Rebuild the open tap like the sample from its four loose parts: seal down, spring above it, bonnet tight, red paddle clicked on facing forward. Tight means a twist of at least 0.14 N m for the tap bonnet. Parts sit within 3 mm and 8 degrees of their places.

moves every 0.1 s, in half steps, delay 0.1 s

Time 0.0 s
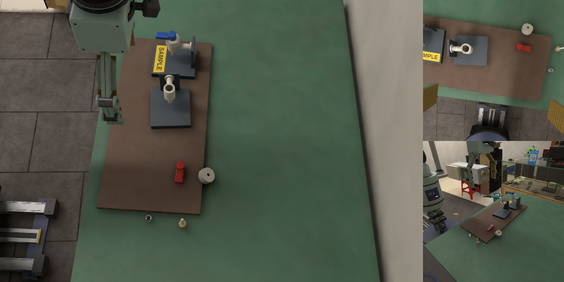C563 R461686382500600500498500400176e366530378

hold
B504500500
B516500500
B531500500
B545500500
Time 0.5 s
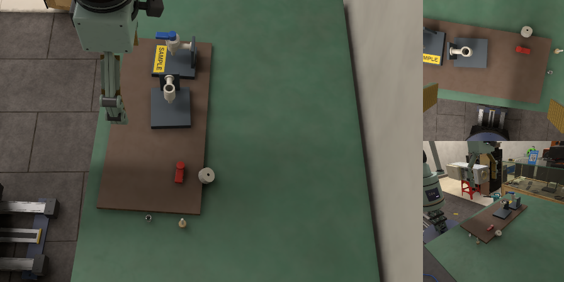C563 R464685382501600500498500400176e368530378

B553500500
B555500500
B551500500
B542500500
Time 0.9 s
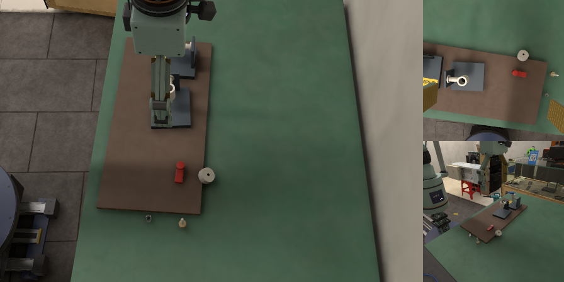C563 R486686381500600500498500400176e389530377

B529500500
B513500500
hold
hold
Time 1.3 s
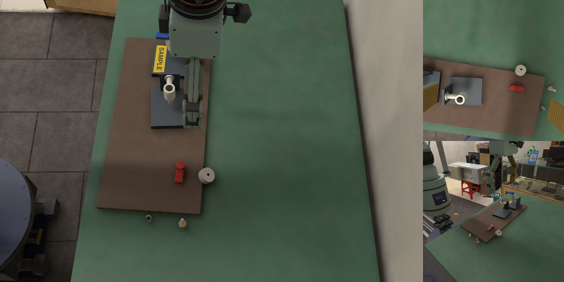C563 R497686381499600500498500400176e402531377

hold
hold
hold
R498510486500500500460
R498524469500500500460
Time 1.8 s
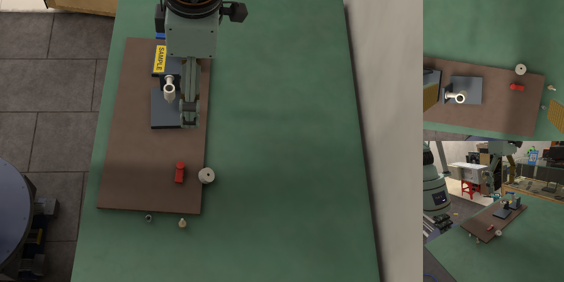C563 R496686381500600500498500400176e401530377

R499546442500500500460
R499562424500500500460
R498572405500500500460
R496574400499500498460
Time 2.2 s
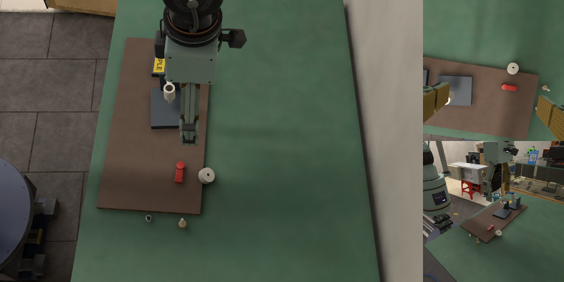C563 R496694371500600500498500400140e406534371

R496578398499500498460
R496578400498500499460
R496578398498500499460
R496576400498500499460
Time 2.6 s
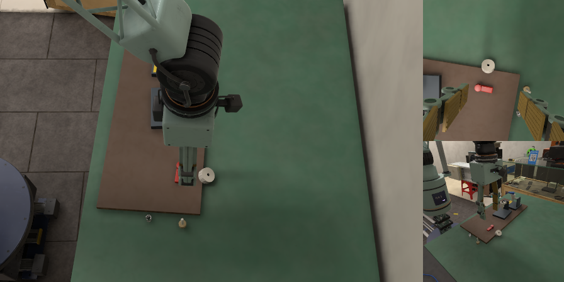C563 R495710350499600501498501400082e413542359

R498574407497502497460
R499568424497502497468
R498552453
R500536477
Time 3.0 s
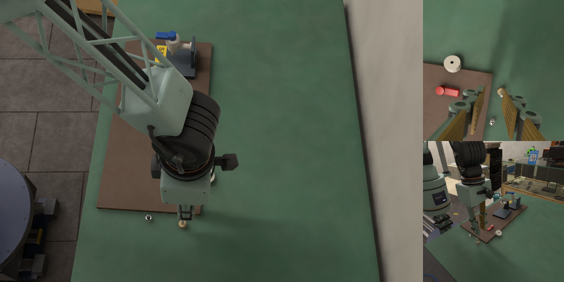C563 R494726331500600502497502400025e420551346

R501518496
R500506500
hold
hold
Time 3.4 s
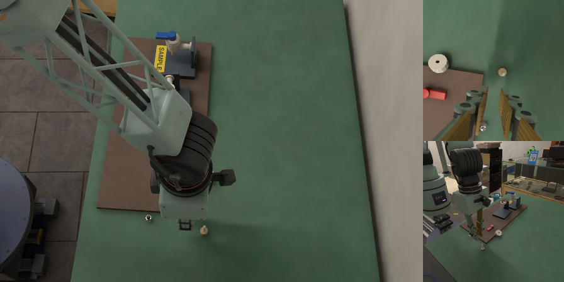C563 R494731328500600501497501400022e422554344

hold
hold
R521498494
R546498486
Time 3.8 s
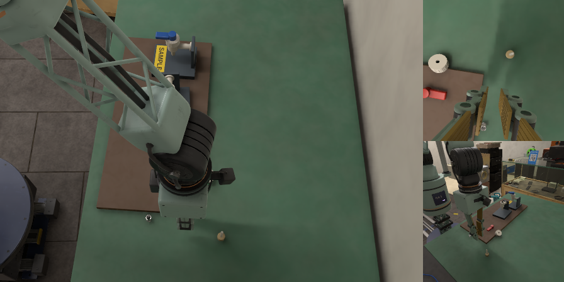C563 R494731328501600500497500400022e422554344

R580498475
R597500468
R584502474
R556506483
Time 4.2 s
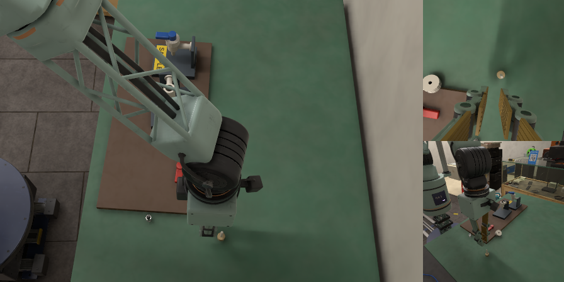C563 R509730324500600500497500400022e428561342

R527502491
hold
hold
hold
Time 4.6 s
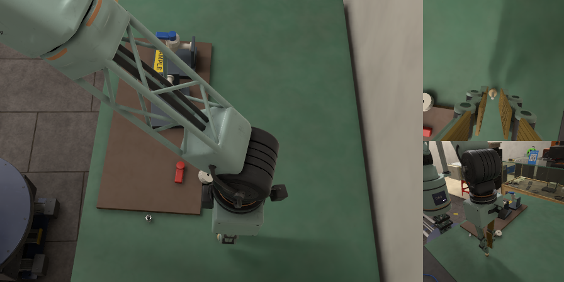C563 R516731321499600500497500400022e432567341

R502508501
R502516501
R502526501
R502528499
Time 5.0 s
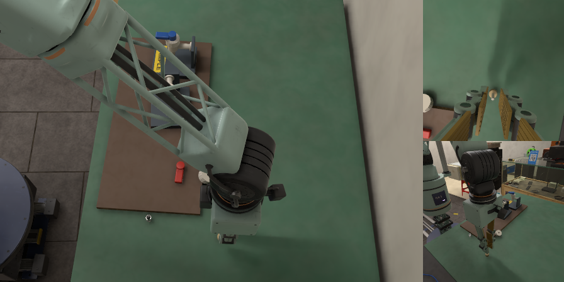C563 R516732322500600500497500400022e432567341

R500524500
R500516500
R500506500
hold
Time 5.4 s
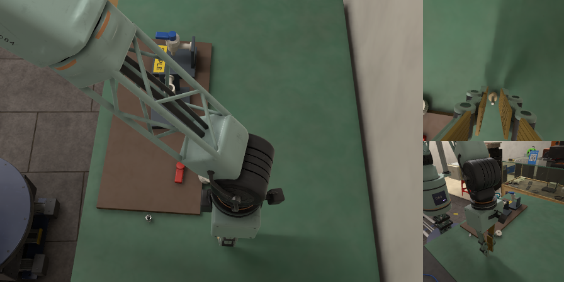C563 R516737322500600500497500400022e434570341

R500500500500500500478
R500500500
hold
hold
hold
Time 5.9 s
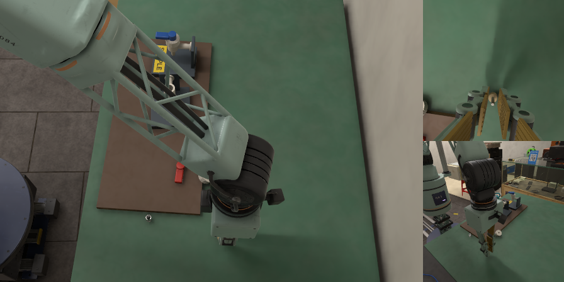C563 R516737322500600500497500400011e434570341

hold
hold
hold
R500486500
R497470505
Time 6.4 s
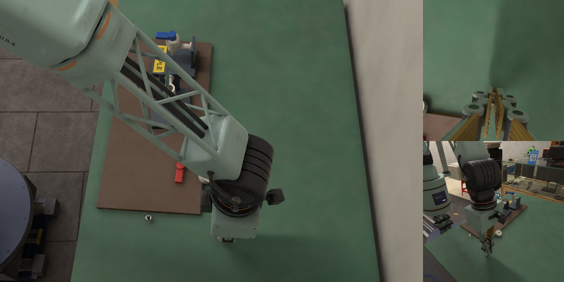C563 R516737322500600500497500400004e434570341

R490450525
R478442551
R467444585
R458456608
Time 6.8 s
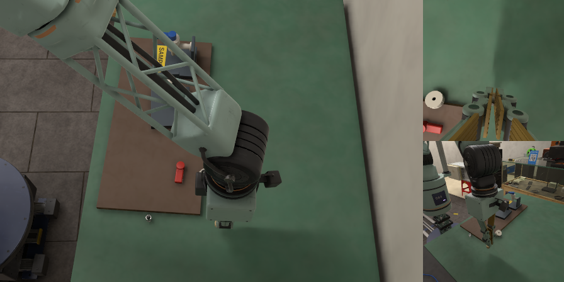C563 R513727329502600500497500400004e429563344

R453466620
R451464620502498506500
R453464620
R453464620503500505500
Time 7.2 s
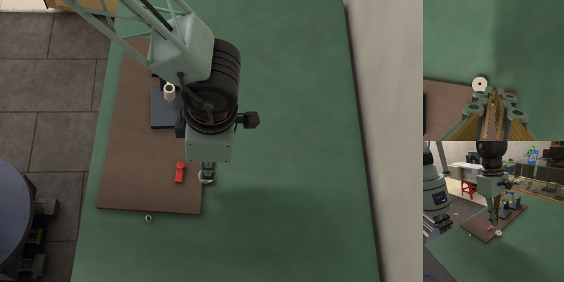C563 R504719353502600499498499400004e422550359

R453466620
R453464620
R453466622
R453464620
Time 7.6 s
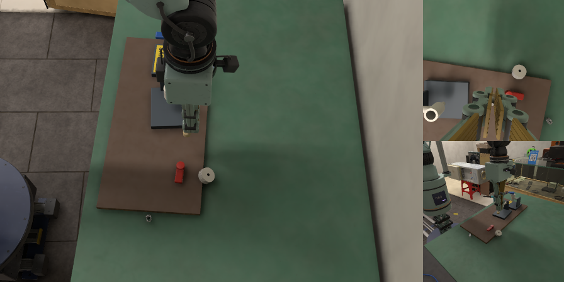C563 R494712378501600499497499400004e414541374

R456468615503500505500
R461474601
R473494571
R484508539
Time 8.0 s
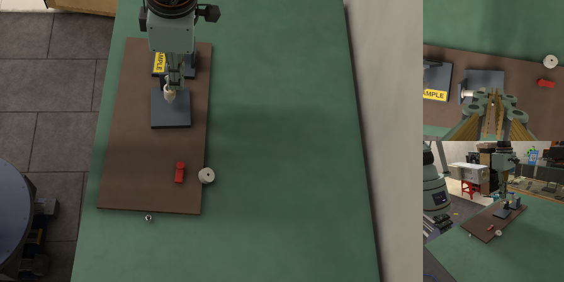C563 R485705400500600499497499400004e406535388

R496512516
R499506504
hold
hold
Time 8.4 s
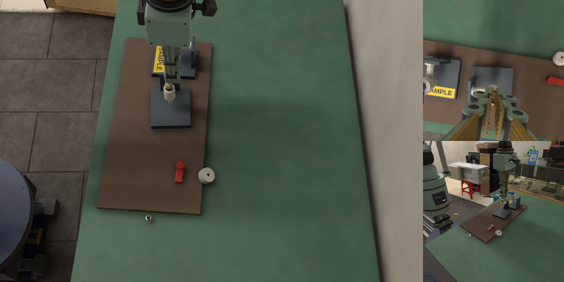C563 R484707403499600500497500400004e406535390

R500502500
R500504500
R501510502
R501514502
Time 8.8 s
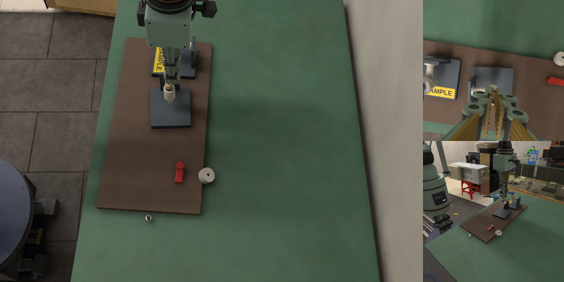C563 R484708403499600500497500400004e406536390

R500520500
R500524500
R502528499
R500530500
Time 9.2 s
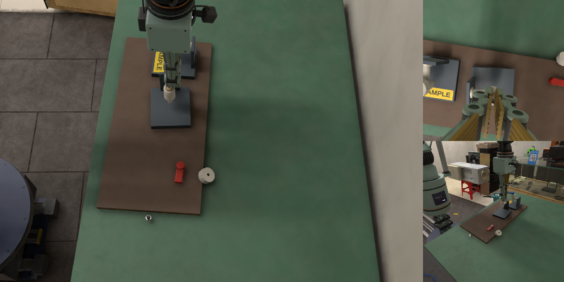C563 R484712403499600500497500400004e409538390

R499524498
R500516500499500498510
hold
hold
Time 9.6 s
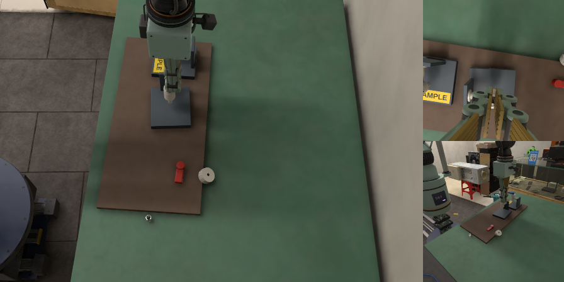C563 R484716403499600500497500400004e411540391

hold
hold
hold
R500488500
R498474494500502500510
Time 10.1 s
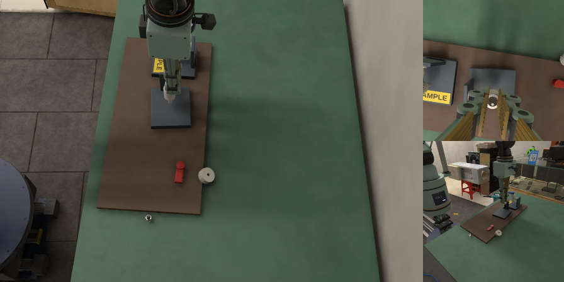C563 R484716403499600500497500400016e411540391

R494468470500516500500
R491476440500532500500
R488504406500550500500
R484528382500562500500
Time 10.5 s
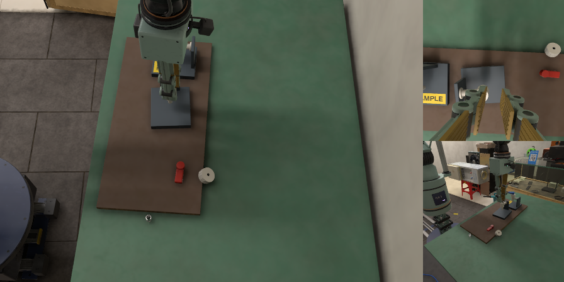C563 R483711395500600500482500402026e408537387

R480544371500570500500
R480544369500570500500
R478542369498570501500
R480544369496570501500
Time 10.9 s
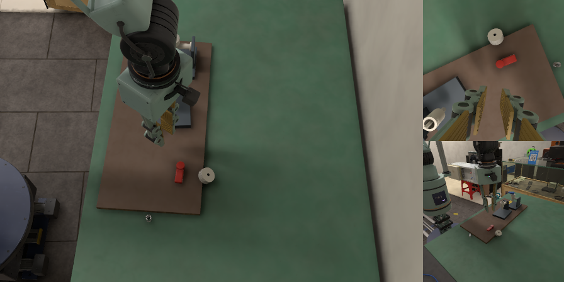C563 R479720369500600502437501422026e411538371

R480544371496570501500
R480544371496568501500
R481544379496564499500
R482544393494556500500
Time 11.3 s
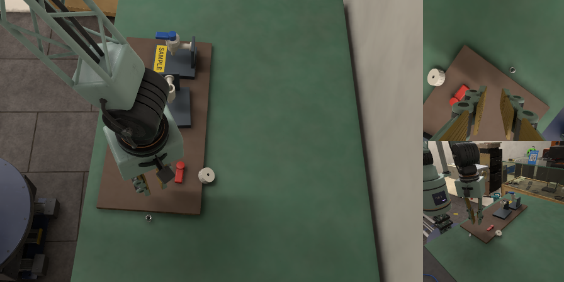C563 R475729342500600502407501462026e414543354

R487540429494538500500
R495534464496518501500
R499518490
R502506499496500499500
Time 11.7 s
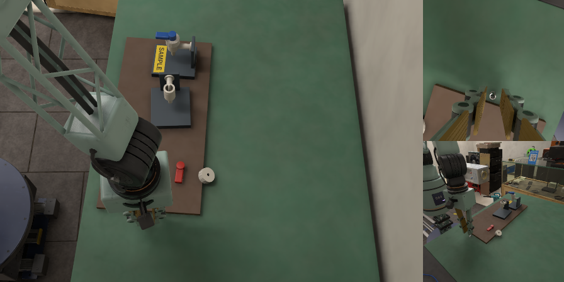C563 R473736329500600502401500485026e417548342

R501500502496500499500
R501500502
hold
R500502500
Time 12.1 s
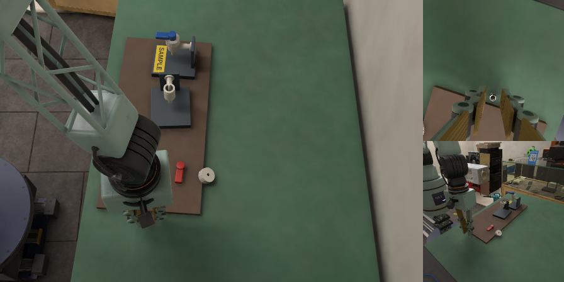C563 R473737329500600500401500485026e417549343

R500508500
R500516500
R500524500
R499526498
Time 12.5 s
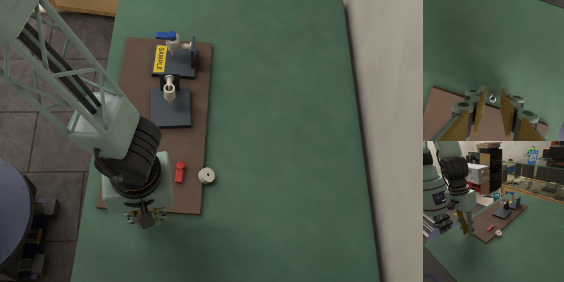C563 R473739329500600500401500485026e418550343

R499522498
R500516500
hold
hold
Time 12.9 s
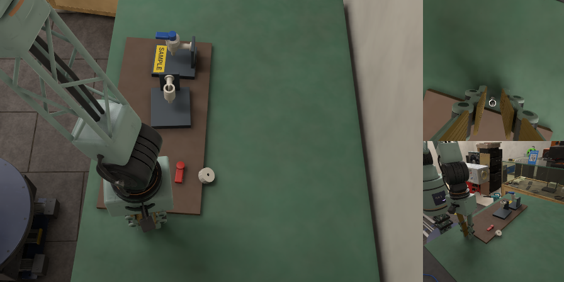C563 R473743329500600500401500485026e421553342

hold
R500500500500500500474
hold
hold
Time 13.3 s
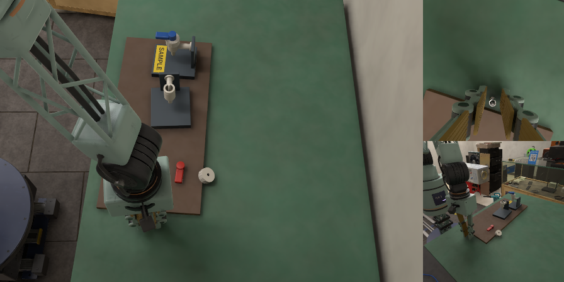C563 R473743329500600500401500485025e421553342

hold
hold
hold
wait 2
R500486500
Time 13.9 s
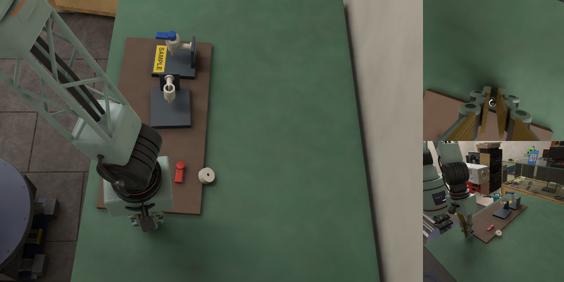C563 R473743329500600500401500485011e421553342

R499470504
R503448526
R508436554
R511436588
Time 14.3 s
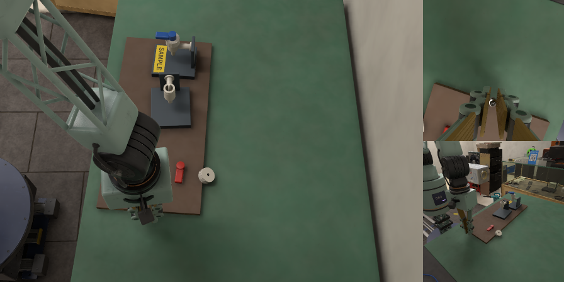C563 R473736332501600500401501485011e418549344

R514446610
R516454624
R517454626
R517454626
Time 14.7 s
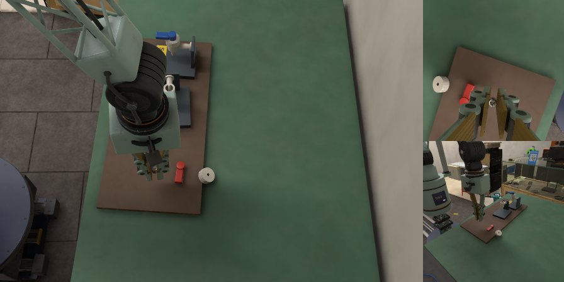C563 R476724355500600498401500485011e413541360

R516454624
R516452624
R516454624
R515458620507500502500
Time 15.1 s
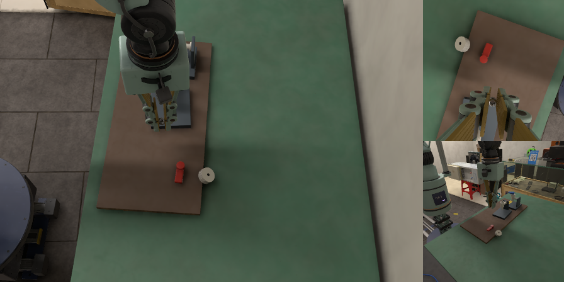C563 R479714381500600498401500485011e408536376

R514466608
R510486576
R505504542
R502512516
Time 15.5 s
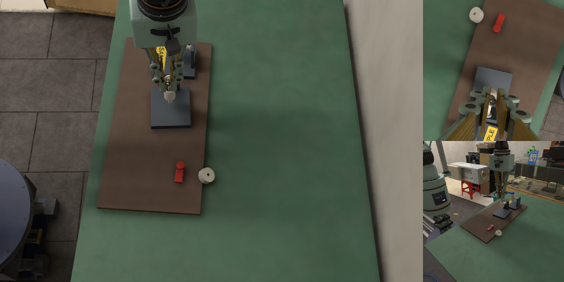C563 R481709400499600499401499485011e406535388

R501506504
hold
hold
R502502499
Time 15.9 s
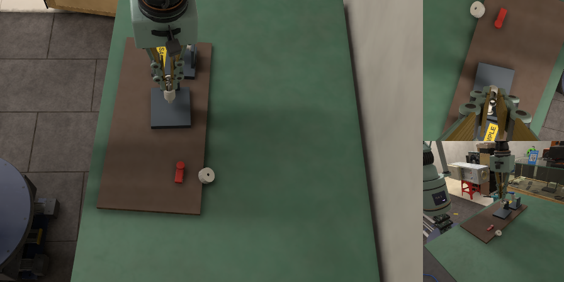C563 R482710401499600501401500485011e406535389

R502504499
R502508499
R499510498
R499514498
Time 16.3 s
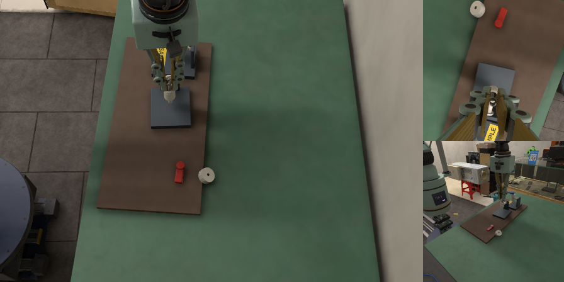C563 R482711401499600501401499485011e407536389

R500518500
R500522500
R500522500
R500518500
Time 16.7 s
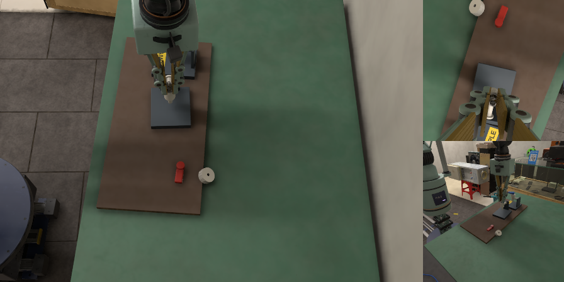C563 R482715401499600501401499485011e409538389

R500512500500500500511
hold
hold
hold
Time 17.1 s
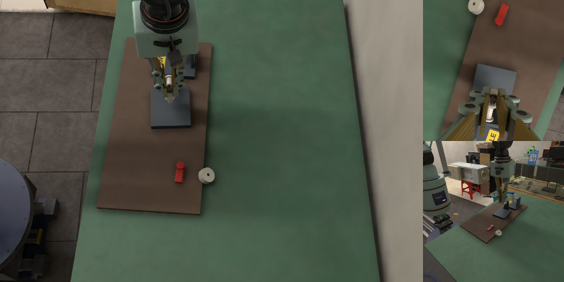C563 R482717401499600501401499485018e411539389

R500500500
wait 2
R500490500
R501476498500498500529
R508464490502490499500
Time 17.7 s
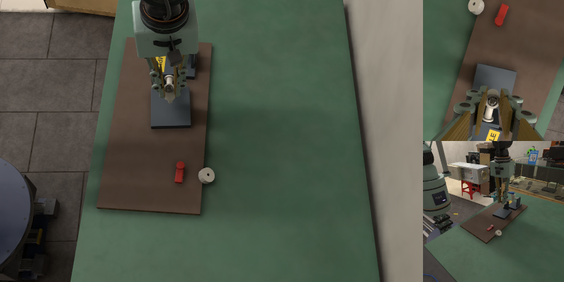C563 R482716401499600501401499485022e410539389

R513466478506480500500
R523490463513470503500
R533514452516460506500
R539534444519452509500
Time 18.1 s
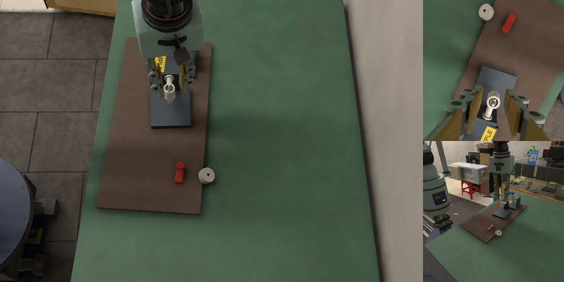C563 R484710397499600505404500472047e409537384

R540536440519448509500
R543538435520444511500
R547540434520442513500
R549544435519442516500
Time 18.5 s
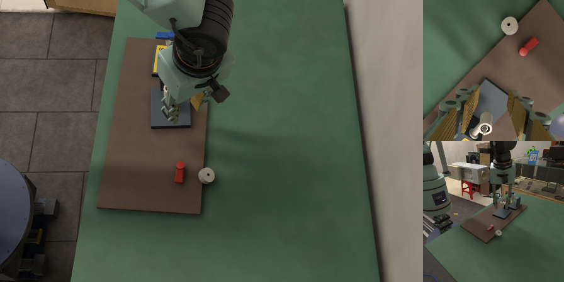C563 R493717384487598515421499439051e421549372

R545542436517444516500
R543538443512446515500
R542538446508448514500
R539536451506452515500
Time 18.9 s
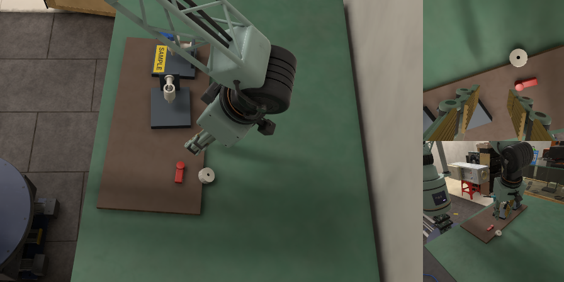C563 R502725371469593518452501412051e438571362

R537536451504454515500
R533538454502456516500
R527540462500458515500
R512538474499470511500
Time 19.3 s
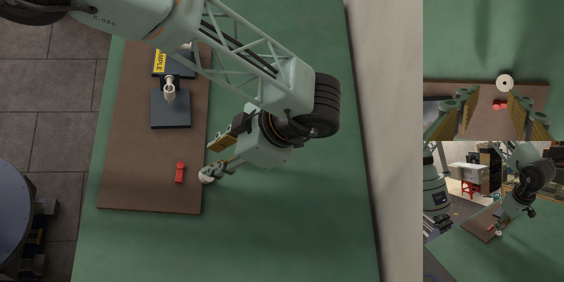C563 R510731361453588510483503401051e450595360

R499530488497484505500
hold
R498506501
hold
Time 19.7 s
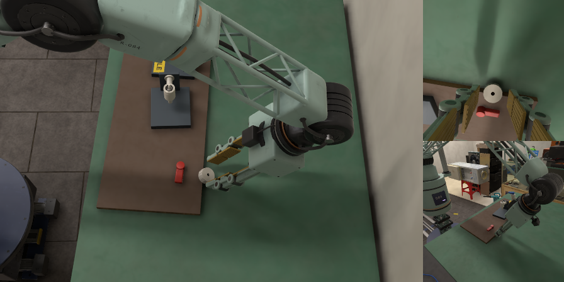C563 R511737357448585503497502400051e454605362

hold
R496506501
R490514503
R486522502
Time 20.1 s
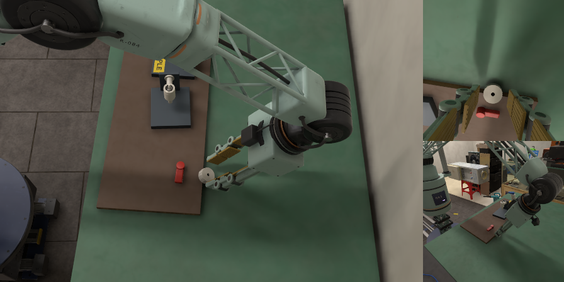C563 R511738357448585503498502400051e454605362

R484522502
R488518501
R492514500
hold
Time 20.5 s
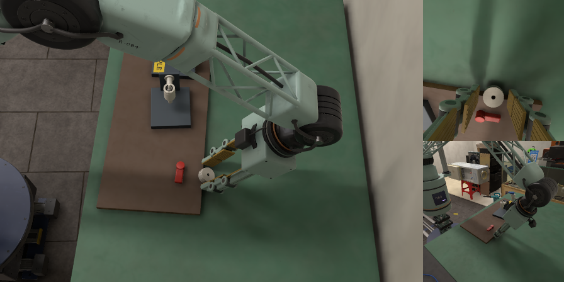C563 R508742358448585503498501400051e454605362

hold
hold
R500500500500500500460
R500500500500500500460
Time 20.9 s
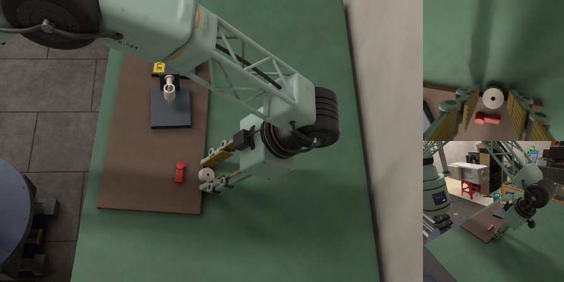C563 R508743358448585503498501400051e454605362

R500500500500500500460
R500500500500500500460
R500500500500500500465
hold
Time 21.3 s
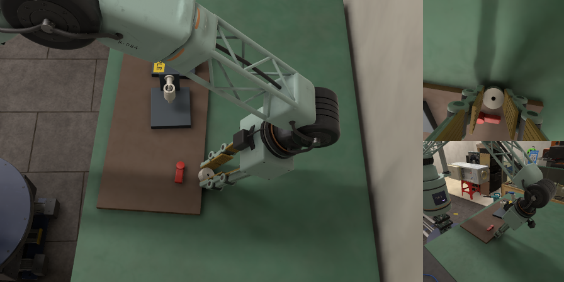C563 R508743358448585503498501400035e454605362

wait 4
R500488500
R499472502500496500500
R495452512499482496500
R490440523500464494500
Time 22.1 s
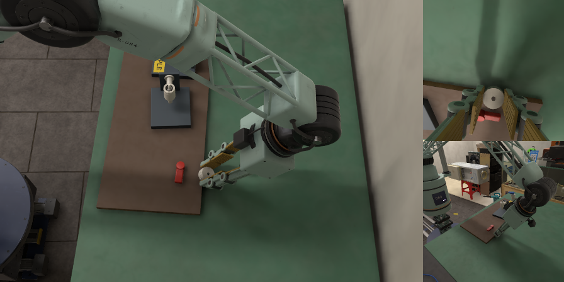C563 R508741358448585502498502400034e453603362

R481446538499444490500
R475460546501428487500
R472468551501420487500
R472468551503418487500
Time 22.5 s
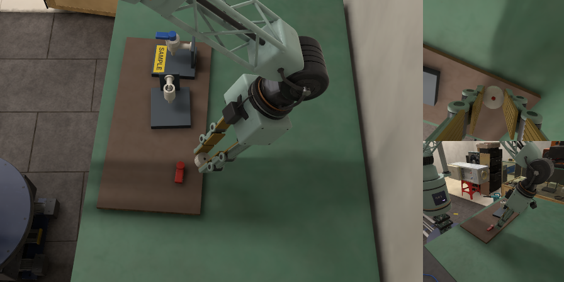C563 R504731364456589487534502406034e446585374

R473468548507420488500
R473468546510422489500
R472468544513422493500
R470468545515422494500
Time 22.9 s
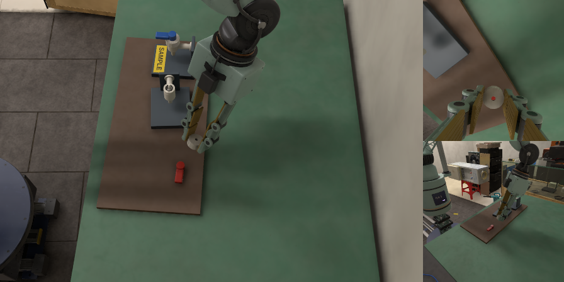C563 R498725374478593470580500440034e433565389

R472470543515424496500
R473470540516424498500
R475470540515424502500
R475472538515426502500
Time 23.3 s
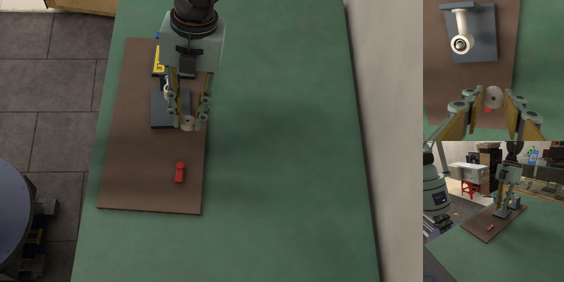C563 R493719383498596472600500493034e418548393

R476474535516430504500
R480474534516434506500
R483476531513440509500
R483480529511442510500
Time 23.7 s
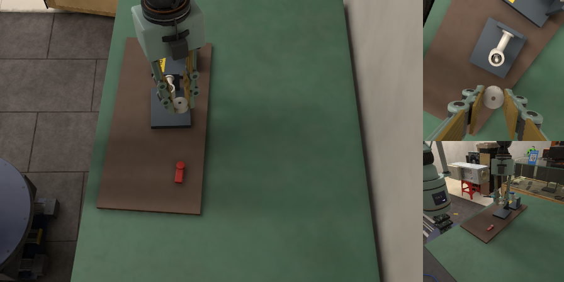C563 R488713391509598483590500544034e408538392

R485480529511442510500
R484478527511442510500
R485482529511442510500
R487486528509442512500
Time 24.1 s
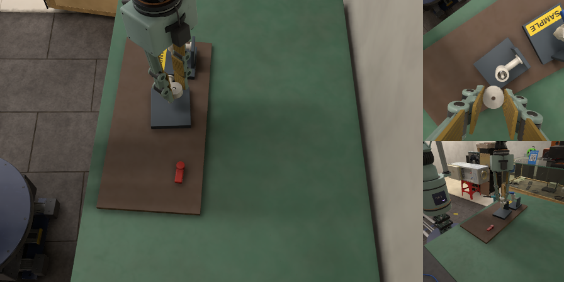C563 R484708397509599492563501578034e403533391

R488498526507440513500
R492510523505442513500
R496522516504456509500
R500524506503476505500
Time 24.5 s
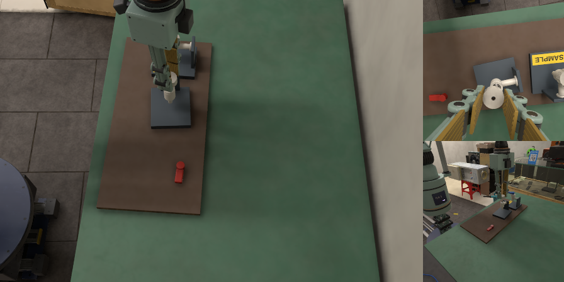C563 R482708403503600499524501597034e404533391

R500518500503490503500
hold
R500500500500500500500
R500500500
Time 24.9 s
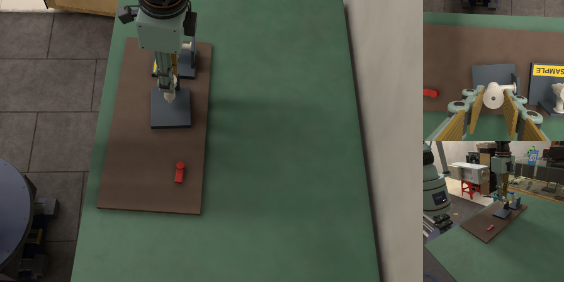C563 R481711403500600500512500599034e407536390

hold
hold
R500506500
R500512500
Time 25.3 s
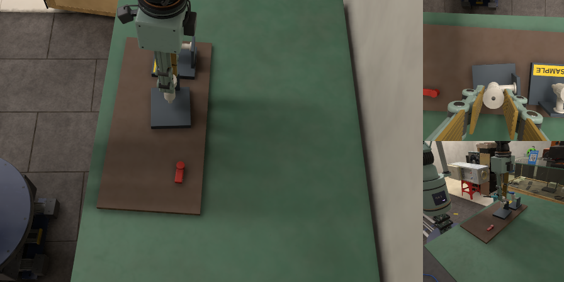C563 R481711403500600500513500599034e407536390

R500520500
R498522501
R498524501
R500520500
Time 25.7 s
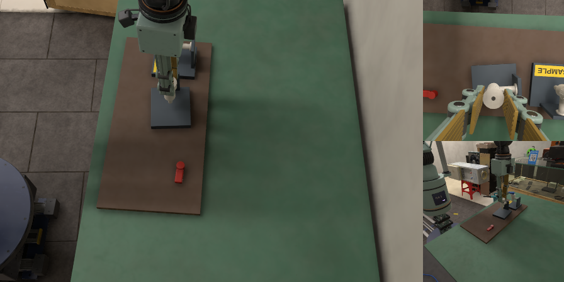C563 R481714403500600500513500599034e409538391

R500514500
R500508500
R500504500
hold
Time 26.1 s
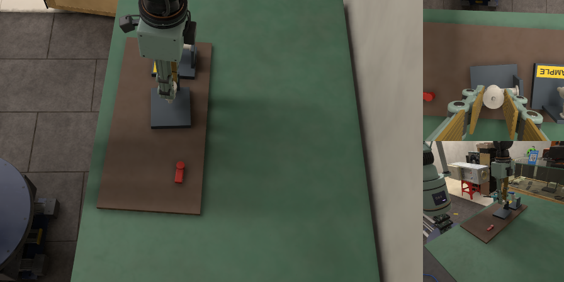C563 R481718403500600500513500599034e410539391

hold
R500502500500518500500
R500502500500538500500
R500502500500558500500
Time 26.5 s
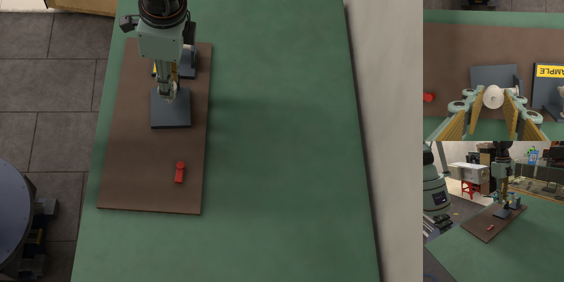C563 R481718403500600500517500599034e411540391

R500502500500574500500
R500502500500582500500
R500502500500584500500
R500502500500584500500
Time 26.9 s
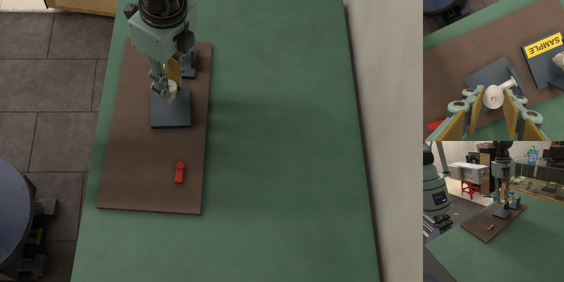C563 R481718403500600500562500579034e410539391

R500502500500582500500
R500502500500582500500
R500502500500582500500
R500502500500582500500
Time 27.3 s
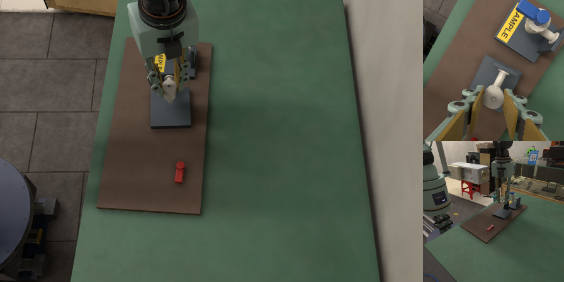C563 R481718403500600500595500530034e411540391

R500502500500582500500
R500502500500584500500
R500502500500584500500
R500502500500582500500
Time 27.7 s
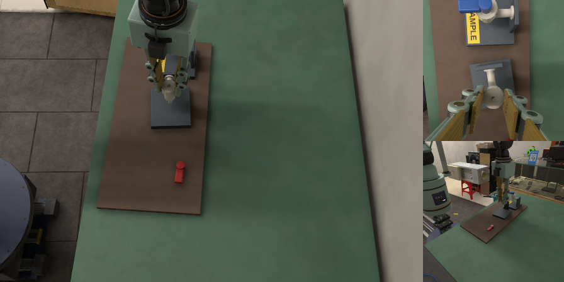C563 R481718403500600500595500470034e411540391

R500502500500582500500
R498502501500582500500
R498502501500582500500
R498502501500582500500
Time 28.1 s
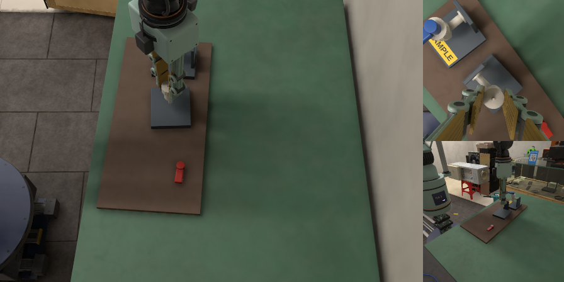C563 R481718403500600500562500421034e411540391

R498502501500582500500
R498502501500582500500
R498502501500584500500
R498502501500584500500
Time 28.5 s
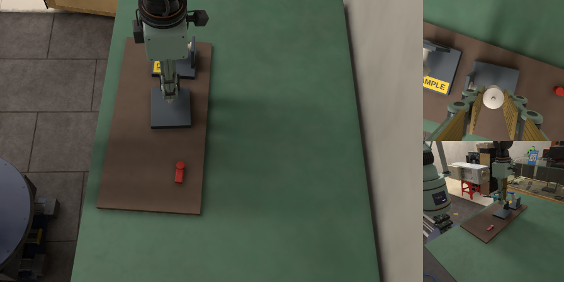C563 R482718403500600500507500400034e411540391

R498502501500582500500
R498502501500582500500
R498502501500582500500
R498502501500582500500
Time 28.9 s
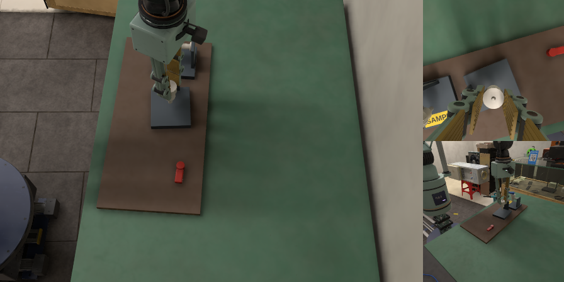C563 R481718403500600500449500414034e411540391

R498502501500582500500
R498502501500582500500
R498502501500582500500
R498502501502584499500
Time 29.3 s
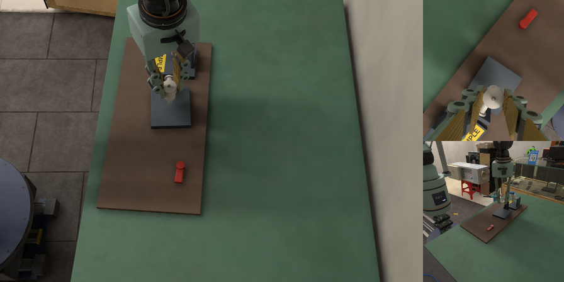C563 R481718403500600499409500458034e411540391

R498502501502584499500
R500502500500582500500
R501502502500582500500
R501502502500582500500
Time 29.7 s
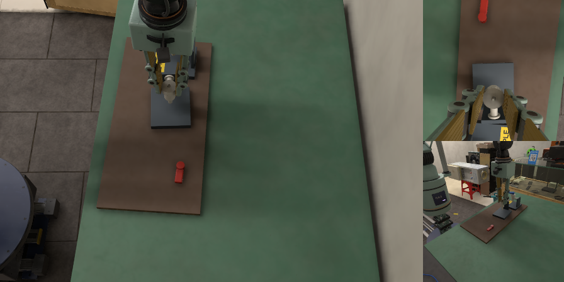C563 R481718403500600500402500517034e411540391

R501502502500584500500
R500502500500584500500
R500502500502580499500
R500502500502564499500
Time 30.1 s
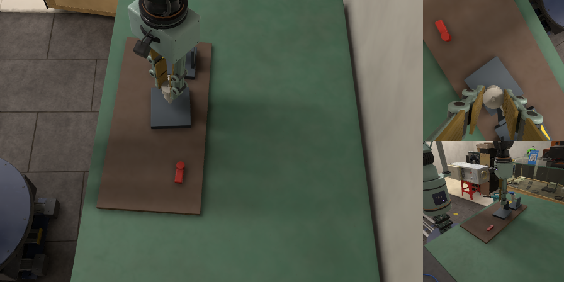C563 R481718403500600500429500571034e411540391

R501502502500542500510
R501502502500520500500
hold
hold
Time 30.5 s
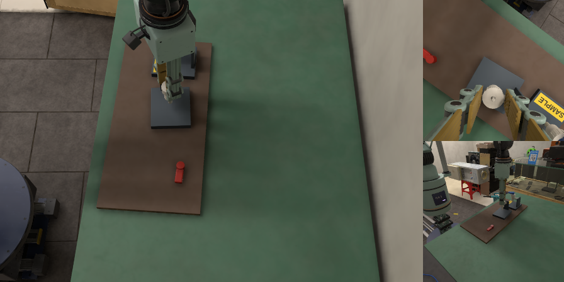C563 R481718404500600500457500590045e411540391

R500498500500494500500
R500500500500480500500
R500500500500462500500
R500500500500440500500
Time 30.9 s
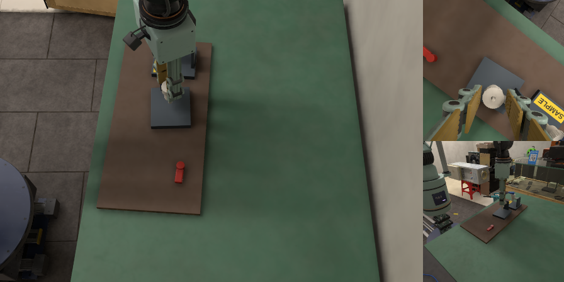C563 R481718404500600500452500588044e411540391

R500500500500424500500
R500500500500418500500
R500500500500418500500
R500500500500418500500
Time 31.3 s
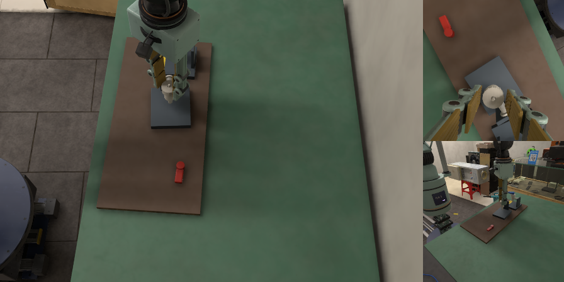C563 R481718403500600500415500553044e411540391

R500500500500416500500
R500500500500416500500
R500500500500418500500
R500500500500418500500
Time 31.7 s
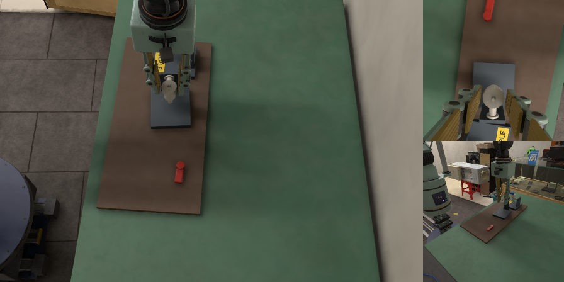C563 R481718404500600500400500495044e411540391

R500500500500418500500
R500500500500418500500
R500500500500418500500
R500500500500418500500
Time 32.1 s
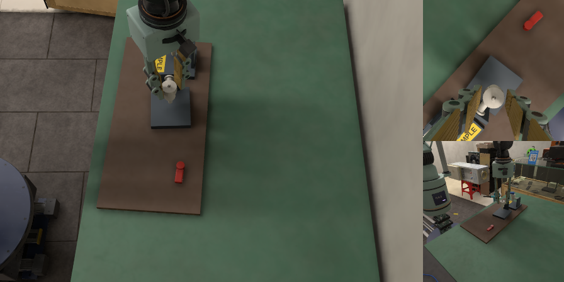C563 R481718404500600500420500440044e411540391

R499500498500418500500
R499500498500418500500
R500500500500416500500
R501500502500416500500
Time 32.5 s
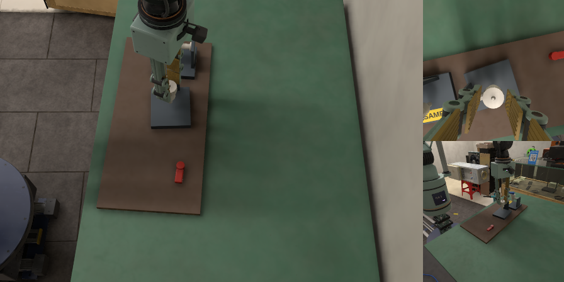C563 R481718403500600500469500405044e411540391

R500500500500418500500
R500500500500418500500
R500500500500418500500
R500500500500418500500
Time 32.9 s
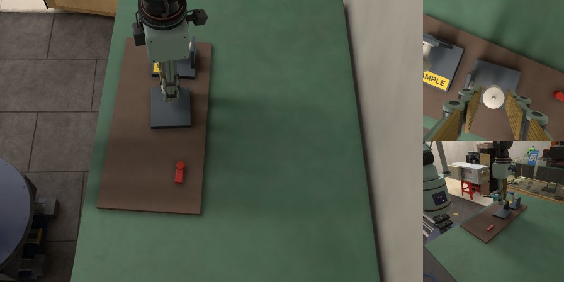C563 R481718403500600500528500404044e411540391

R500500500500418500500
R500500500500418500500
R500500500500418500500
R500500500500418500500
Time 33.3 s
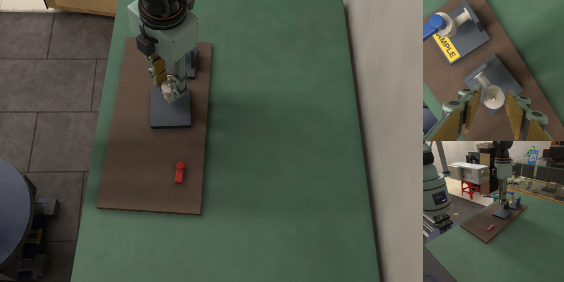C563 R481718403500600500578500437044e411540391

R500500500500416500500
R500500500500416500500
R500500500500418500500
R500500500500418500500
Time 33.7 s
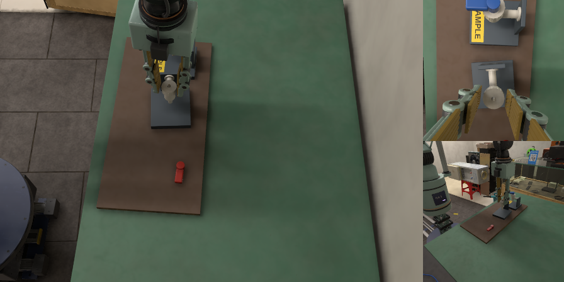C563 R481718403500600500600500493044e411540391

R500500500500418500500
R500500500500418500500
R500500500500418500500
R500500500500418500500
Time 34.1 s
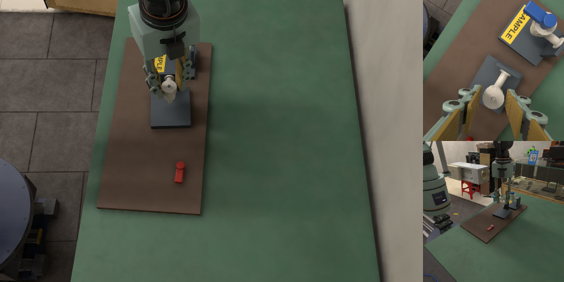C563 R481718403500600500586500551044e411540391

R500500500500416500500
R500500500500416500500
R500500500500422500500
R500500500500440500500
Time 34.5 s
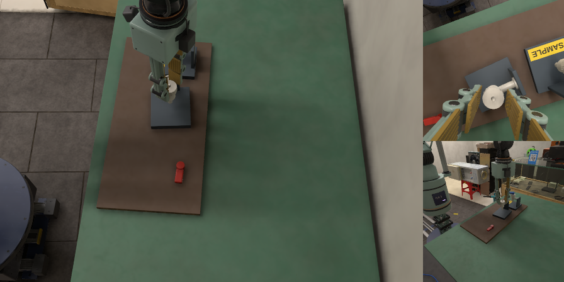C563 R481718404500600500542500591044e411540391

R500500500502460499483
R500500500502482499500
R499500498500496500500
hold
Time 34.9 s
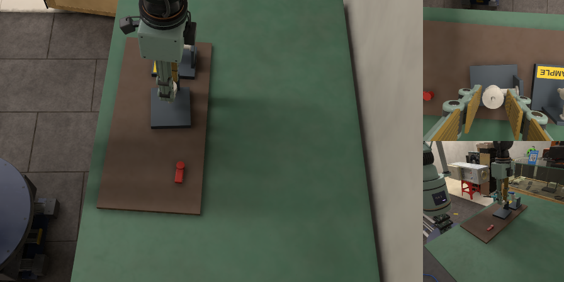C563 R481718403500600500511500599042e411540391

hold
R500500500500500500500
R500500500500500500492
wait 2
R500500500500518500500
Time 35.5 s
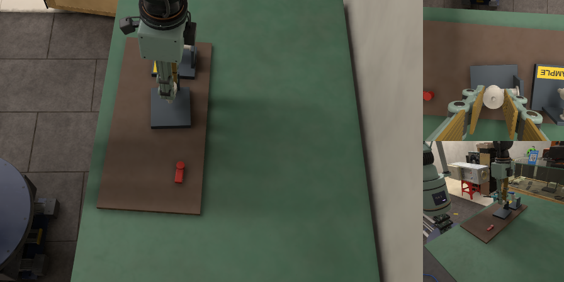C563 R481718403500600500511500599034e411540391

R500500500500538500500
R500500500500558500500
R500500500500574500500
R500500500500582500500
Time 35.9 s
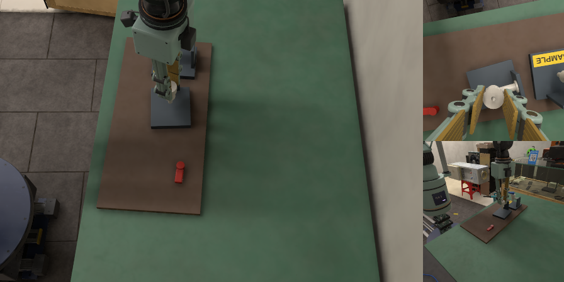C563 R481718403500600500541500591034e411540391

R500500500500582500500
R500500500500582500500
R500500500500582500500
R500500500500584500500
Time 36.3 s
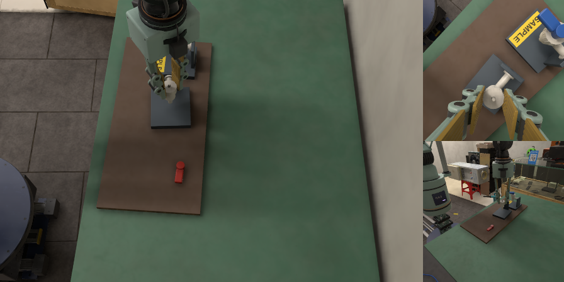C563 R481718403500600500586500552034e411540391

R500500500500584500500
R500500500500584500500
R500500500501582502500
R500500500501582502500
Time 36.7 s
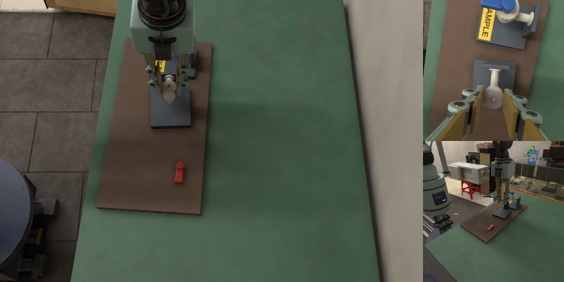C563 R481718403501600500600499493034e411540391

R500500500500582500500
R500500500500582500500
R500500500501584502500
R500500500501584502500
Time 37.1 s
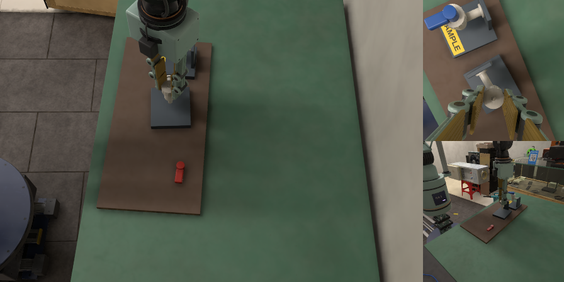C563 R481719403501600500579500438034e411540391

R500500500500582500500
R500500500500582500500
R500500500500584500500
R500500500500584500500
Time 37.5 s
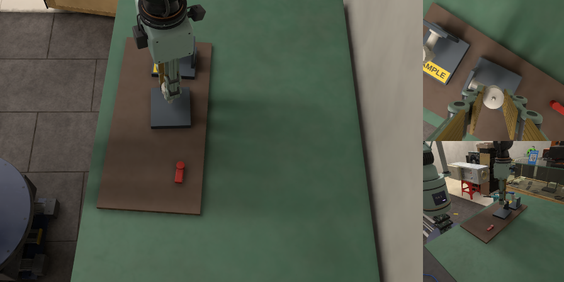C563 R481719403500600499529499404034e411540392

R500500500502582499500
R500500500500582500500
R500500500500584500500
R498500501500582500500
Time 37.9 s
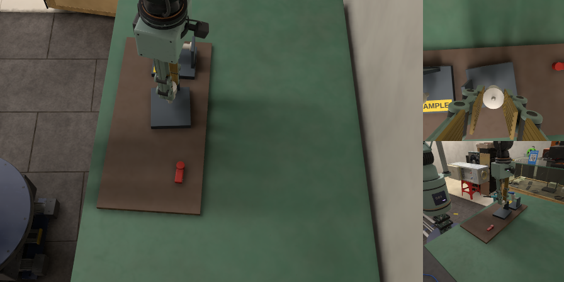C563 R481719403500600499469499405034e411540392

R498500501502582499500
R498500501500584500500
R500500500500584500500
R500500500500582500500
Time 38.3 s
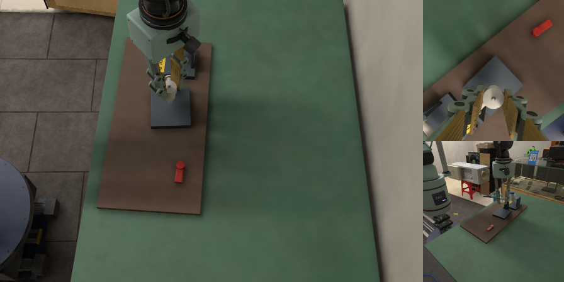C563 R481719403500600499420500439034e411540392

R500500500502582499500
R498500501500582500500
R498500501500584500500
R498500501500584500500
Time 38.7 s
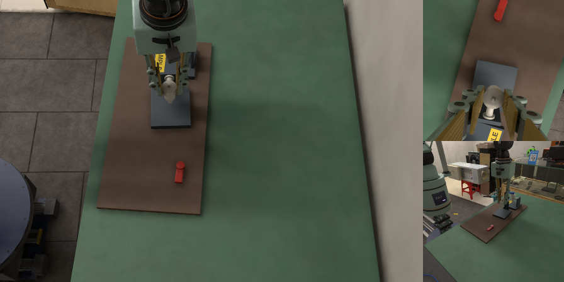C563 R481719403500600499400500495034e411540392

R500500500502582499500
R500500500500582500500
R500500500500584500500
R500500500500584500500
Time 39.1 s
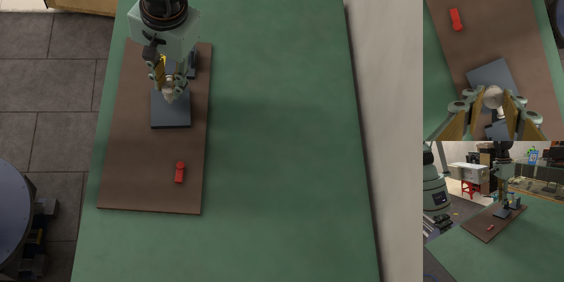C563 R481719403499600500415500553034e411540391

R500500500499580498500
R500500500500562500500
R500500500500542500511
R500500500500520500500
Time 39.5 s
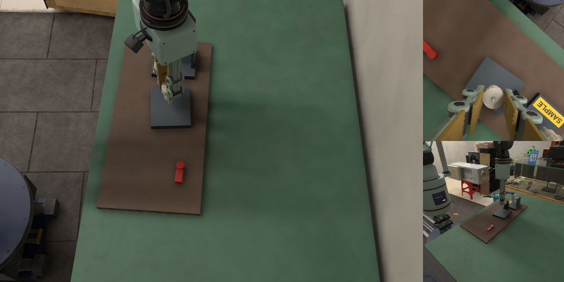C563 R481719403499600500452499588034e411540391

R500498500499506498500
hold
hold
hold
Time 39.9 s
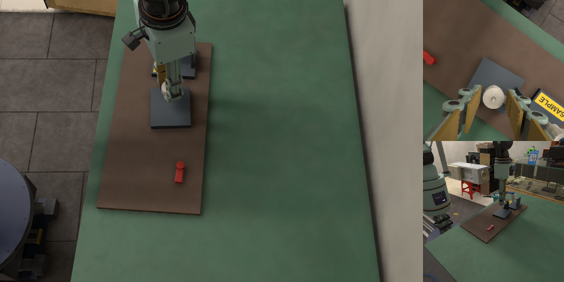C563 R481718403500600500457500590045e411540391

R500502500500496500500
R500500500500482500500
R500500500500464500500
R501500502500442500500
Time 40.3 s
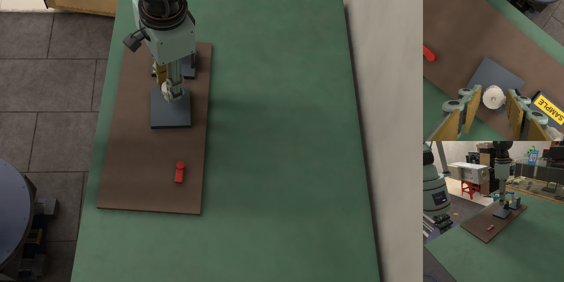C563 R481719403500600500450500586045e411540391

R501500502500426500500
R500500500500418500500
R499500498500418500500
R500500500500418500500
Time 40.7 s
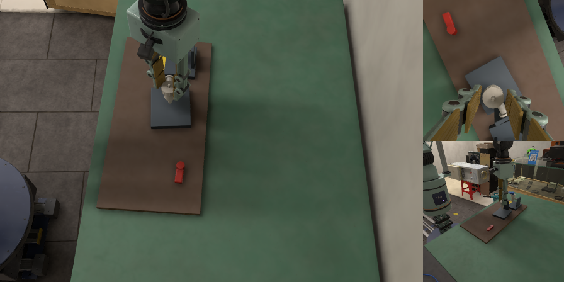C563 R481719403500600500413500549045e411540391

R500500500500416500500
R500500500500416500500
R500500500500418500500
R500500500500418500500
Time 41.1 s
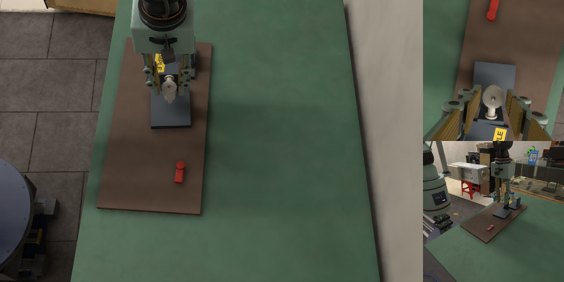C563 R481719403500600500400500490045e411540391

R500500500500418500500
R500500500500418500500
R500500500500418500500
R500500500500416500500
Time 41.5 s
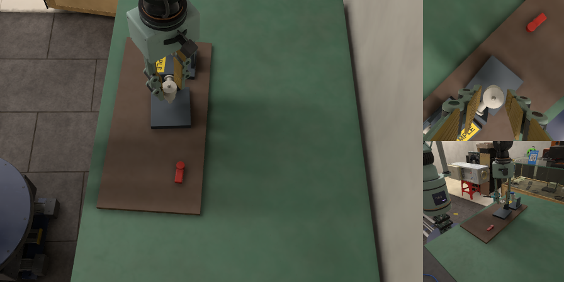C563 R481719403500600500423500436045e411540391

R500500500500416500500
R500500500500418500500
R500500500500418500500
R500500500500418500500
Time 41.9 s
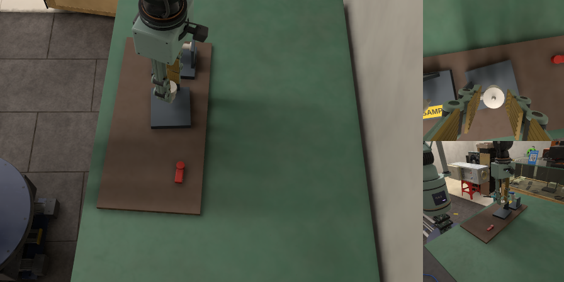C563 R481719403500600500474500403045e411540391

R500500500500418500500
R500500500500418500500
R500500500500418500500
R500500500500416500500
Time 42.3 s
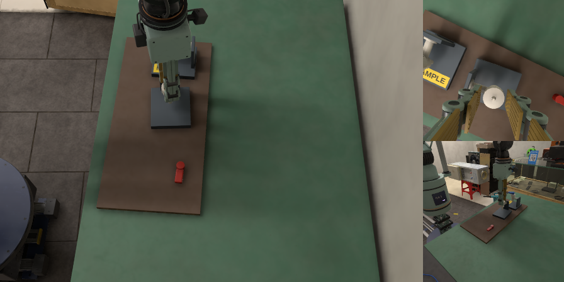C563 R481719403500600500533500406045e411540391

R500500500499416498500
R500500500499418498500
R500500500500418500500
R500500500500418500500
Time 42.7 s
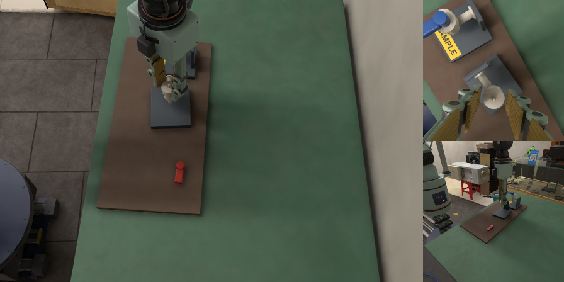C563 R481719403500600500581500441045e411540391

R500500500500418500500
R500500500500418500500
R500500500500416500500
R500500500500416500500
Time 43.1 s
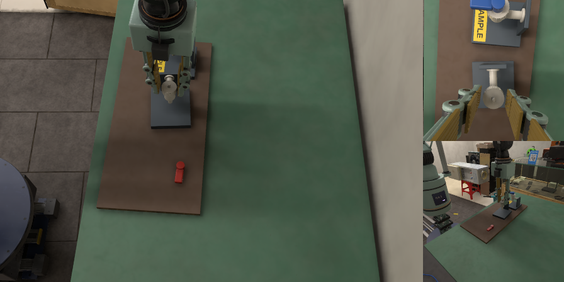C563 R481719403500600500600500498045e411540391

R500500500500418500500
R500500500500418500500
R500500500500418500500
R500500500500418500500
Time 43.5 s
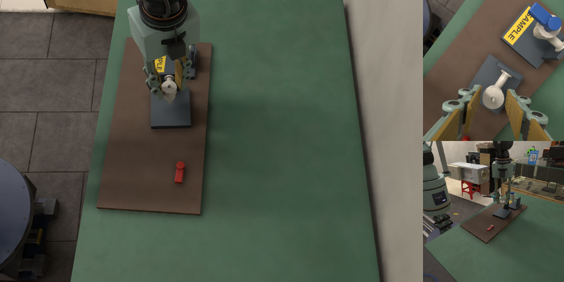C563 R481719404500600500583500555045e411540391

R500500500500418500500
R500500500500418500500
R500500500500420500500
R500500500500438500500
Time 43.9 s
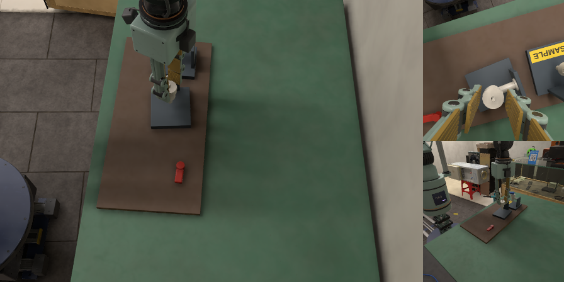C563 R481719404500600500538500593045e411540391

R500500500500458500483
R499500498500480500500
hold
R500500500500500500500
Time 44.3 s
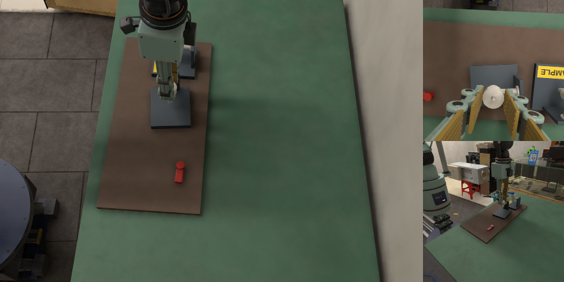C563 R481719403500600500512500599034e411540391

hold
hold
R500500500500500500492
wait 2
R500500500500518500500
R500500500500538500500
R500500500500560500500
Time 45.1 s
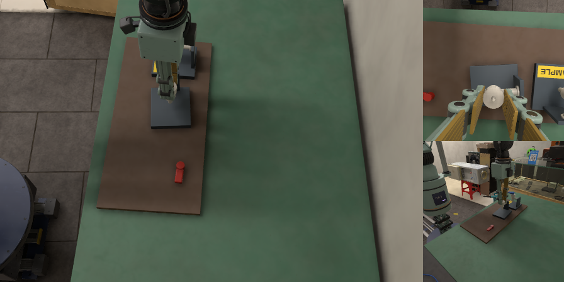C563 R481719403500600500516500599034e411540391

R500500500500574500500
R500500500500580500500
R500500500500582500500
R500500500500582500500
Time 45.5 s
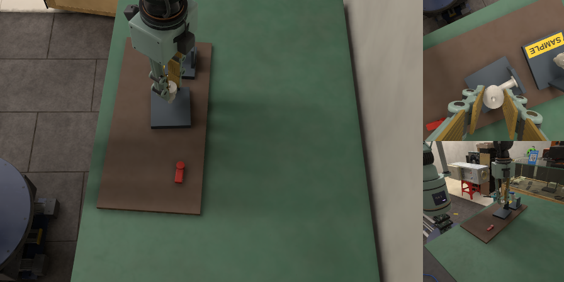C563 R481719403500600500561500579034e411540391

R500500500500582500500
R500500500500582500500
R500500500500584500500
R500500500500584500500
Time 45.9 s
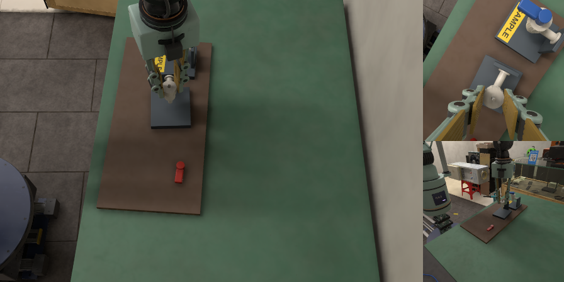C563 R481719403500600500595500531034e411540391

R500500500500582500500
R500500500500582500500
R500500500500582500500
R500500500500582500500
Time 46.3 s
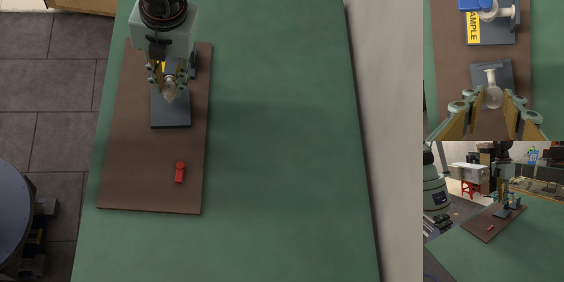C563 R481719403500600500596500471034e411540391

R500500500500582500500
R500500500500584500500
R500500500500584500500
R500500500500582500500
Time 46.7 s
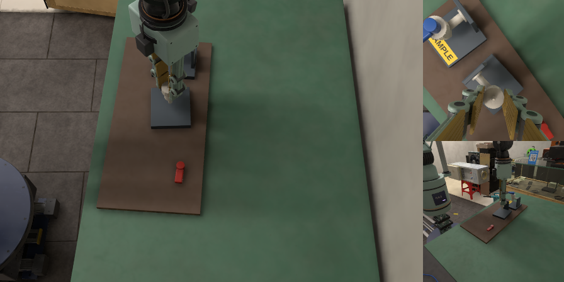C563 R481719403500600500562500422034e411540391

R500500500500582500500
R500500500500582500500
R500500500500582500500
R500500500500582500500
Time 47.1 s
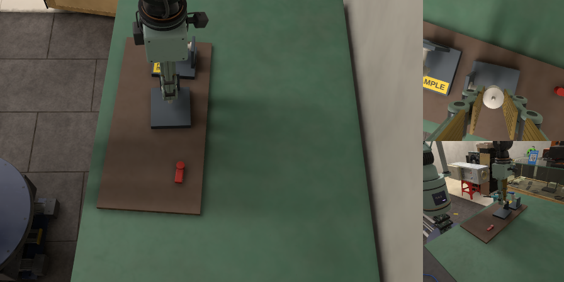C563 R481719403500600500507500400034e411540391

R500500500500584500500
R500500500500584500500
R500500500500582500500
R500500500500582500500
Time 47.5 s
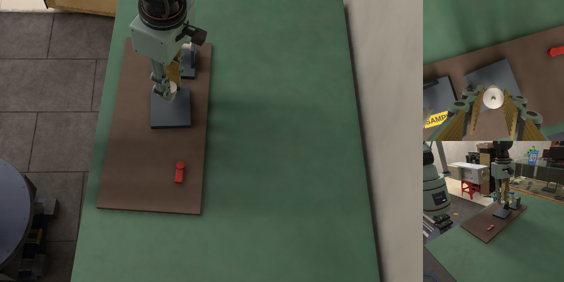C563 R481719403500600500449500414034e411540391

R500500500500582500500
R500500500500584500500
R500500500500582500500
R500500500500582500500
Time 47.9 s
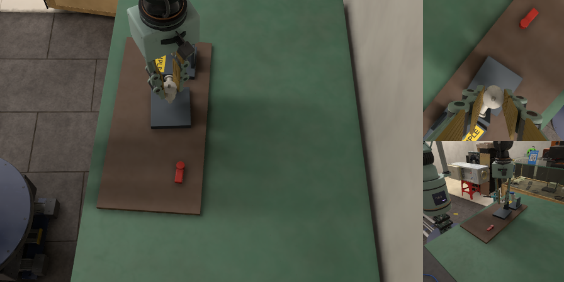C563 R481719403500600500409500458034e411540392

R500500500500582500500
R500500500500584500500
R500500500500584500500
R500500500500582500500
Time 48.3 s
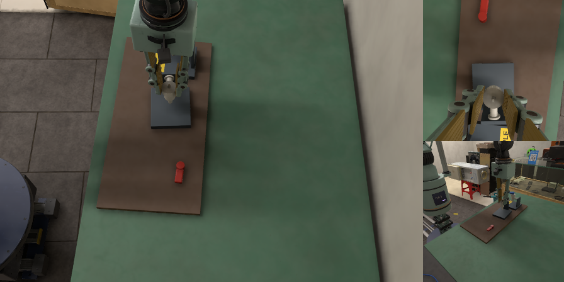C563 R481719403500600500402500517034e411540392

R500500500500582500500
R500500500499582498500
R500500500499580498500
R500500500500564500500
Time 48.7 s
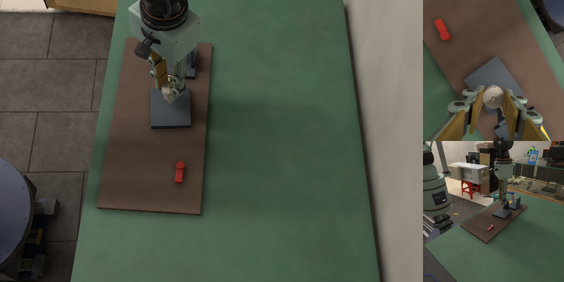C563 R481719403500600500429500570034e411540391

R500500500500542500511
R500500500499520498500
hold
R500500500500500500500
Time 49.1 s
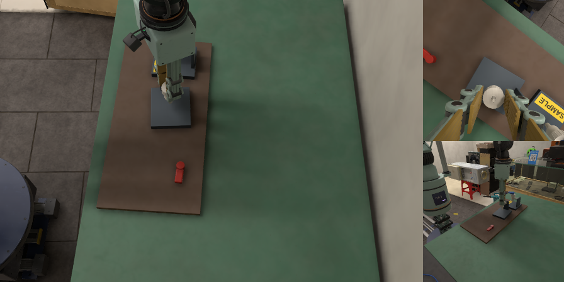C563 R481719403500600500456500590045e411540391

R500500500500496500500
R500500500500482500500
R500500500500464500500
R500500500500442500500
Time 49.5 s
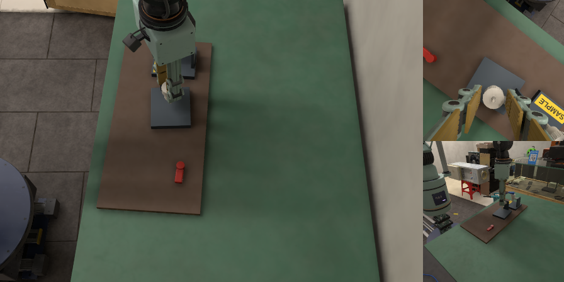C563 R481719403500600500452500588045e411540391

R500500500500424500500
R500500500500416500500
R500500500500416500500
R500500500500416500500
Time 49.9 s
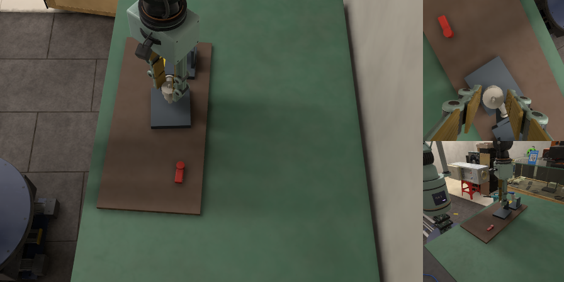C563 R481719403500600500416500554045e411540391

R500500500500416500500
R500500500500416500500
R500500500500416500500
R500500500500416500500
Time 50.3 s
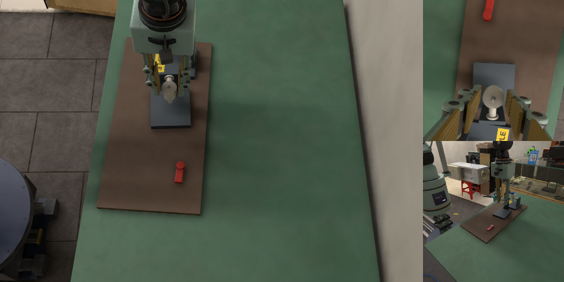C563 R481719403500600500400500495045e411540391

R500500500500416500500
R500500500500414500500
R500500500500418500500
R500500500500436500500
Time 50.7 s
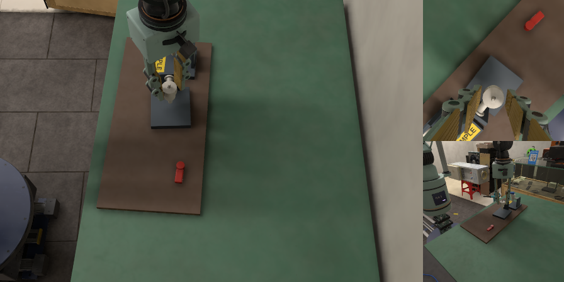C563 R481719403500600500421500438045e411540391

R500500500500458500483
R500500500500480500500
hold
hold
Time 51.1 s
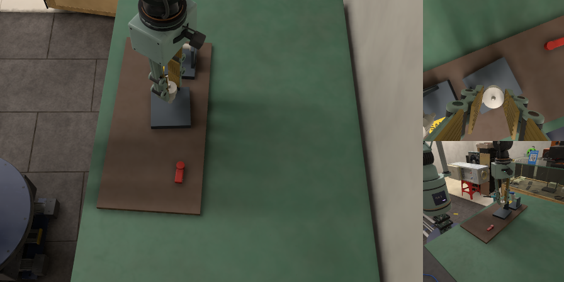C563 R481719403500600500447500415034e411540391

hold
R500500500500500500492
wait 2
R500500500500518500500
R500500500500538500500
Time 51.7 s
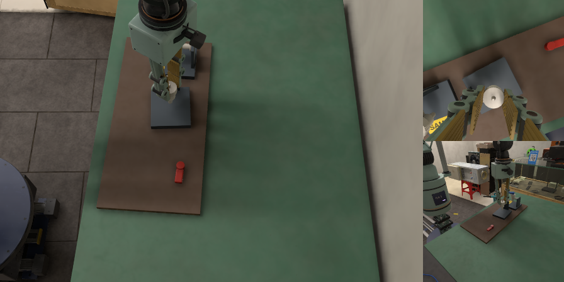C563 R481719403500600500446500416034e411540391

R500500500500560500500
R500500500500574500500
R500500500500584500500
R500500500500584500500
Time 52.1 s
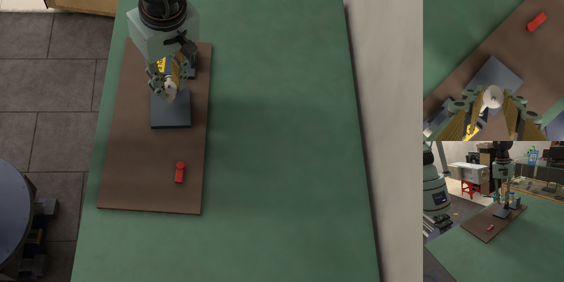C563 R481719403500600500414500448034e411540391

R500500500500584500500
R500500500500584500500
R500500500500584500500
R500500500500584500500
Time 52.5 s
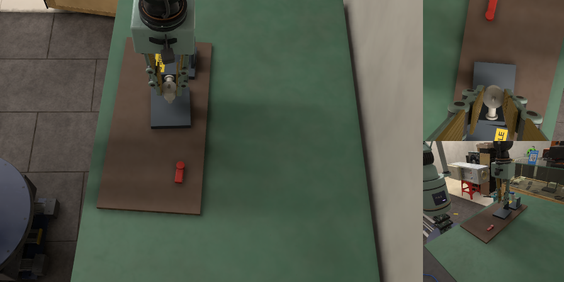C563 R481719403500600500400500507034e411540392

R500500500500584500500
R500500500500572500500
R500500500500554500500
R500500500500540500500
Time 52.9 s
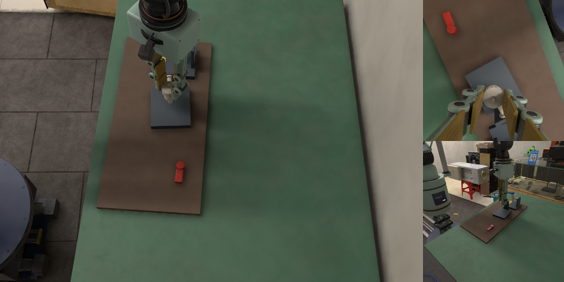C563 R481719403500600500419500558034e411540391

R498498501500530500500
R498498501500524500500
R498498501500518500500
R500500500501516502500
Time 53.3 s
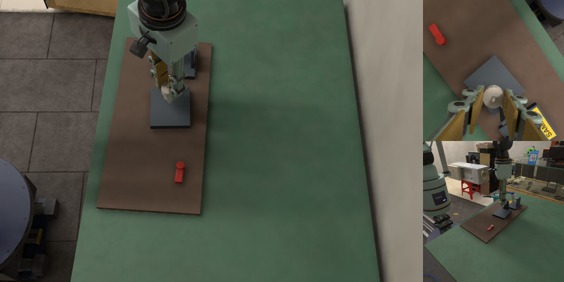C563 R481719403500600500432500573034e411540391

R502498499500512500500
hold
hold
hold
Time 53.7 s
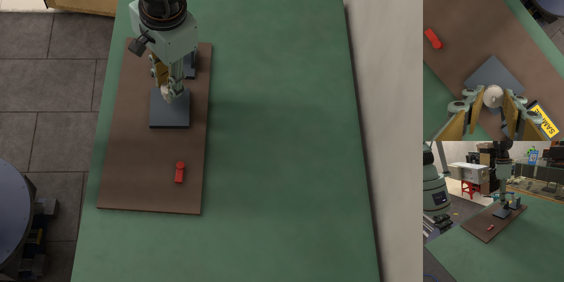C563 R481719403500600500435500576034e411540391

hold
R502498499500504500516
hold
hold
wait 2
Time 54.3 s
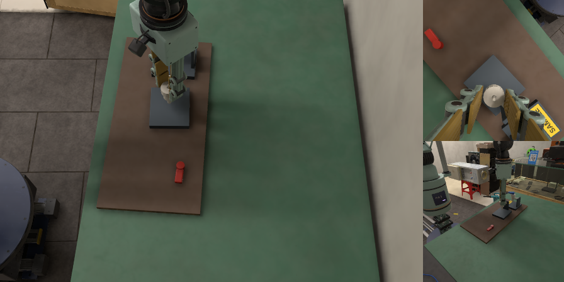C563 R481719403500600500436500577046e411540391

R498502501
hold
hold
hold
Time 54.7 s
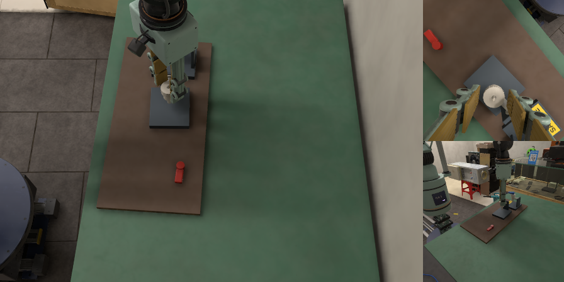C563 R481719403500600500437500577050e411540391

R500488500
R500474500500498500500
R501452496500492500500
R503442487500486500485
R509464456500472500500
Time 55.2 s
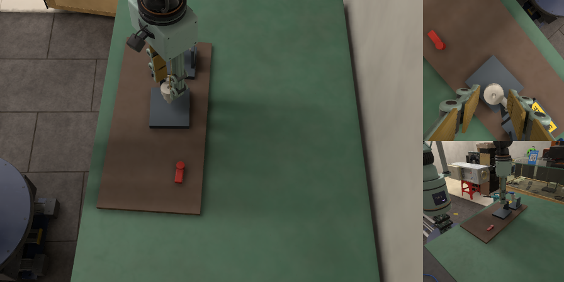C563 R481714403500600500435500576050e408537391

R516500426501458502500
R521542406501448502500
R521562399500446500500
R521570397499446498500
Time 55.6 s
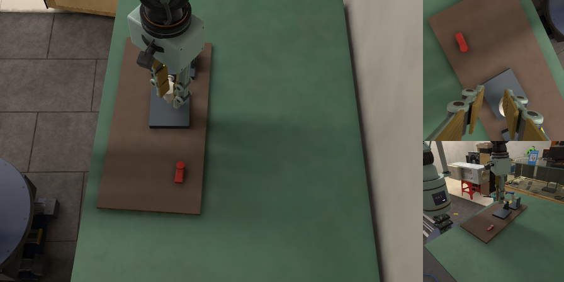C563 R484712390500600501417499556035e409537383

R521572397498448499500
R519570408498454499500
R515564424498460499500
R510552450498474499500
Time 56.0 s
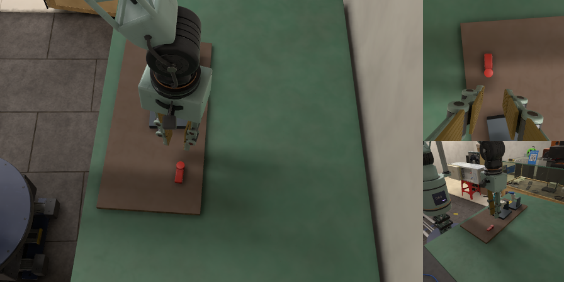C563 R488727370499600501402499521035e419547370

R504536476497488497500
R501518496
R500506500
hold
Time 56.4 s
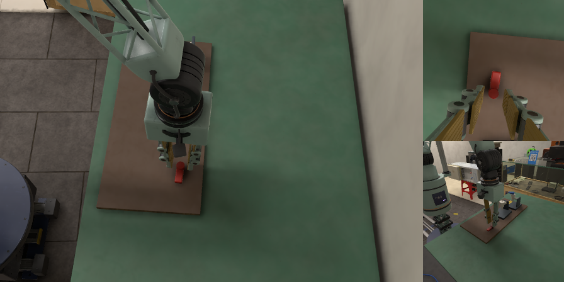C563 R489735363499600501400499509035e424552366

hold
hold
hold
R498508501
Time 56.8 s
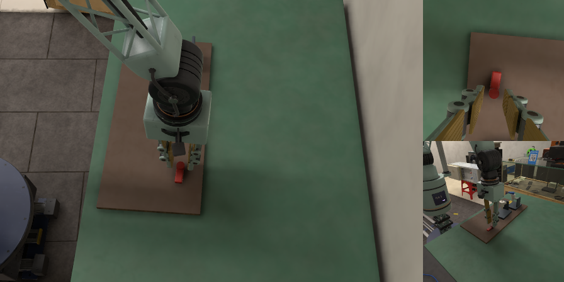C563 R490735363500600500400500509035e424552366

R498516501
R500526500501500502500
R500528500
R500524500
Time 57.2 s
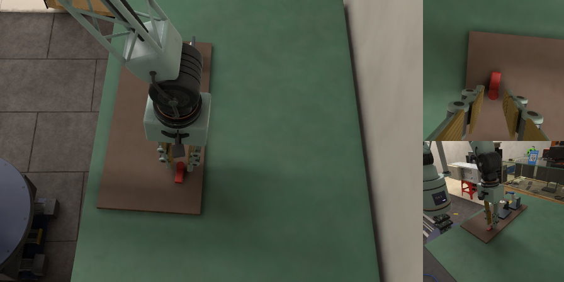C563 R489738363500600500400500509035e426554366

R500514500
R500506500
hold
hold
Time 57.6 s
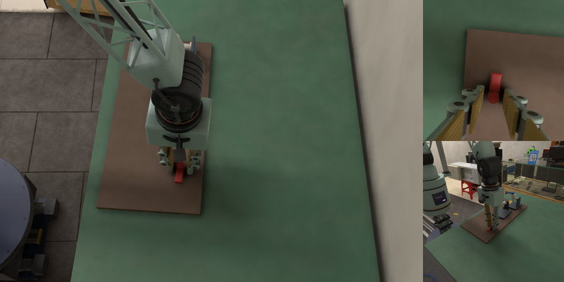C563 R489741363499600501400499509035e428557366

R500500500502500499465
hold
R499500498500500500500
hold
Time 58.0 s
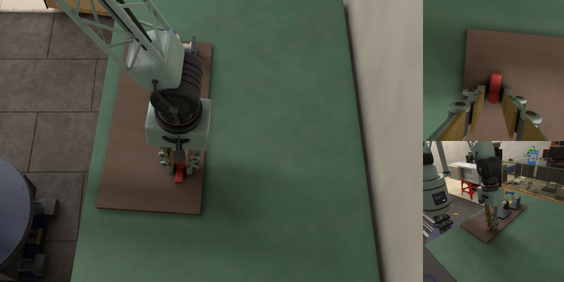C563 R489741363499600501400499509026e428557365

hold
hold
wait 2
R500486500
R499468504
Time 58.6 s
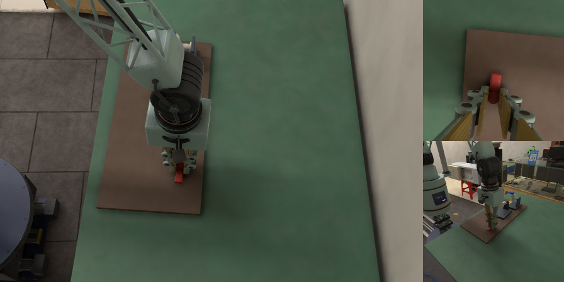C563 R489741363499600501400499509019e428557366

R494440524
R490422548500496500500
R484414579498494501500
R481420600499492502500
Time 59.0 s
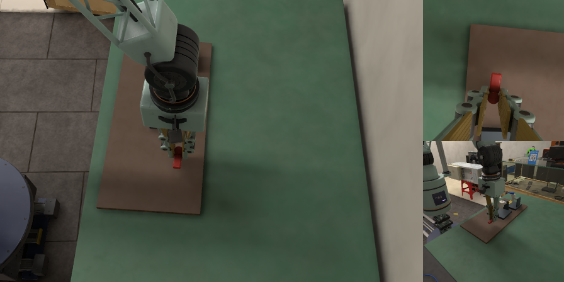C563 R488728370501600501400501508019e421549369

R480422611499492502500
R478424611499492502500
R477434607501492502500
R479452601501492504500
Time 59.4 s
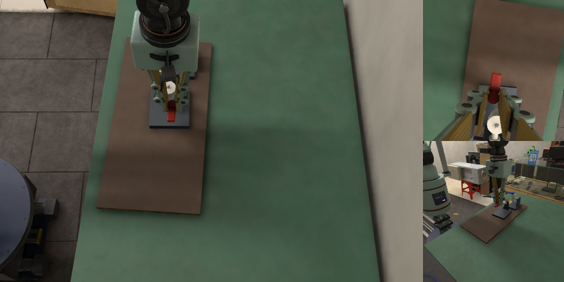C563 R483712392501600498400501502019e409537383

R486486566503494503500
R495518528
R501524504
R500512500
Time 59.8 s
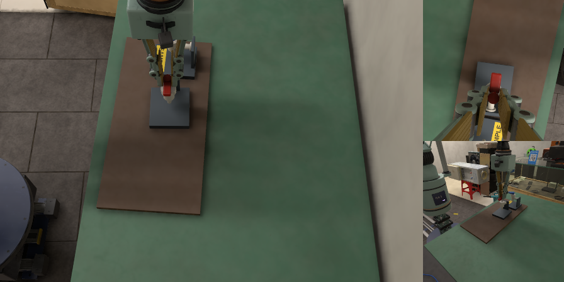C563 R481710403500600498400500499019e405535392

hold
hold
R502504499
R502506499
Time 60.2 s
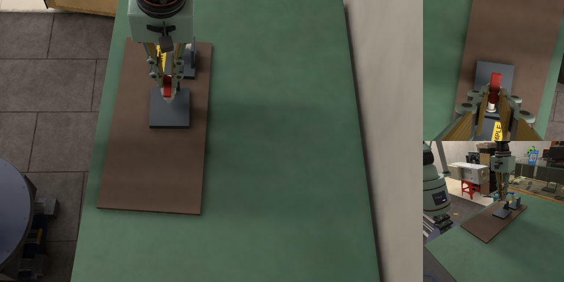C563 R481711403500600499400500499019e406536391

R500512500498500499500
R500516500
R500518500
R500518500
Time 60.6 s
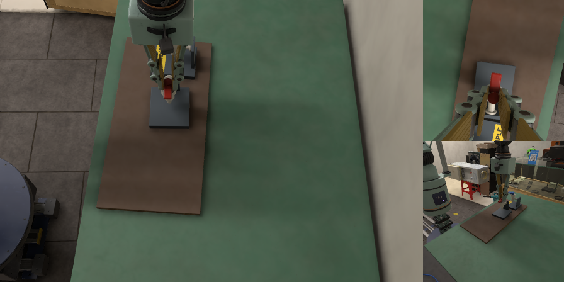C563 R481713403501600498400501499019e407537392

R500516500
R500516500
R500518500
R500520500
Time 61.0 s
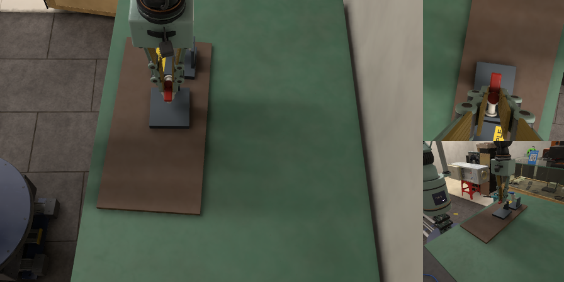C563 R481715403501600498400501499019e409538392

hold
hold
R500512500
R500506500
R500500500
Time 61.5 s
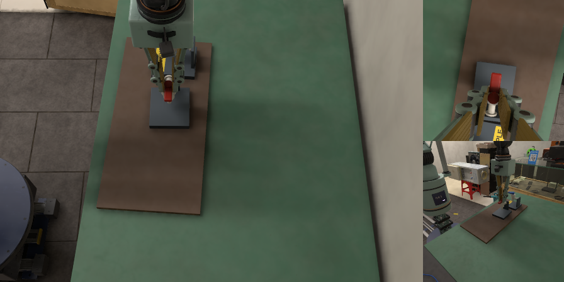C563 R481715403501600498400501499019e409538392

R500496500
R500494500
hold
hold
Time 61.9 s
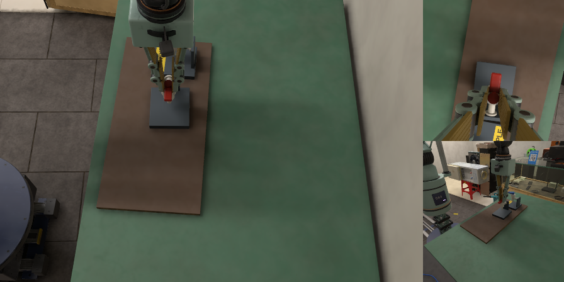C563 R481715403501600498400501499019e408538392

R500500500
R500502500500500500517
hold
R500502500
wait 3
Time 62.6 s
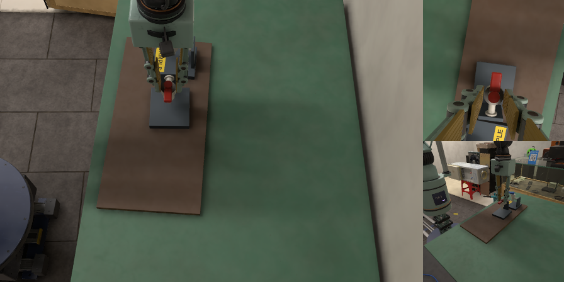C563 R481715403501600498400501499036e409538392

R500498500
R500484500
R500466500
R500434500
R500410500
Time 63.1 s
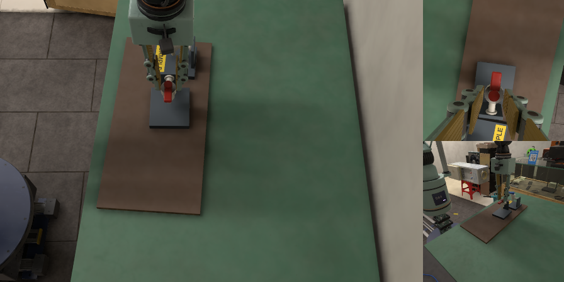C563 R481712403501600498400501499036e407536392

R498394501
R500398500
R502422499
R500450500
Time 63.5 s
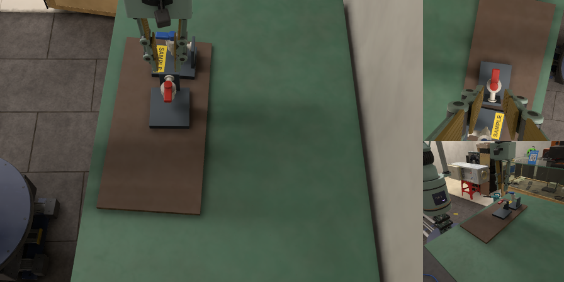C563 R481692403502600498400502499036e395527389

R502478499
hold
hold
hold
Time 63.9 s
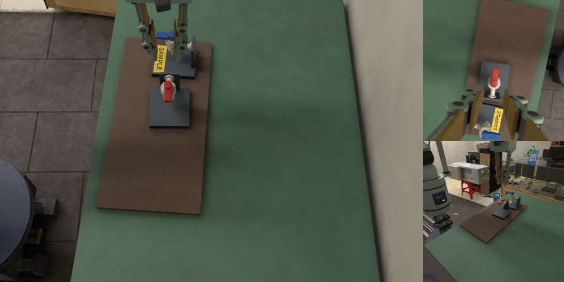C563 R481685403501600498400501499036e392524389

hold
hold
hold
hold
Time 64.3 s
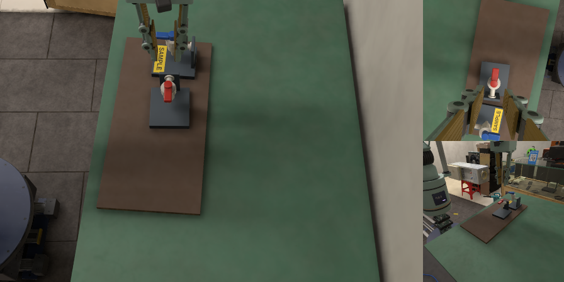C563 R481685403501600498400501499036e392524389

hold
hold
hold
hold
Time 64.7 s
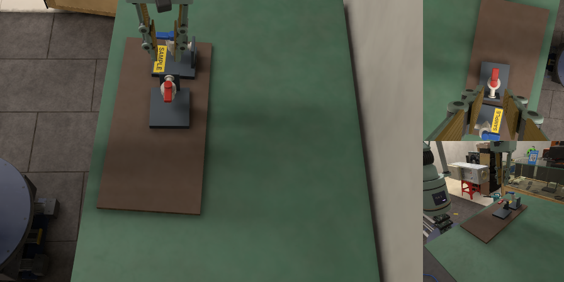C563 R481685403501600498400501499036e392524389

done
